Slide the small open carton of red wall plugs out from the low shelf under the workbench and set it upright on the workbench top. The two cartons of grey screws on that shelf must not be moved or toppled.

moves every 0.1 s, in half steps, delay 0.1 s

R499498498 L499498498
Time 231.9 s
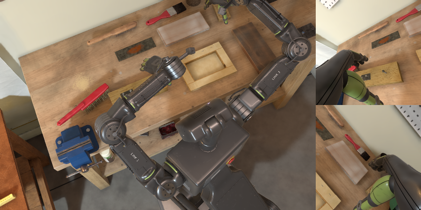C566 R548802491501600500432500573096t515488623i521606624m504606625r487607622l472604602e620787434 L486799417500600500569500427096t515512623i521394624m504394625r487393622l472396602e447762346

R499500494 L502498495501504497500
R503506486500502500500 L504494489501510493500
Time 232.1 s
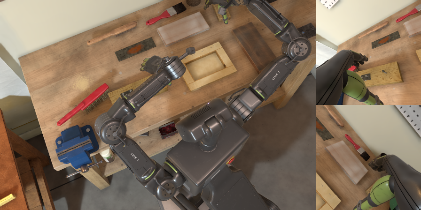C566 R548802490500600500432500573096t515488623i521606624m504606625r487607622l472604602e620787434 L486799417501600500568500427096t515512623i521394624m504394625r487393622l472396602e447762346

R504510479500504500500 L507492482502518490500
R506512473498506501500 L510490478505524487500
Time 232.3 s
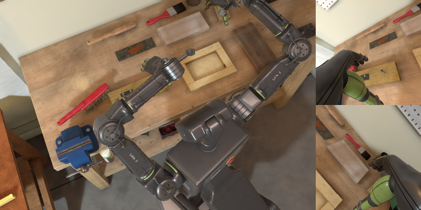C566 R549803488500600500433500574096t515488623i521606624m504606625r487607622l472604602e622789433 L487798415504600501563498422096t515512623i521394624m504394625r487393622l472396602e444763344

R506516469498506501500 L512488473506526484500
R505520465498506501500 L511488471505528482500
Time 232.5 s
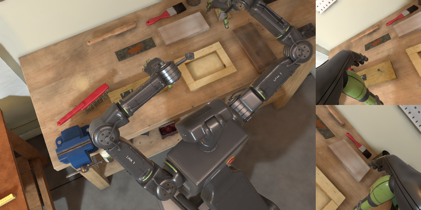C566 R550805485500600499435500576096t515488623i521606624m504606625r487607622l472604602e623792433 L489797413510599502555496416096t515512623i521394624m504394625r487393622l472396602e440765342

R503520462498506501500 L511488469507530482500
R500520461498506501500 L509488470507532482500
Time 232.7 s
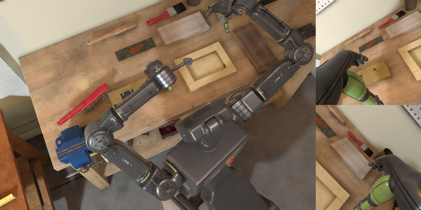C566 R550808481499600499437500577096t515488623i521606624m504606625r487607622l472604602e625797433 L490796410517598503545495411096t515512623i521394624m504394625r487393622l472396602e435768339

R497520458499506503500 L508490468507532482500
R494518457498504505500 L505492467510530483500
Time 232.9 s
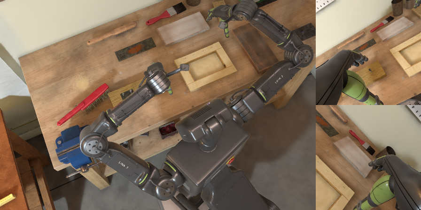C566 R550810477498600499439500579096t515488623i521606624m504606625r487607622l472604602e626802434 L492795406524597504533495406096t515512623i521394624m504394625r487393622l472396602e430772337

R491512458498502505500 L501492467512530482500
R487508460498500505500 L498492466512530482500
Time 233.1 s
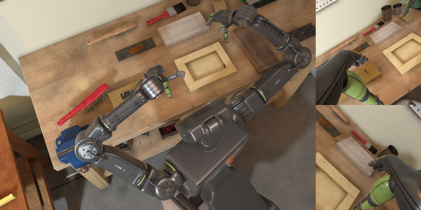C566 R550812472495600498440499580096t515488623i521606624m504606625r487607622l472604602e626807436 L492794403531595505522498402096t515512623i521394624m504394625r487393622l472396602e425777334

R485504461498498505500 L494494466513528484500e461544469
R483500460499498507500e497522508 L494496466513528484500e464546468
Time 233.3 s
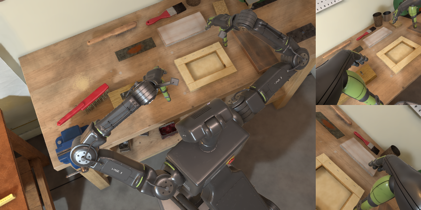C566 R548813468493600498439498579096t515488623i521606624m504606625r487607622l472604602e625812438 L492794399537593506511502401096t515512623i521394624m504394625r487393622l472396602e420782331

R483494460499496509500e506500493 L491496465514528483500
R482490458498496510500e509494490 L488496462517528484500
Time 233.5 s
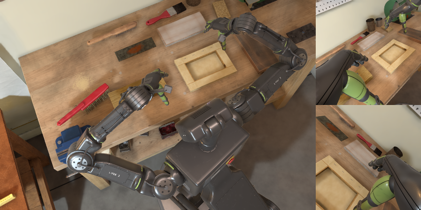C566 R546813464490599497438496579096t515488623i521606624m504606625r487607622l472604602e626812437 L492793396544590506500507400096t515512623i521394624m504394625r487393622l472396602e416788327

R479486457498494512500e504496494 L483496460517528484500
R478482455500494511500 L480500459519528483500
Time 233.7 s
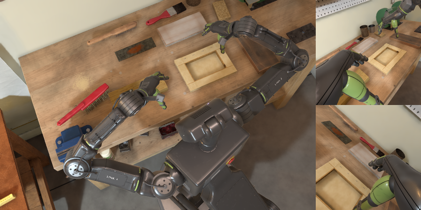C566 R544811459486599497437494578096t515488623i521606624m504606625r487607622l472604602e627811437 L490793391549587507490514401096t515512623i521394624m504394625r487393622l472396602e413795323

R480478454500494511500 L477502458522526484500
R483474455501492513500 L474502455522524486500
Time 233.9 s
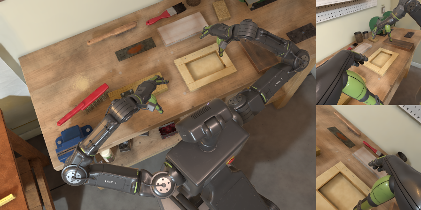C566 R542809454482598497436491576096t515488623i521606624m504606625r487607622l472604602e627810436 L488793387555583509482523404096t515512623i521394624m504394625r487393622l472396602e410803318

R487470454501492513500 L471504454525522487500
R491468454501494513500 L469508453527520486500
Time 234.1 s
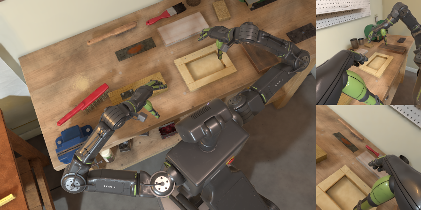C566 R540806449477597497434487574096t515488623i521606624m504606625r487607622l472604602e628810435 L486793382560579512475533409096t515512623i521394624m504394625r487393622l472396602e408811312

R495468454502494514500 L465514450528518488500
R500468454502494514500 L461520449526516489500
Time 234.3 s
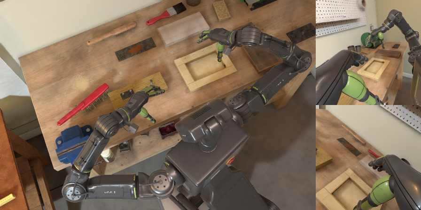C566 R539803444472596497433483573096t515488623i521606624m504606625r487607622l472604602e628810435 L482795377565574516471544415096t515512623i521394624m504394625r487393622l472396602e407820304

R506470454502496514500 L461528454525516492500
R511470454504498514500 L459534456525512492500e524562420
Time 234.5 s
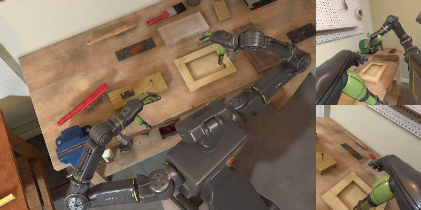C566 R540800439467594498433478571096t515488623i521606624m504606625r487607622l472604602e628811435 L478798371568570519468553421096t515512623i521394624m504394625r487393622l472396602e409828296

R516472456504498514500 L461538460519510494500
R522474456504500514500 L464540463516508497500e529556440
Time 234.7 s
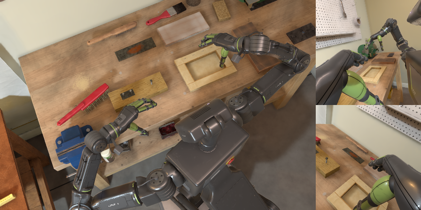C566 R541797434462592499434474571096t515488623i521606624m504606625r487607622l472604602e627813436 L474801367571567523467560427096t515512623i521394624m504394625r487393622l472396602e412834287

R525476457504502514500 L469544468513506499500e529564461
R528478459504504514500 L471546469506504499500e531574480
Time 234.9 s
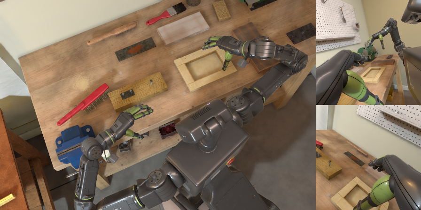C566 R544794429457590501437469571096t515488623i521606624m504606625r487607622l472604602e626814437 L471806363572565525466564431096t515512623i521394624m504394625r487393622l472396602e415841282

R534480462504506514500 L474546470504504498500e532578493
R536482463504506514500 L476548469502504499500e535566489
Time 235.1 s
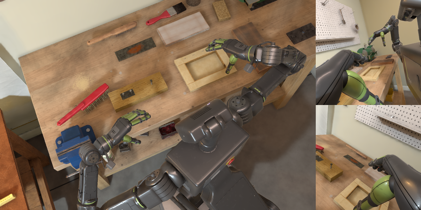C566 R548792425451587504440464572096t515488623i521606624m504606625r487607622l472604602e625816439 L468811360572564525465565433096t515512623i521394624m504394625r487393622l472396602e419849280

R537484464504508514500 L480550465497504499500
R535484465504510514500 L484552457494504496500
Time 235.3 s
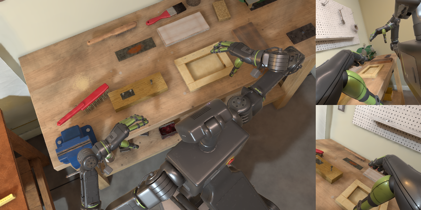C566 R552790421447584507445459573096t515488623i521606624m504606625r487607622l472604602e624816440 L466816356573564524465565433096t515512623i521394624m504394625r487393622l472396602e423856278

R531486467505510511500 L488556446493504494500
R527488471504510509500 L494560435489502494500
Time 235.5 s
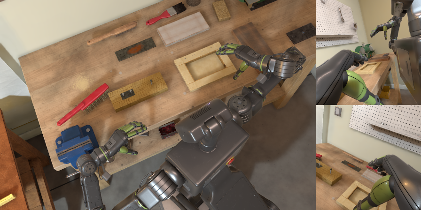C566 R555788417443581511450455574096t515488623i521606624m504606625r487607622l472604602e627815437 L465822350575563522466565432096t515512623i521394624m504394625r487393622l472396602e430862274

R521490473503510507500 L500562428485502491500
R518490477503508507500 L504560424484500489500
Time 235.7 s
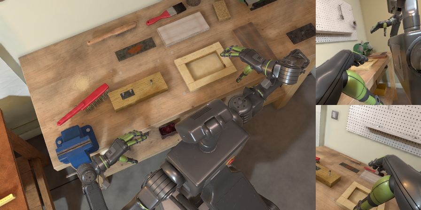C566 R558787414441579514454453575096t515488623i521606624m504606625r487607622l472604602e630815434 L465829342577561519468562429096t515512623i521394624m504394625r487393622l472396602e439869269

R514492481502506506500 L509552429485498491500
R509494485502506504500 L510542441486498493500
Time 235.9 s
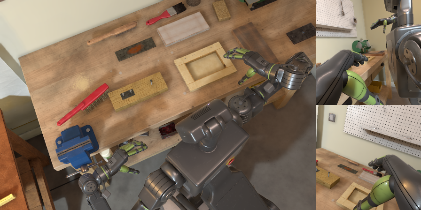C566 R559786412439578517457451576096t515488623i521606624m504606625r487607622l472604602e632814431 L466835334579559517471560425096t515512623i521394624m504394625r487393622l472396602e449874265

R502496490502504504500 L506526463489500496500
L502510484
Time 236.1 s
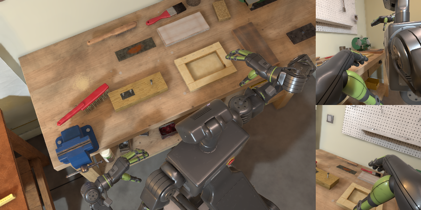C566 R560786410438577518460449576096t515488623i521606624m504606625r487607622l472604602e633814428 L467838329580558515473558423096t515512623i521394624m504394625r487393622l472396602e455876263

R497498503
hold
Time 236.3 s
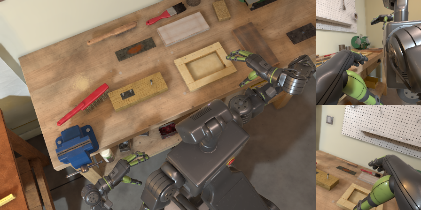C566 R560786411438577518460449576096t515488623i521606624m504606625r487607622l472604602e633814428 L467838328580559515472557423096t515512623i521394624m504394625r487393622l472396602e456876263

hold
hold
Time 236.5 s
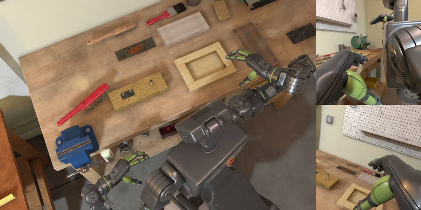C566 R560786411438577518459449576096t515488623i521606624m504606625r487607622l472604602e633814428 L467838328580559514472557423096t515512623i521394624m504394625r487393622l472396602e455876263

hold
L497498503
hold
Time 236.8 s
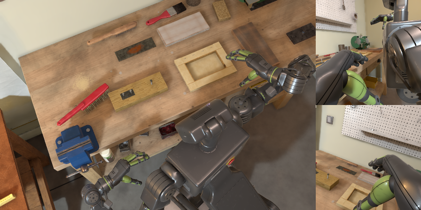C566 R560786411438577518460449576096t515488623i521606624m504606625r487607622l472604602e633814428 L467838328580559514472557423096t515512623i521394624m504394625r487393622l472396602e455876263

hold
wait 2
R498504501 L498504501
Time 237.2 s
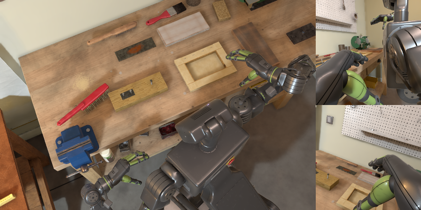C566 R560786411438577518459449576096t515488623i521606624m504606625r487607622l472604602e633814428 L467838329580559514472557423096t515512623i521394624m504394625r487393622l472396602e455876263

R498514501e503514497 L498514501e501514497
R499524503e504526494 L499526503e499526498
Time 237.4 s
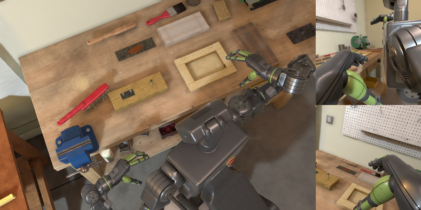C566 R560787411438577518460449576096t515488623i521606624m504606625r487607622l472604602e633815429 L467840328580559514472557423096t515512623i521394624m504394625r487393622l472396602e455877263

R499532503e504536494 L498534501e497536499
R498540501e500540500 L498540501e500542500
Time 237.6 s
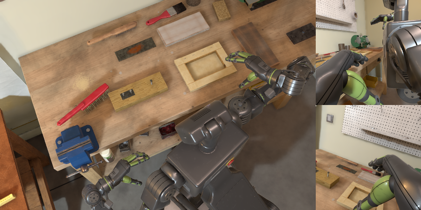C566 R560791411438577518459449576096t515488623i521606624m504606625r487607622l472604602e633819429 L467844328580559514472557423096t515512623i521394624m504394625r487393622l472396602e455881263

R496548502e496544506 L498548501e505546502
R497550503e493544509 L499550503e509546501
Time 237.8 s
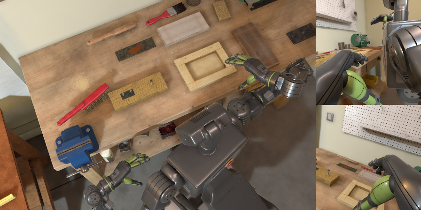C566 R560796411438577518460449576096t515488623i521606624m504606625r487607622l472604602e633824429 L467849328580559514472557423096t515512623i521394624m504394625r487393622l472396602e456886263

R499544503e497542503 L499544503e504542500
R498540501e502540499 L498540501e502540499
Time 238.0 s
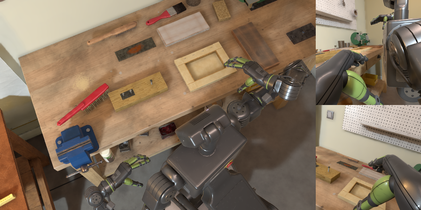C566 R560802411438577518460449576096t515488623i521606624m504606625r487607622l472604602e632829430 L467854329580558514472557423096t515512623i521394624m504394625r487393622l472396602e456891263

R498540501e502538499 L498538501e502540499
R498538501e502536499 L498538501e500540500
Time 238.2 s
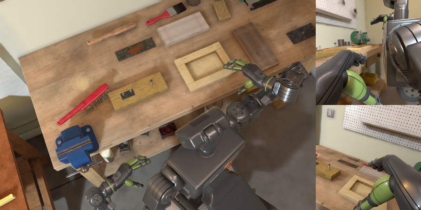C566 R560806411438577518460449576096t515488623i521606624m504606625r487607622l472604602e632834430 L467859329580559514472557423096t515512623i521394624m504394625r487393622l472396602e456895263

R499538503e501538497 L498540501e500540500
R499538503e502540495 L498538501e499540498
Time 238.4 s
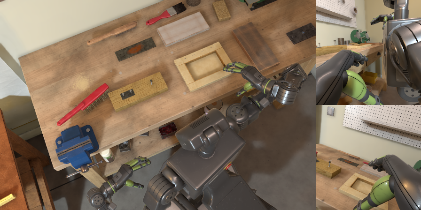C566 R560811411438577518459449576096t515488623i521606624m504606625r487607622l472604602e632838431 L467863329580559514472557423096t515512623i521394624m504394625r487393622l472396602e456900263

R498540501e501540497 L498538501e500540500
R498538501e501538497 L498538501e500540500
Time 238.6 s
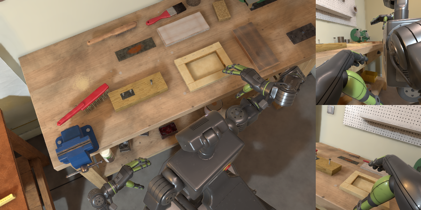C566 R560815411438577518460449576096t515488623i521606624m504606625r487607622l472604602e632842430 L467867328580559514472557423096t515512623i521394624m504394625r487393622l472396602e456904263

R498540501e500538500 L498540501e502542499
R498538501e503540497 L498538501e500540500
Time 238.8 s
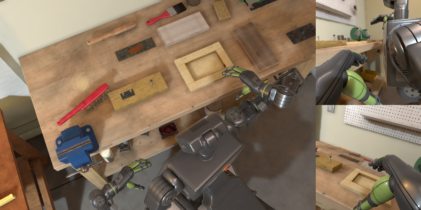C566 R560820411438577518460449576096t515488623i521606624m504606625r487607622l472604602e632847431 L467872328580559514472557423096t515512623i521394624m504394625r487393622l472396602e456909263

R499538503e501540497 L499540503e502540499
R499536503e503538497 L499538503e500538500
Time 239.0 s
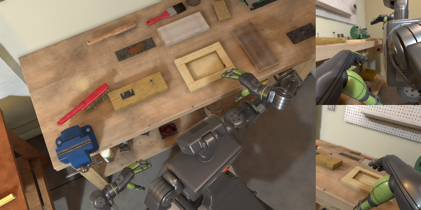C566 R560824411438577518460449576096t515488623i521606624m504606625r487607622l472604602e632851430 L467876329580559514472557423096t515512623i521394624m504394625r487393622l472396602e456913263

R498538501e501538497 L498536501e500540500
R498538501e503538497 L498536501e500540500
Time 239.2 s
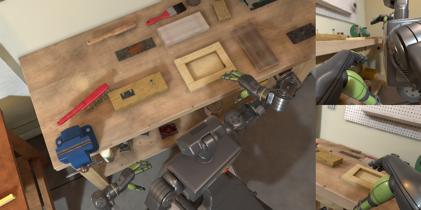C566 R560828411438577518460449576096t515488623i521606624m504606625r487607622l472604602e632855430 L467881329580559514472557423096t515512623i521394624m504394625r487393622l472396602e456917263

R498538501e502538499 L498540501e502540499
R498538501e501538497 L498540501e502540499
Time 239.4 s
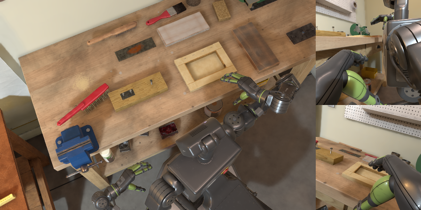C566 R560832411438577518460449576096t515488623i521606624m504606625r487607622l472604602e632860430 L467885329580559514472557423096t515512623i521394624m504394625r487393622l472396602e456922263

R499538503e501538497 L498538501e502540499
R499536503e503538497 L500536500e499538498
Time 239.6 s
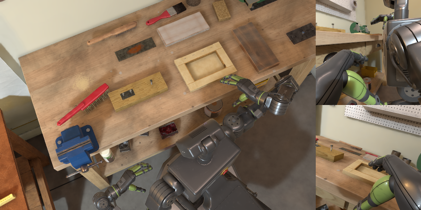C566 R560837411438577518460449576096t515488623i521606624m504606625r487607622l472604602e632864430 L467889329580559514472557423096t515512623i521394624m504394625r487393622l472396602e456926263

R498534501e505536491 L501534502e497538499
R498530501e509534485 L499528503e493536499
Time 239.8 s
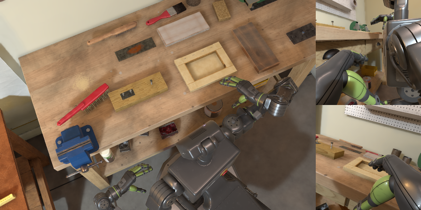C566 R560841411438577518460449576096t515488623i521606624m504606625r487607622l472604602e632868430 L467893329580559514472557423096t515512623i521394624m504394625r487393622l472396602e456930263

R498520501e509526485 L498520501e493526499
R498510501e504514494 L498512501e497514499
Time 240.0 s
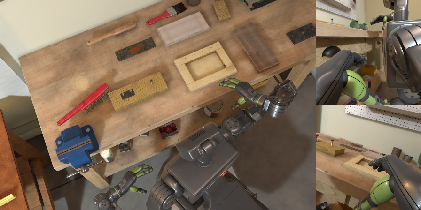C566 R560843411438577518459449576096t515488623i521606624m504606625r487607622l472604602e633872428 L467896329580559514472557423096t515512623i521394624m504394625r487393622l472396602e455933263

Le502506499
hold
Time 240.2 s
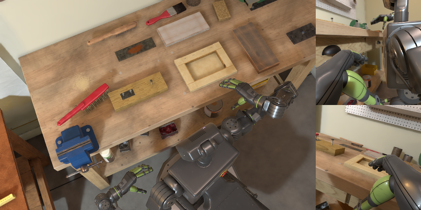C566 R560844411438577518459449576096t515488623i521606624m504606625r487607622l472604602e633872428 L467896329580559514472557423096t515512623i521394624m504394625r487393622l472396602e455934263

L498500501
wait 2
L496504517492500497500t500496501i500505501m500505500r500505500l500503502
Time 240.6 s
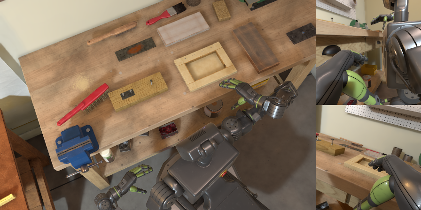C566 R560844411438577518459449576096t515488623i521606624m504606625r487607622l472604602e633872428 L467896329580559514472557423096t515512623i521394624m504394625r487393622l472396602e455934263

L495510535482500493500
L496516547475498491500m500505500r500505500l500503502
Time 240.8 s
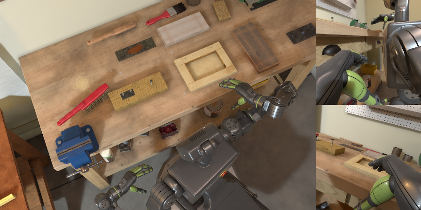C566 R560844411438577518459449576096t515488623i521606624m504606625r487607622l472604602e633872428 L467897331581558512473554420096t515510624i521398625m504396625r488396622l472397603e452932263

L497522554472496490500t500494501i500502500m500500501
L500530561469496489500t500499500i500501500m500501500
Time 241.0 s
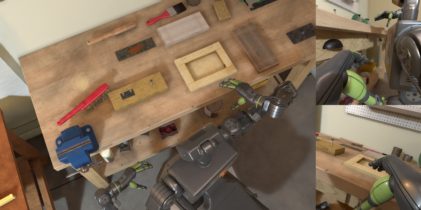C566 R560844411438577518459449576096t515488623i521606624m504606625r487607622l472604602e633872428 L467899336583556506475547415094t515508624i521399625m504399625r488399622l472399604e448929262

L504540564467494490500
L508550564467492488500i500499500
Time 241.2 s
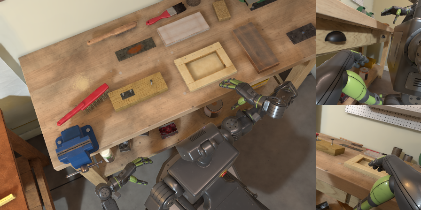C566 R560844411438577518459449576096t515488623i521606624m504606625r487607622l472604602e633872428 L467902342585553501478537410091t515506624i521401625m504399626r488399622l472399604e443925263

L509558561467490488500
L513568560467488488500
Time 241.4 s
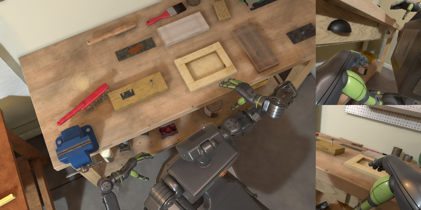C566 R560844411438577518459449576096t515488623i521606624m504606625r487607622l472604602e633872428 L468908349587549497482526405092t515507624i521400625m504400625r488399622l472399604e440923264

L519576559467486490500
L521582559468486492500
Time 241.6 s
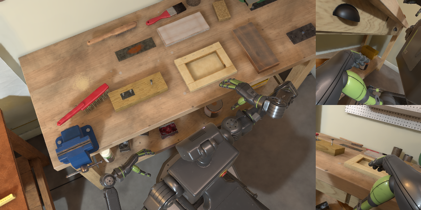C566 R560844411438577518459449576096t515488623i521606624m504606625r487607622l472604602e633872428 L470916355589544494487514402092t515507624i521399625m504400625r488399622l472399604e438924266

L523588558469486494500
L525590557472484497500
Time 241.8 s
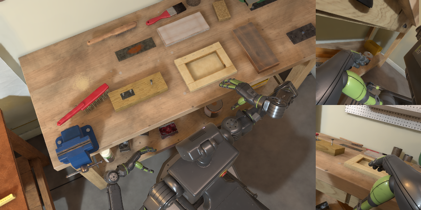C566 R560844411438577518460449576096t515488623i521606624m504606625r487607622l472604602e633872428 L473925361591541493492502400092t515507624i521399625m504400625r488399622l472399604e438926270

L525590557474484500500
L525588559475486502500
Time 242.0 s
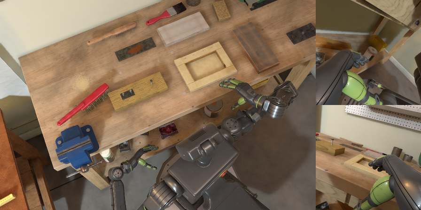C566 R560844411438577518459449576096t515488623i521606624m504606625r487607622l472604602e633872428 L476935367592539494497492400092t515507624i521399625m504400625r488399622l472399604e438930274

L524586561476488506500
L522582567476488510500
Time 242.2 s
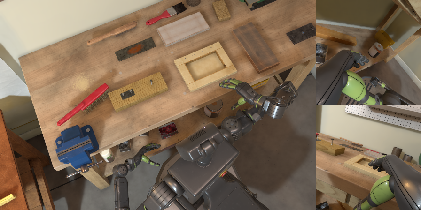C566 R560844411438577518460449576096t515488623i521606624m504606625r487607622l472604602e633872428 L478945374592540494502482402092t515507624i521399625m504400625r488399622l472399604e439935280

L520576572478488514500
L517566580480490519500
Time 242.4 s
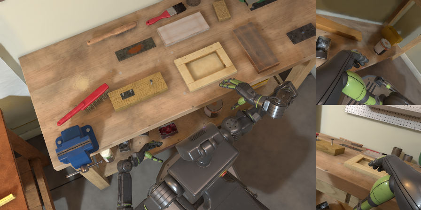C566 R560844411438577518460449576096t515488623i521606624m504606625r487607622l472604602e633872428 L481954381590543495507473404092t515507624i521399625m504400625r488399622l472399604e440939287

L516558587482490523500
L513550590486490528500e516528598
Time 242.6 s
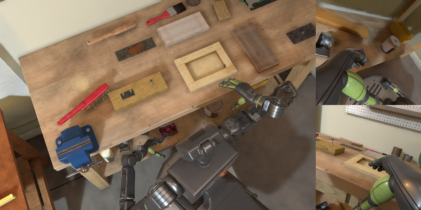C566 R560844411438577518460449576096t515488623i521606624m504606625r487607622l472604602e633872428 L483961390587549494512467406092t515507624i521400625m504400625r488399622l472399604e441942298

L513546590488490533500
L513540586494490535500
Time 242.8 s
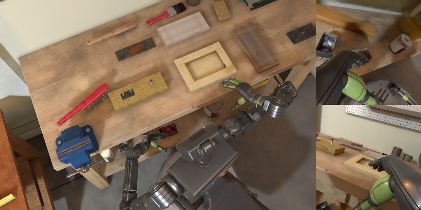C566 R560844411438577518460449576096t515488623i521606624m504606625r487607622l472604602e633872428 L484967400581558494519464409092t515507624i521400625m504400625r488399622l472399604e443945309

L514538577501490537500
L512538569505492537500
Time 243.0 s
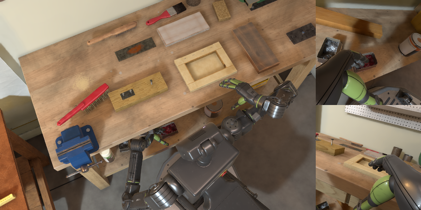C566 R560844411438577518460449576096t515488623i521606624m504606625r487607622l472604602e633872428 L485972409573568496527465410092t515507624i521399625m504400625r488399622l472399604e445946317

L510538563509494535500
L506540554514496533500
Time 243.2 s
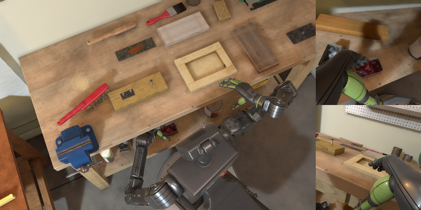C566 R560844411438577518460449576096t515488623i521606624m504606625r487607622l472604602e633872428 L486976417563577499534471410092t515507624i521399625m504400625r488399622l472399604e449947323

L504540544518498531500
L502542534518502527500
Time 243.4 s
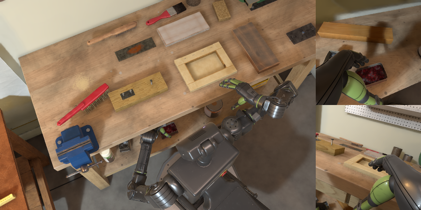C566 R560844411438577518460449576096t515488623i521606624m504606625r487607622l472604602e633872428 L487981423553584504538481409092t515507624i521399625m504400625r488399622l472399604e452948326

L498542527518502521500
L496540517515502515500
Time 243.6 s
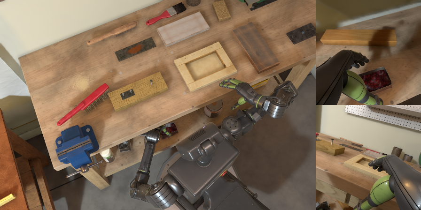C566 R560844411438577518460449576096t515488623i521606624m504606625r487607622l472604602e633872428 L487986427545589510538491408092t515507624i521399625m504400625r488399622l472399604e454949326

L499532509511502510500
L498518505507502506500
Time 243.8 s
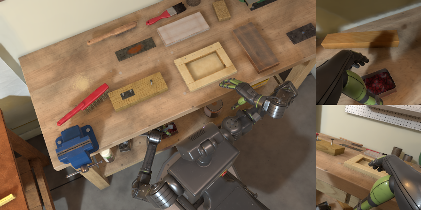C566 R560844411438577518460449576096t515488623i521606624m504606625r487607622l472604602e633872428 L486990428541590514537497407092t515507624i521400625m504400625r488399622l472399604e456950325

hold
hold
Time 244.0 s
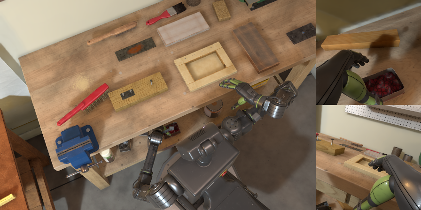C566 R560844411438577518460449576096t515488623i521606624m504606625r487607622l472604602e633872428 L486992429539591515537500407092t515507624i521400625m504400625r488399622l472399604e456950325

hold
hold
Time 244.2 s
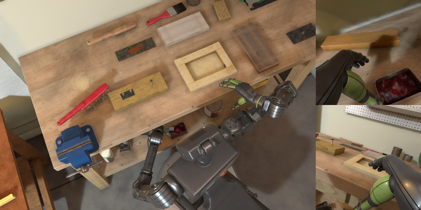C566 R560844411438577518460449576096t515488623i521606624m504606625r487607622l472604602e633872428 L486992429539591515537500407092t515507624i521400625m504400625r488399622l472399604e456950325

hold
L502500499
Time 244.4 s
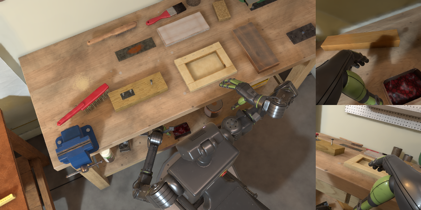C566 R560844411438577518460449576096t515488623i521606624m504606625r487607622l472604602e633872428 L486992429539591515537500407092t515507624i521400625m504400625r488399622l472399604e456950325

L519500498
L540498498500498500500
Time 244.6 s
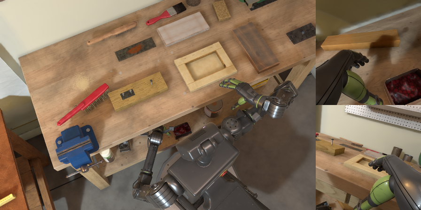C566 R560844411438577518460449576096t515488623i521606624m504606625r487607622l472604602e633872428 L487992429539591515537500407092t515507624i521399625m504400625r488399622l472399604e457951325

L555498496
L561500495
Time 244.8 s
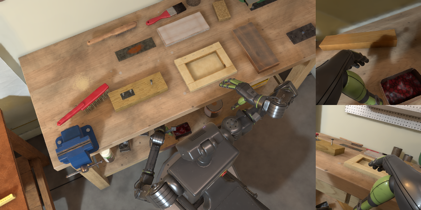C566 R560844411438577518460449576096t515488623i521606624m504606625r487607622l472604602e633872428 L492992429539591516538500407092t515507624i521400625m504400625r488399622l472399604e461952325

L561504495500498500500
L559506496
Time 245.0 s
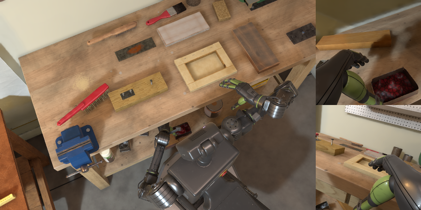C566 R560844411438577518460449576096t515488623i521606624m504606625r487607622l472604602e633872428 L499992428539591516538500407092t515507624i521400625m504400625r488399622l472399604e466954325

L549520498e534508503
L536534498t500494500i500505500m500505500r500505500l500504502e524506500
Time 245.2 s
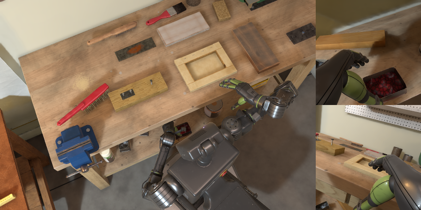C566 R560844411438577518460449576096t515488623i521606624m504606625r487607622l472604602e633872428 L505993428539591516538500408092t515507624i521400625m504400625r488399622l472399604e470955326

L519544498e518504497
L506548499t500494500i500505500m500505500r500505500e512502497
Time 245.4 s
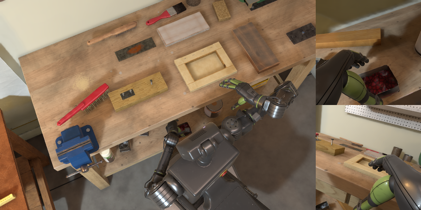C566 R560844411438577518459449576096t515488623i521606624m504606625r487607622l472604602e633872428 L509998427539591516538500408086t515504624i521403625m504402625r488402622l472401605e472955325

L500544500t500495500i500505500m500505500r500505500l501503502
L498536501t499494500i500505500m500505500r500505500l501503501
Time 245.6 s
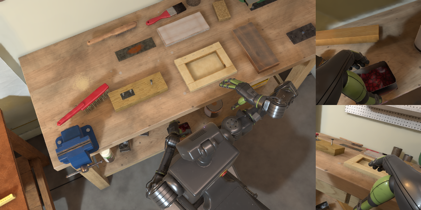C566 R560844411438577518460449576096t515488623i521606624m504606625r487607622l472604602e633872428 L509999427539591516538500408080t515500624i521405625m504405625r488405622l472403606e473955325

L498520501t500494500i500505500m500505500r500505500l500504502
Lt500499500i500505500m500505500r500505500l500505502
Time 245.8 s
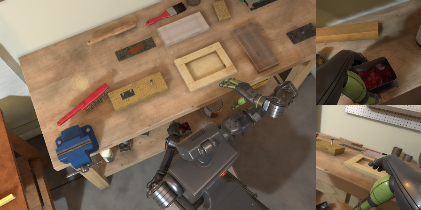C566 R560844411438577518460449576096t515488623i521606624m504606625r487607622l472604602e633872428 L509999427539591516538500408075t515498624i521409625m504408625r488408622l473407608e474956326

Li500505500m500505500r500505500l499500500
Lt499498500i500501500m499500500r500506500
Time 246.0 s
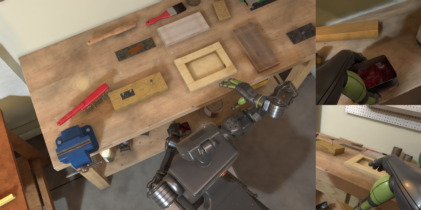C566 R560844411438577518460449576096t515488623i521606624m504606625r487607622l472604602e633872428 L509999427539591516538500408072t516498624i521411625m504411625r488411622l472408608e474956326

L499500498t499489501i500502500m499500500r500504500l500501500
Lt500481500i500505500m500501500r500501500
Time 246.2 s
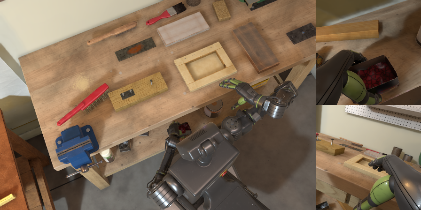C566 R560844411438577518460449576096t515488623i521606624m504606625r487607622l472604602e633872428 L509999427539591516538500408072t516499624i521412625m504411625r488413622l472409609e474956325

Lt500476499i500509500m501505499r500502500
hold
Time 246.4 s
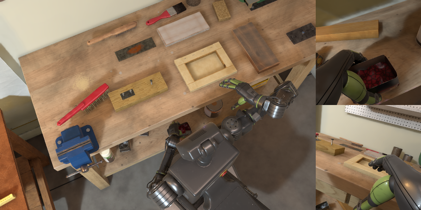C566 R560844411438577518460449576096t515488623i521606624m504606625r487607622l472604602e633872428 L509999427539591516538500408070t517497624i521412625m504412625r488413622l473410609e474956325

Lt498478499i500510500r500503500
Lm500504500
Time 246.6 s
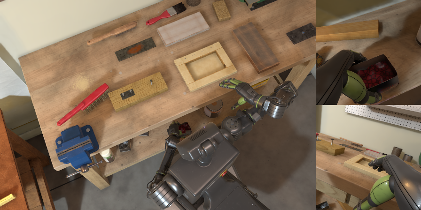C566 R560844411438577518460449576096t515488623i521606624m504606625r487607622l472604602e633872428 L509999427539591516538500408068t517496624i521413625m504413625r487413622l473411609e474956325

hold
Lt497479499
L500500500
L504498489
L510498478
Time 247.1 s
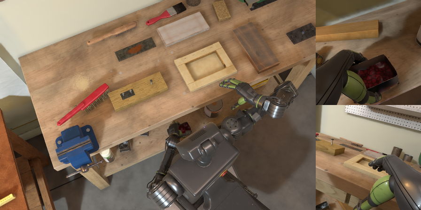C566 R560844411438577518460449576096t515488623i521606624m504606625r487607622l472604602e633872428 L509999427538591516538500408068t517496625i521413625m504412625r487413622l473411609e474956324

L517496469
L517492464
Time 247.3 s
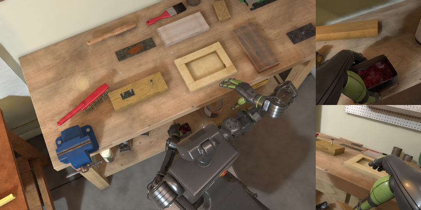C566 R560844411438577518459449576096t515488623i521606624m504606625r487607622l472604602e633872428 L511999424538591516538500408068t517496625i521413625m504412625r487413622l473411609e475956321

L514476472501508497500
L510462483501516497500
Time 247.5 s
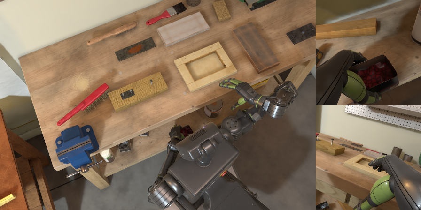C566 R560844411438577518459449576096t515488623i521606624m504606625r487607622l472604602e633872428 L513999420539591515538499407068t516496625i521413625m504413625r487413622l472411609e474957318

L507458491502516499500
L504466489500512500500
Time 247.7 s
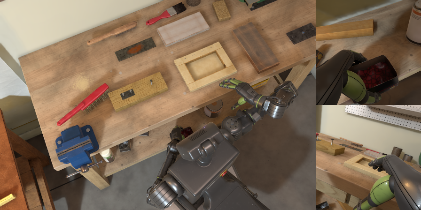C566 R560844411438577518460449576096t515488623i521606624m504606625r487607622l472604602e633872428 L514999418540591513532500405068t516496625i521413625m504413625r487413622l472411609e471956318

L502476495
hold
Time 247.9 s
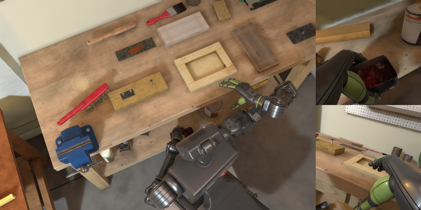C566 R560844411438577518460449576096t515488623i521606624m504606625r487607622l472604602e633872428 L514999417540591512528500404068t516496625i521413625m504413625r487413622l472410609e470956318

hold
hold
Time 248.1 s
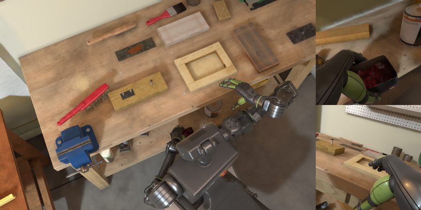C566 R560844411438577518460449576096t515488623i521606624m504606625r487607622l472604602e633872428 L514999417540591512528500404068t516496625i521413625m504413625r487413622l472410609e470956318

L497490488502508499500
L496482476502516499500
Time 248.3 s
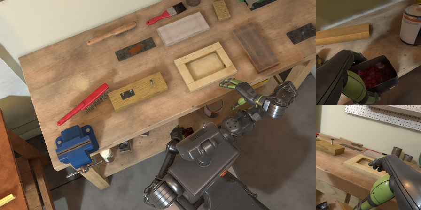C566 R560844411438577518460449576096t515488623i521606624m504606625r487607622l472604602e633872428 L514998416541591511526500403068t516496625i521413625m504413625r487413622l472410609e469956317

L495480463500522500500e450486489
L493478453499526498500e439482485
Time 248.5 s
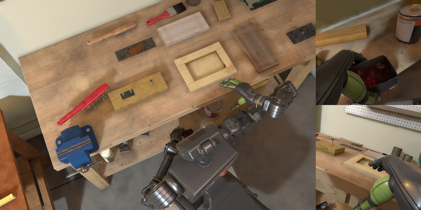C566 R560844411438577518460449576096t515488623i521606624m504606625r487607622l472604602e633872428 L514996412541591508518500402068t516496625i521413625m504413625r487413622l472410609e463954316

L485482441499530498500t497479499i500509500r501503500l501498499e431476475
L478482429500534500500e423468468
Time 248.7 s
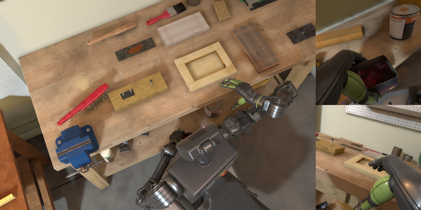C566 R560844411438577518459449576096t515488623i521606624m504606625r487607622l472604602e633872428 L513995405542591503507500400068t516496625i521413625m504413625r487413622l473410609e456952313

L473480422500536500500e418458466
L470478419499536498500e416450467
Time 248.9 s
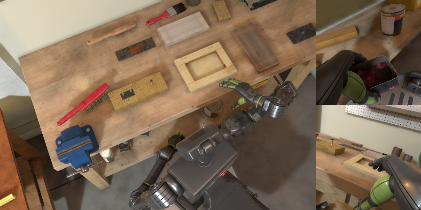C566 R560844411438577518459449576096t515488623i521606624m504606625r487607622l472604602e633872428 L510993397542591498493500400068t515496624i521413625m504413625r488413622l473410609e447948309

L467474418499536498500e419442468
L466470417500536500500t500478499i500508500e423436468
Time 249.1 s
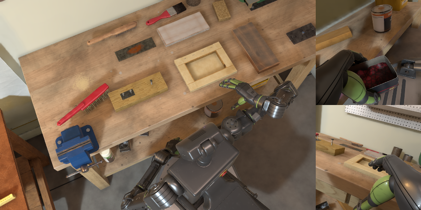C566 R560844411438577518459449576096t515488623i521606624m504606625r487607622l472604602e633872428 L507991387542591492480500402068t514496624i521413625m504413625r488413622l473410609e438942305

L470470415500536500500
L475476411499536498500
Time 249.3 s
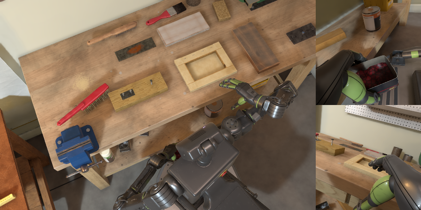C566 R560844411438577518460449576096t515488623i521606624m504606625r487607622l472604602e633872428 L504988378540591487467501406068t515496624i521413625m504413625r488413622l473410609e431935301

L479482407499536498500
L483486405498536501500
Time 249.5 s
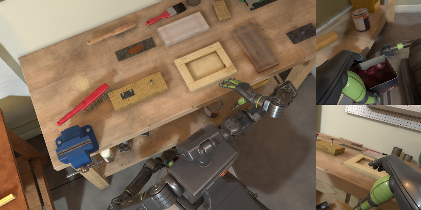C566 R560844411438577518460449576096t515488623i521606624m504606625r487607622l472604602e633872428 L501986367538591481454501411068t515496625i521413625m504413625r488413622l473410609e426928297

L485488410498534501500t500478499m500503500l499499500
L487488419500530500500
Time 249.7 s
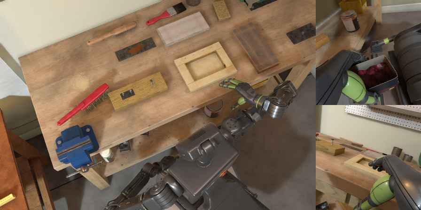C566 R560844411438577518460449576096t515488623i521606624m504606625r487607622l472604602e633872428 L500985357535591476443500418068t515496625i521413625m504412625r488413622l473409609e423922293

L489490433499524498500
L490490447497520499500
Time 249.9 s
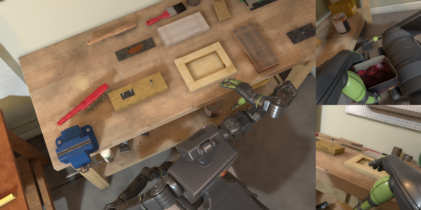C566 R560844411438577518460449576096t515488623i521606624m504606625r487607622l472604602e633872428 L498984349533591474436501423068t514496625i521413626m504412626r488412622l472408608e421918289

L494492472t502479499m500504500r501503500
L499496492
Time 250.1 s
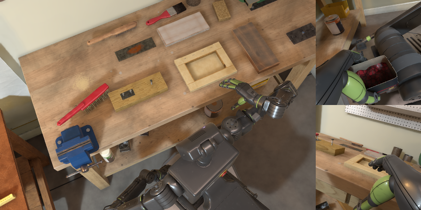C566 R560844411438577518459449576096t515488623i521606624m504606625r487607622l472604602e633872428 L498983346531591472432501427068t514495625i521412626m504412626r488412622l472408608e421917287

hold
hold
R498498501 L499496498
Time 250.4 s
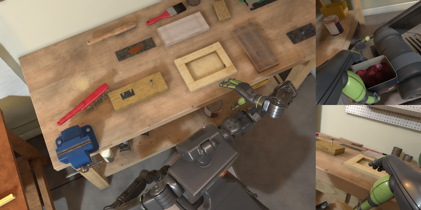C566 R560844411438577518459449576096t515488623i521606624m504606625r487607622l472604602e633872428 L498983346531591472432501427069t514495625i520412625m503412626r488412622l472408608e421917287

R498492501e502496499 L499492498
R498486501e501486497 L500486500e498486501
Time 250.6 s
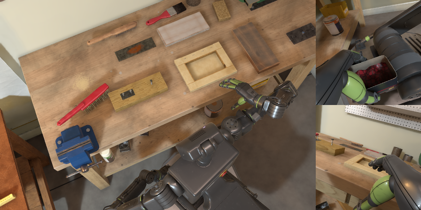C566 R560843411438577518459449576096t515488623i521606624m504606625r487607622l472604602e633872428 L498983345531591472432501427069t514495625i520412626m503412626r488412622l472408608e421916287

R498480501e500480500 L500478500500500500500t503480499i501510500m500505499r500503500e499478503
R498474501e500474500 L499472503e500472500
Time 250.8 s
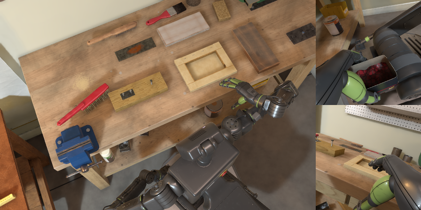C566 R560841411438577518460449576096t515488623i521606624m504606625r487607622l472604602e633869428 L498981345531591471432500427068t515495625i521412626m503412626r488412622l472408608e421914288

R498468501e500468500 L498464501e500468500
R498462501e501462497 L498458501e500464500
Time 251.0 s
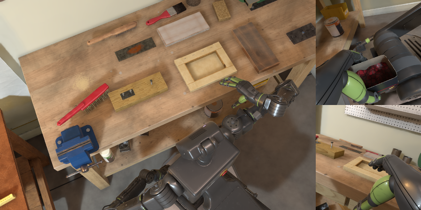C566 R560838411438577518460449576096t515488623i521606624m504606625r487607622l472604602e633866428 L498977345531591472432501427068t516495625i521412626m503412625r488412622l472408608e421910288

R498456501e504458494 L498454501e500460500
R498450501e507454491 L499448503e498456501
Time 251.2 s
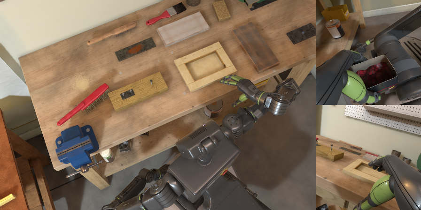C566 R560833411438577518459449576096t515488623i521606624m504606625r487607622l472604602e634862427 L498973345531591472432500427068t516495625i521412626m503412625r488412622l472408608e421906287

R498450501e505454491 L498448501e497456499
R498456501e502460495 L498454501e499460498
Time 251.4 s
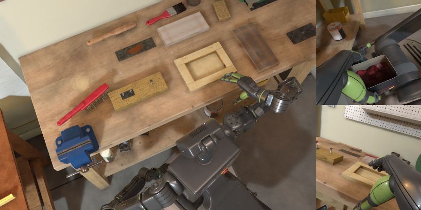C566 R560827411439577518459449576096t515488623i521606624m504606625r487607622l472604602e635857426 L498967345531591472432501427068t516495625i521412626m503412625r488412622l472408608e420901287

R498462501e502462499 L498458501e500462500
R498462501e500462500 L498458501e500462500
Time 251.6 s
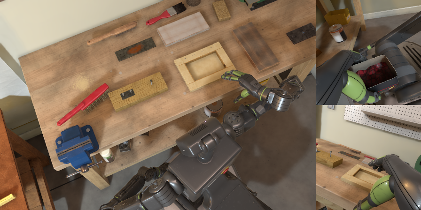C566 R560823411438577518459449576096t515488623i521606624m504606625r487607622l472604602e635852426 L498963345531591472432500427068t516495625i521412626m503412625r488412622l472408608e420897287

R498464501e500462500 L498460501e500462500
R498462501e500462500 L498460501e500462500
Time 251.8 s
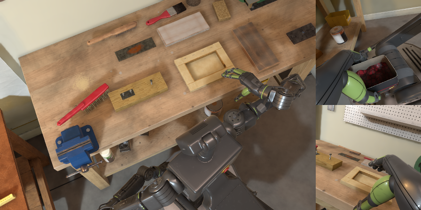C566 R560819411438577518459449576096t515488623i521606624m504606625r487607622l472604602e635848426 L498959345531591472432500427068t516495625i521412626m503412625r488412622l472408608e420893287

R498462501e500462500 L500460500e501462502
R496462502e499462503 L500460500e501460502
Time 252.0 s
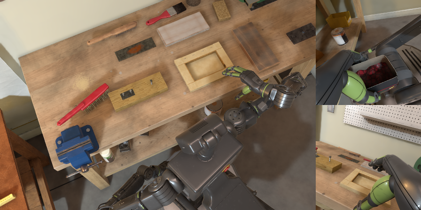C566 R560815411438577518459449576096t515488623i521606624m504606625r487607622l472604602e635844426 L498955345531591472432500427068t516495625i521412626m503412625r488412622l472408608e420889287

R496460502e499458503 L499456503e500458500
R498456501e500456500 L499452503e500456500
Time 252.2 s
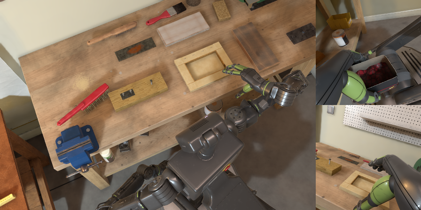C566 R560810411438577518459449576096t515488623i521606624m504606625r487607622l472604602e635840426 L498950345531591472432500427068t516495625i521412626m503412625r488412622l472408608e421884287

R498454501e501454497 L498450501e500454500
R498454501e501454497 L498450501e498454501
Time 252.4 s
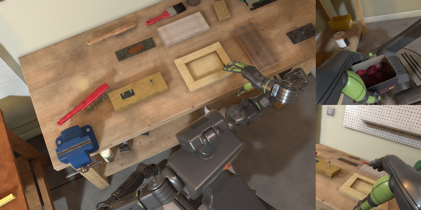C566 R560805411438577518459449576096t515488623i521606624m504606625r487607622l472604602e635835426 L498945345531591472432500427068t516495625i521412626m503412625r488412622l472408608e421879287

R498456501e500456500 L498454501e498456501
R498460501e499458503 L498458501e500458500
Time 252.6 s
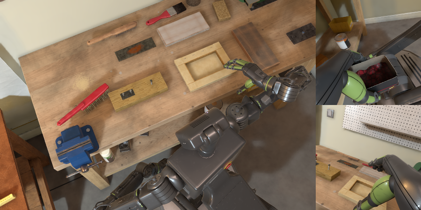C566 R560801411438577518459449576096t515488623i521606624m504606625r487607622l472604602e635830426 L498940345531591472432501427068t516495625i521412626m503412625r488412622l472408608e420875287

R498458501e500458500 L498454501e500458500
R498458501e501458497 L498454501e499458498
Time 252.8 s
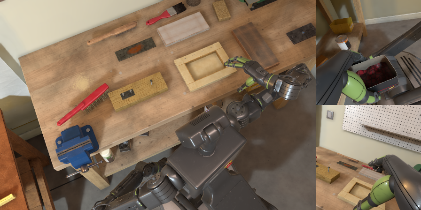C566 R560796411438577518459449576096t515488623i521606624m504606625r487607622l472604602e635826426 L498936345531591472432500427068t516495625i521412626m503412625r488412622l472408608e420870287

R498458501e500458500 L498456501e500458500
R498456501e500456500 L498454501e500458500
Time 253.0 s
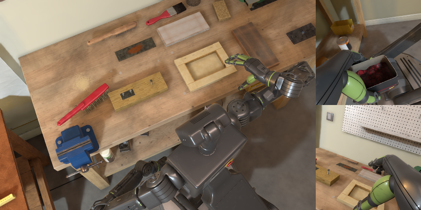C566 R560792411438577518459449576096t515488623i521606624m504606625r487607622l472604602e635821426 L498932345531591472432500427068t516495625i521412626m503412625r488412622l472408608e420866287

R496456502e500456500 L498454501e500458500
R496460502e500458500 L498456501e500458500
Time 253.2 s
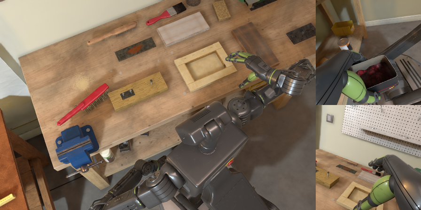C566 R560787411438577518459449576096t515488623i521606624m504606625r487607622l472604602e635816426 L498927345531591472432500427068t516495625i521412626m503412625r488412622l472408608e420861287

R498458501e500458500 L498454501e500456500
R498454501e500456500 L498452501e500456500
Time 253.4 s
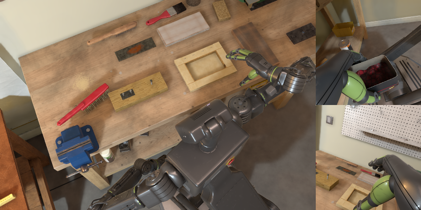C566 R560782411438577518459449576096t515488623i521606624m504606625r487607622l472604602e635812426 L498922345531591472432500427068t516495625i521412626m503412625r488412622l472408608e420856287

R498458501e500456500 L498454501e500458500
R498458501e500458500 L498454501e498458501
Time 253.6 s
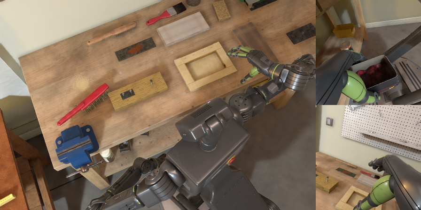C566 R560778411438577518459449576096t515488623i521606624m504606625r487607622l472604602e635807426 L498918345531591472432500427068t516495625i521412626m503412625r488412622l472408608e420852287

R498460501e500460500 L498456501e498460501
R498462501e500462500 L498460501e500462500
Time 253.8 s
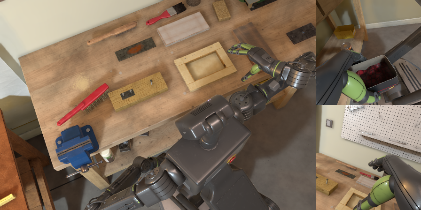C566 R560773411438577518459449576096t515488623i521606624m504606625r487607622l472604602e635803426 L498913345531591472432500427068t516495625i521412626m503412625r488412622l472408608e420847287

R498462501e500462500 L498458501e500462500
R496462502e500462500 L498458501e500462500
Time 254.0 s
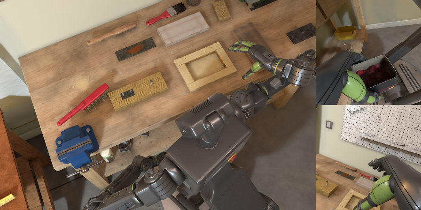C566 R560769411438577518459449576096t515488623i521606624m504606625r487607622l472604602e635799426 L498909345531591472432500427068t516495625i521412626m503412625r488412622l472408608e420843287

R496462502e500462500 L498458501e500462500
R498462501e500460500 L498460501e500462500
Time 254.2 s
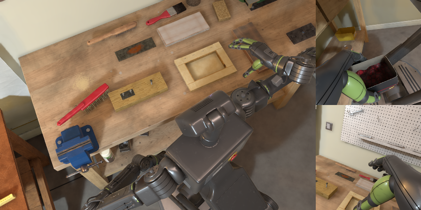C566 R560765411438577518459449576096t515488623i521606624m504606625r487607622l472604602e635795426 L498905345531591472432500427068t516495625i521412626m503412625r488412622l472408608e420839287

R498462501e498460501 L498460501e501462502
R496460502e500460500 L499458503e499460503
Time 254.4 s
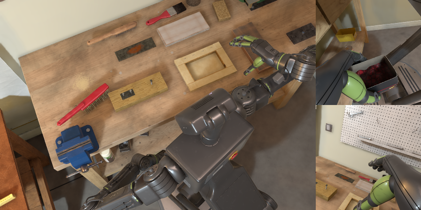C566 R560761411438577518460449576096t515488623i521606624m504606625r487607622l472604602e634790426 L498901345531591472432500427068t516495625i521412626m503412625r488412622l472408608e420835287

R496458502e502458499 L499454503e498458501
R498458501e500458500 L498454501e500458500
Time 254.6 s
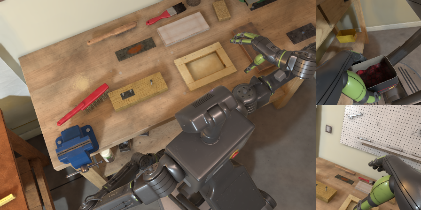C566 R560757411438577518459449576096t515488623i521606624m504606625r487607622l472604602e635786426 L498896345531591472432501427068t516495625i521412626m503412625r488412622l472408608e420831287

R498460501e500458500 L497456499e500458500
R497460499e498458501 L498456501e500458500
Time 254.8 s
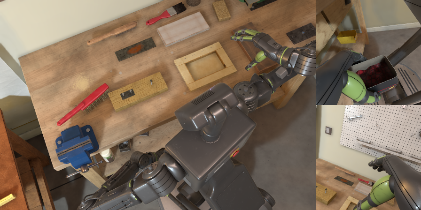C566 R560752411438577518459449576096t515488623i521606624m504606625r487607622l472604602e635782426 L498892345531591472432500427068t516495625i521412626m503412625r488412622l472408608e420826287

R497462499e496458506 L496460502t503480499i500510500m500505500r499503500l500502501e501460502
R496468502e492462512 L498466501e501462502
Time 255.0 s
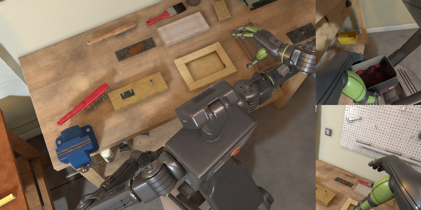C566 R560748411438577518460449576096t515488623i521606624m504606625r487607622l472604602e634777427 L498888345531591472432500427068t516495625i521412626m503412625r488412622l472409608e421822287

R496474502e494470511 L498472501e501468502
R498480501e498480505 L498478501e503480501
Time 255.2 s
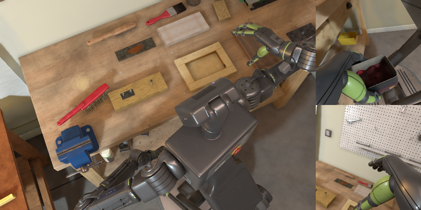C566 R560745411438577518460449576096t515488623i521606624m504606625r487607622l472604602e633774428 L498885345531591472432500427068t517495625i521412626m503412626r487412622l472410609e421818288

R498488501e500488500 L498484501e500490500
Lt500480499r500503500e501496502
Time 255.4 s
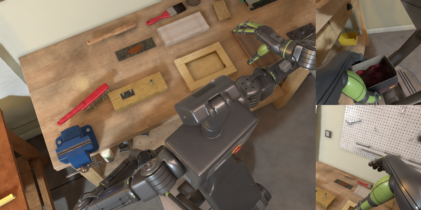C566 R560744411438577518459449576096t515488623i521606624m504606625r487607622l472604602e633772428 L498884345531591471432500427068t517495625i521412626m503412626r487412622l472410609e421817287

hold
hold
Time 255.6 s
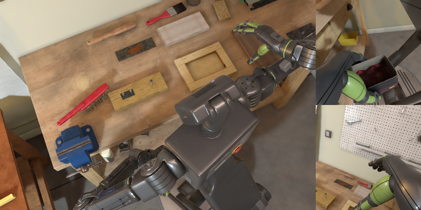C566 R560744411438577518459449576096t515488623i521606624m504606625r487607622l472604602e633772429 L498884345531591471432500427068t517495625i521412626m503412626r487412622l472410609e421817287

hold
L486474504500506500500
L472454506498512501500
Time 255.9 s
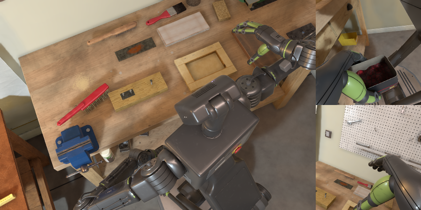C566 R560744411438577518459449576096t515488623i521606624m504606625r487607622l472604602e633772429 L498883345531591471432500427068t516495625i521412626m503412626r487412622l472410609e420816288

L460436508498514501500
R498498501 L456426510500516500500
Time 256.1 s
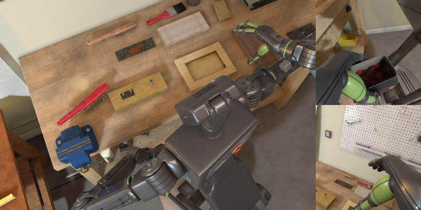C566 R560744411438577518459449576096t515488623i521606624m504606625r487607622l472604602e633772429 L494878346529591469428500431068t516495625i521412626m503412626r487412622l472410609e418812288

L451412512500516500500
L450404515499514498500
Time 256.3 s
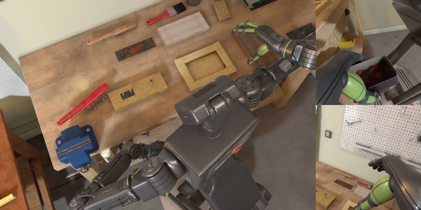C566 R560744411438577518459449576096t515488623i521606624m504606625r487607622l472604602e633772429 L489870347527591468424500435068t516495625i521412626m503412626r487412622l472410609e416807288

L452398521499510498500t499480499r501503500
L455398526
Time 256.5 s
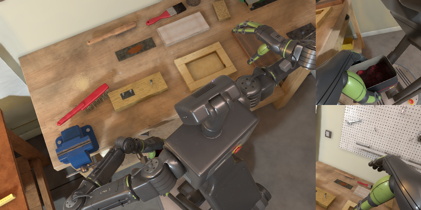C566 R560744411438577518459449576096t515488623i521606624m504606625r487607622l472604602e633772429 L484859349526591467421500439068t516495625i521412626m503412626r487412622l472410609e414802288

L456404539498496501500
L457410551498488501500e484464524
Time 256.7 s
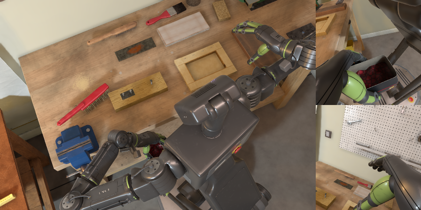C566 R560744411438577518459449576096t515488623i521606624m504606625r487607622l472604602e633772429 L479848352526591467420500439068t516495625i521412626m503412626r488412622l472410609e413798290

L459420566499482498500e485472530
L459430577499478498500e486480539
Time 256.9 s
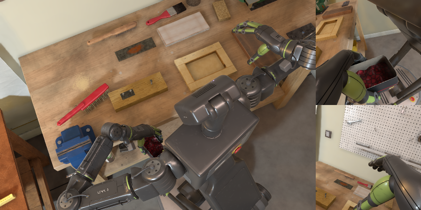C566 R560744411438577518459449576096t515488623i521606624m504606625r487607622l472604602e633772429 L474839358527591468424500435068t515495625i521412626m503412626r488412622l472410609e411795293

L458440584499474498500e488482549
L458446590500472500500
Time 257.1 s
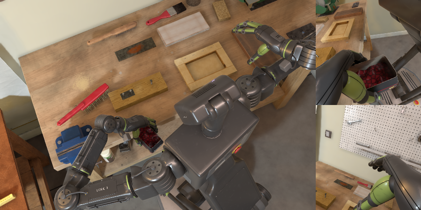C566 R560744411438577518459449576096t515488623i521606624m504606625r487607622l472604602e633772429 L470833367531590470430500429068t515495625i521412626m503412626r488412622l472410609e410793298

L462454593500468500500
L462460595500466500500
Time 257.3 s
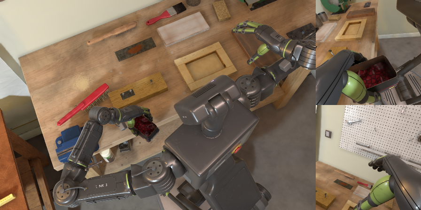C566 R560744411438577518459449576096t515488623i521606624m504606625r487607622l472604602e633772428 L466827377534590474438500421068t515495625i521412626m503412626r488412622l472409609e409792304

L463464596500466500500
L464468598501464502500
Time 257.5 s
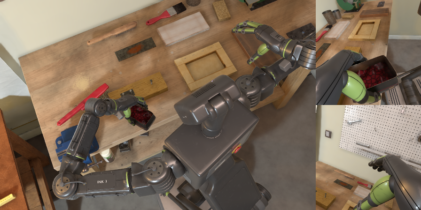C566 R560744411438577518459449576096t515488623i521606624m504606625r487607622l472604602e633772428 L462824388537590478449500414068t515495625i521412626m503412626r488412622l472409609e408791310

L466474598501462502500e499480553
L467478595502462499500e501478554
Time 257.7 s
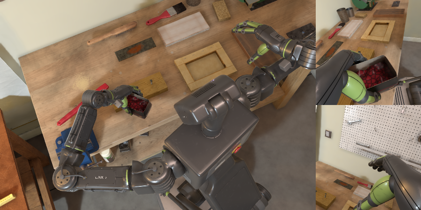C566 R560744411438577518459449576096t515488623i521606624m504606625r487607622l472604602e633772428 L458821399539590483461499408068t515495625i521412626m503412626r488412622l472409609e408789316

L468484592502462499500
L469490590501462502500
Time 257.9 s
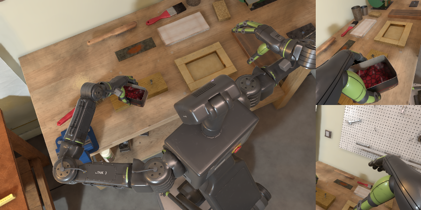C566 R560744411438577518459449576096t515488623i521606624m504606625r487607622l472604602e633772428 L454819410542590489475500403068t515495625i521412626m503412626r488412622l472409609e409788322

L471496584501462502500
L471502580503462501500
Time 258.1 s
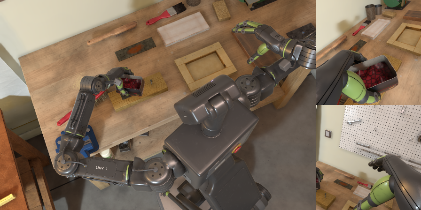C566 R560744411438577518459449576096t515488623i521606624m504606625r487607622l472604602e633772428 L451819421543590494489499401068t515495625i521412626m503412626r488412622l472409609e410787328

L470512578503462501500
L471520574501462502500
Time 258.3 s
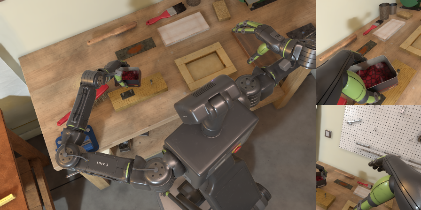C566 R560744411438577518459449576096t515488623i521606624m504606625r487607622l472604602e633772428 L448820430543590501503499400068t515495625i521412626m503412626r488412622l472409609e411787333

L473532568501462502500e515498544
L476544560503464501500e516506541
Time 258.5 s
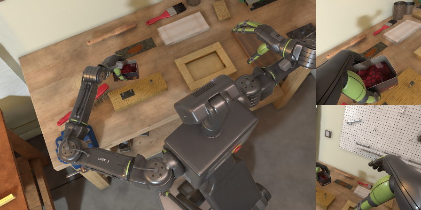C566 R560744411438577518459449576096t515488623i521606624m504606625r487607622l472604602e633772428 L445824438542590506518499402068t515495625i521412626m503412626r488412622l472409609e413787338

L480556545503468501500e514520527
L484564529500474500500e512528519
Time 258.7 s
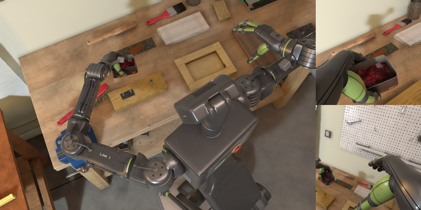C566 R560744412438577518459449576096t515488623i521606624m504606625r487607622l472604602e633772429 L443829445541590512530499405068t515495625i521412626m503412626r488412622l472409609e414789342

L490560513500482500500e509528511
L498552501503490501500t501480499r500503500e506526504
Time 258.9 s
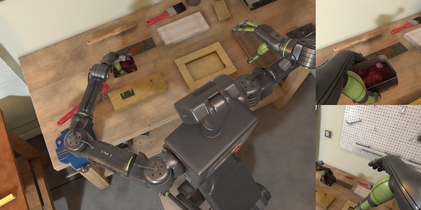C566 R560744412438577518459449576096t515488623i521606624m504606625r487607622l472604602e633772428 L441837448540590515539499408068t515495625i521412626m503412626r488412622l472409609e415792343

L501540497503496501500e504520500
L500530496
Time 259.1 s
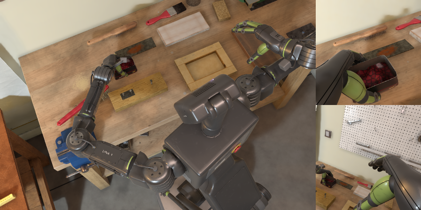C566 R560744411438577518459449576096t515488623i521606624m504606625r487607622l472604602e633772428 L441843449539590517541499409068t515495625i521412626m503412626r488412622l472409609e416794343

L498522496
L500516496
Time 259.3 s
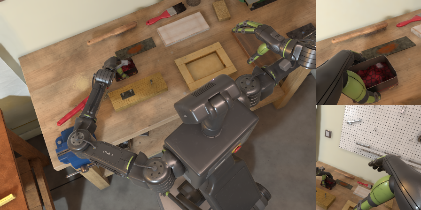C566 R560744411438577518459449576096t515488623i521606624m504606625r487607622l472604602e633772429 L441847449539590517541500409068t515495625i521412626m503412626r487412622l472409609e416796343

L501504497
L500502496
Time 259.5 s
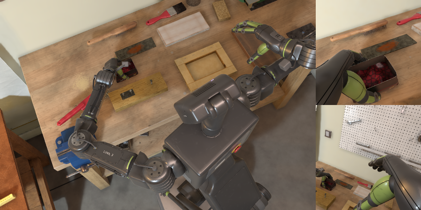C566 R560744411438577518459449576096t515488623i521606624m504606625r487607622l472604602e633772429 L441848449539590518541500409068t516495625i521412626m503412626r487412622l472409609e416796343

hold
hold
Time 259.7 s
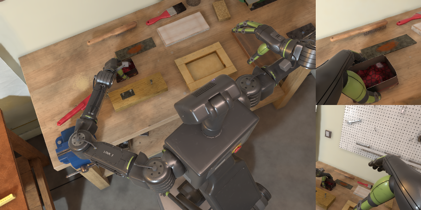C566 R560744411438577518459449576096t515488623i521606624m504606625r487607622l472604602e633772429 L441848449539590518541500409068t516495625i521412626m503412626r488412622l472410609e416796343

L498504496t500490500i500505500m500502500r500502500
Lt499500500i499500500m499500500r499500500l500499500
Lt500502500i500498500m500498500r500498500l500498499
L499504498t499504500i500496500m500496500r500495500l500496498
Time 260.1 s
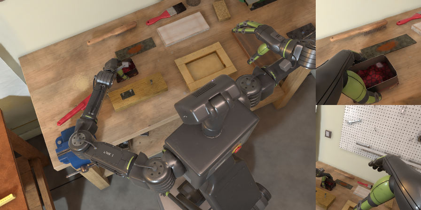C566 R560744411438577518459449576096t515488623i521606624m504606625r487607622l472604602e633772429 L441848449539590518541500409072t517498625i520411625m503411626r487412622l472409609e417797343

Lt499507500i500492500m501491500r500490500l501496498
Lt499507500i500493500r500492500l500495498
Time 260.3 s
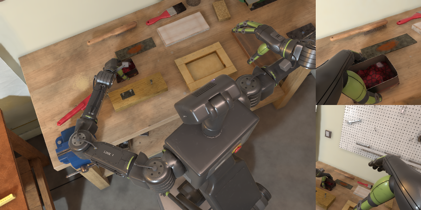C566 R560744411438577518459449576096t515488623i521606624m504606625r487607622l472604602e633772429 L441848449539591518541500409079t516501625i521407626m503407626r487407622l473409608e417797343

Lt499504500l500494498
Lt499500500m500499500l499494498
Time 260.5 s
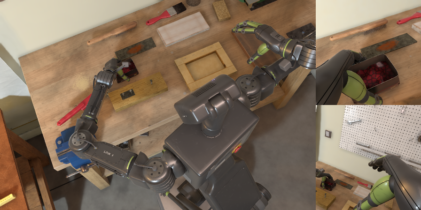C566 R560744411438577518459449576096t515488623i521606624m504606625r487607622l472604602e633772429 L441849449539591517541500409087t515505625i521403626m504402626r487402622l473406607e417797343

L501488497t500503500i500496500m500496500r500496500l499492496
L499472498l499495498
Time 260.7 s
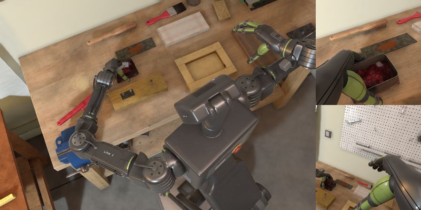C566 R560744411438577518459449576096t515488623i521606624m504606625r487607622l472604602e633772429 L441848449539590517541500409089t515505625i521402626m504402626r487401622l473402606e417797343

L497450497
L497432497
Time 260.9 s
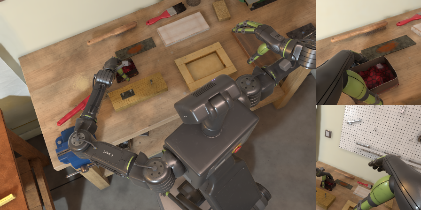C566 R560744411438577518459449576096t515488623i521606624m504606625r487607622l472604602e633772429 L441843449539590517541500409094t515508624i521399626m504399626r487399622l472399604e416794343

L493420494
L490416491e491454493
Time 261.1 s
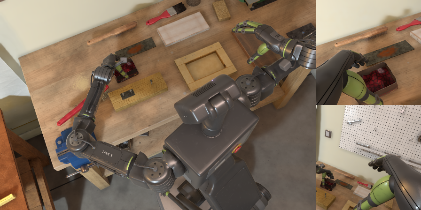C566 R560744411438577518459449576096t515488623i521606624m504606625r487607622l472604602e633772429 L440835448539590518541500409094t515508624i521399626m504399626r487399622l472399604e415791343

Re503500497 L485420491e490454498
L483436492
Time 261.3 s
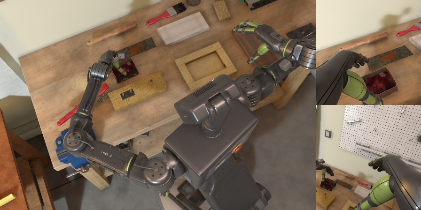C566 R560744411438577518459449576096t515488623i521606624m504606625r487607622l472604602e633772429 L439826448539590518542500409094t515508624i521399626m504399626r487399622l472399604e414785342

L487460490
hold
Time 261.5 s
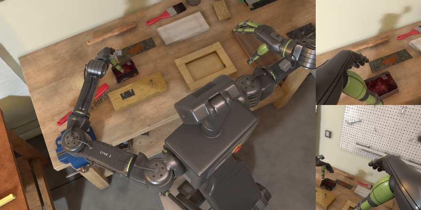C566 R560744411438577518459449576096t515488623i521606624m504606625r487607622l472604602e633772428 L437821447539590517541500409094t515508624i521399626m504399626r487399622l472399604e413783341

L499494498
hold
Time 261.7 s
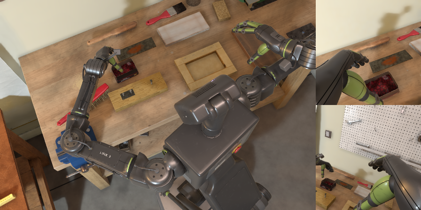C566 R560744411438577518459449576096t515488623i521606624m504606625r487607622l472604602e633772428 L437821447539590517541500409094t515508624i521399626m504399626r487399622l472399604e413783341

L499498498
hold
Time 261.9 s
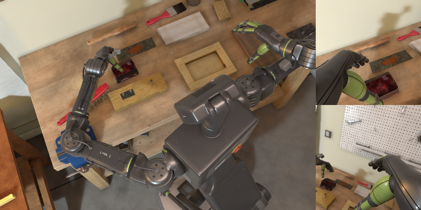C566 R560744411438577518459449576096t515488623i521606624m504606625r487607622l472604602e633772428 L437821447539590517541500409094t515508624i521399626m504399626r487399622l472399604e414783341

hold
L499498494
L499498494
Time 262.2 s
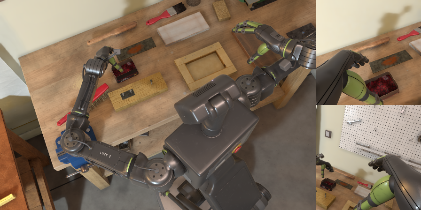C566 R560744411438577518459449576096t515488623i521606624m504606625r487607622l472604602e633772428 L437821447539590517541500409094t515508624i521399626m504399626r487399622l472399604e413783341

hold
hold
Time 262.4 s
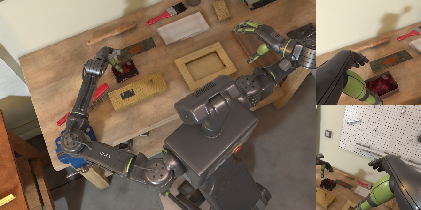C566 R560744411438577518459449576096t515488623i521606624m504606625r487607622l472604602e633772428 L437821446539590517541500409094t515508624i521399626m504399626r487399622l472399604e413783341

hold
hold
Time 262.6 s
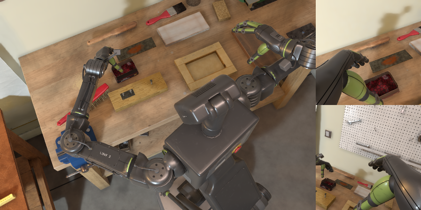C566 R560744411438577518459449576096t515488623i521606624m504606625r487607622l472604602e633772428 L437821447539590517541500409094t515508624i521399626m504399626r487399622l472399604e413783341

hold
hold
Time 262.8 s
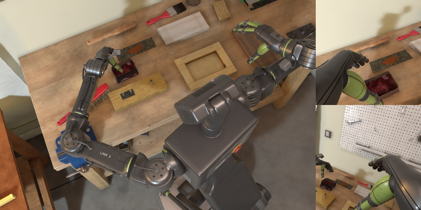C566 R560744411438577518459449576096t515488623i521606624m504606625r487607622l472604602e633772428 L437821447539590517541500409094t515508624i521399626m504399626r487399622l472399604e413783341

hold
hold
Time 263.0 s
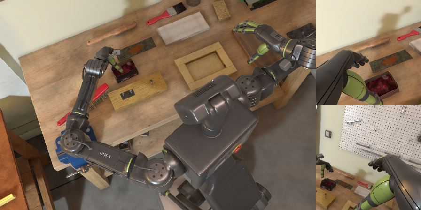C566 R560744411438577518459449576096t515488623i521606624m504606625r487607622l472604602e633772428 L437821446539590517541500409094t515508624i521399626m504399626r487399622l472399604e413783341

done
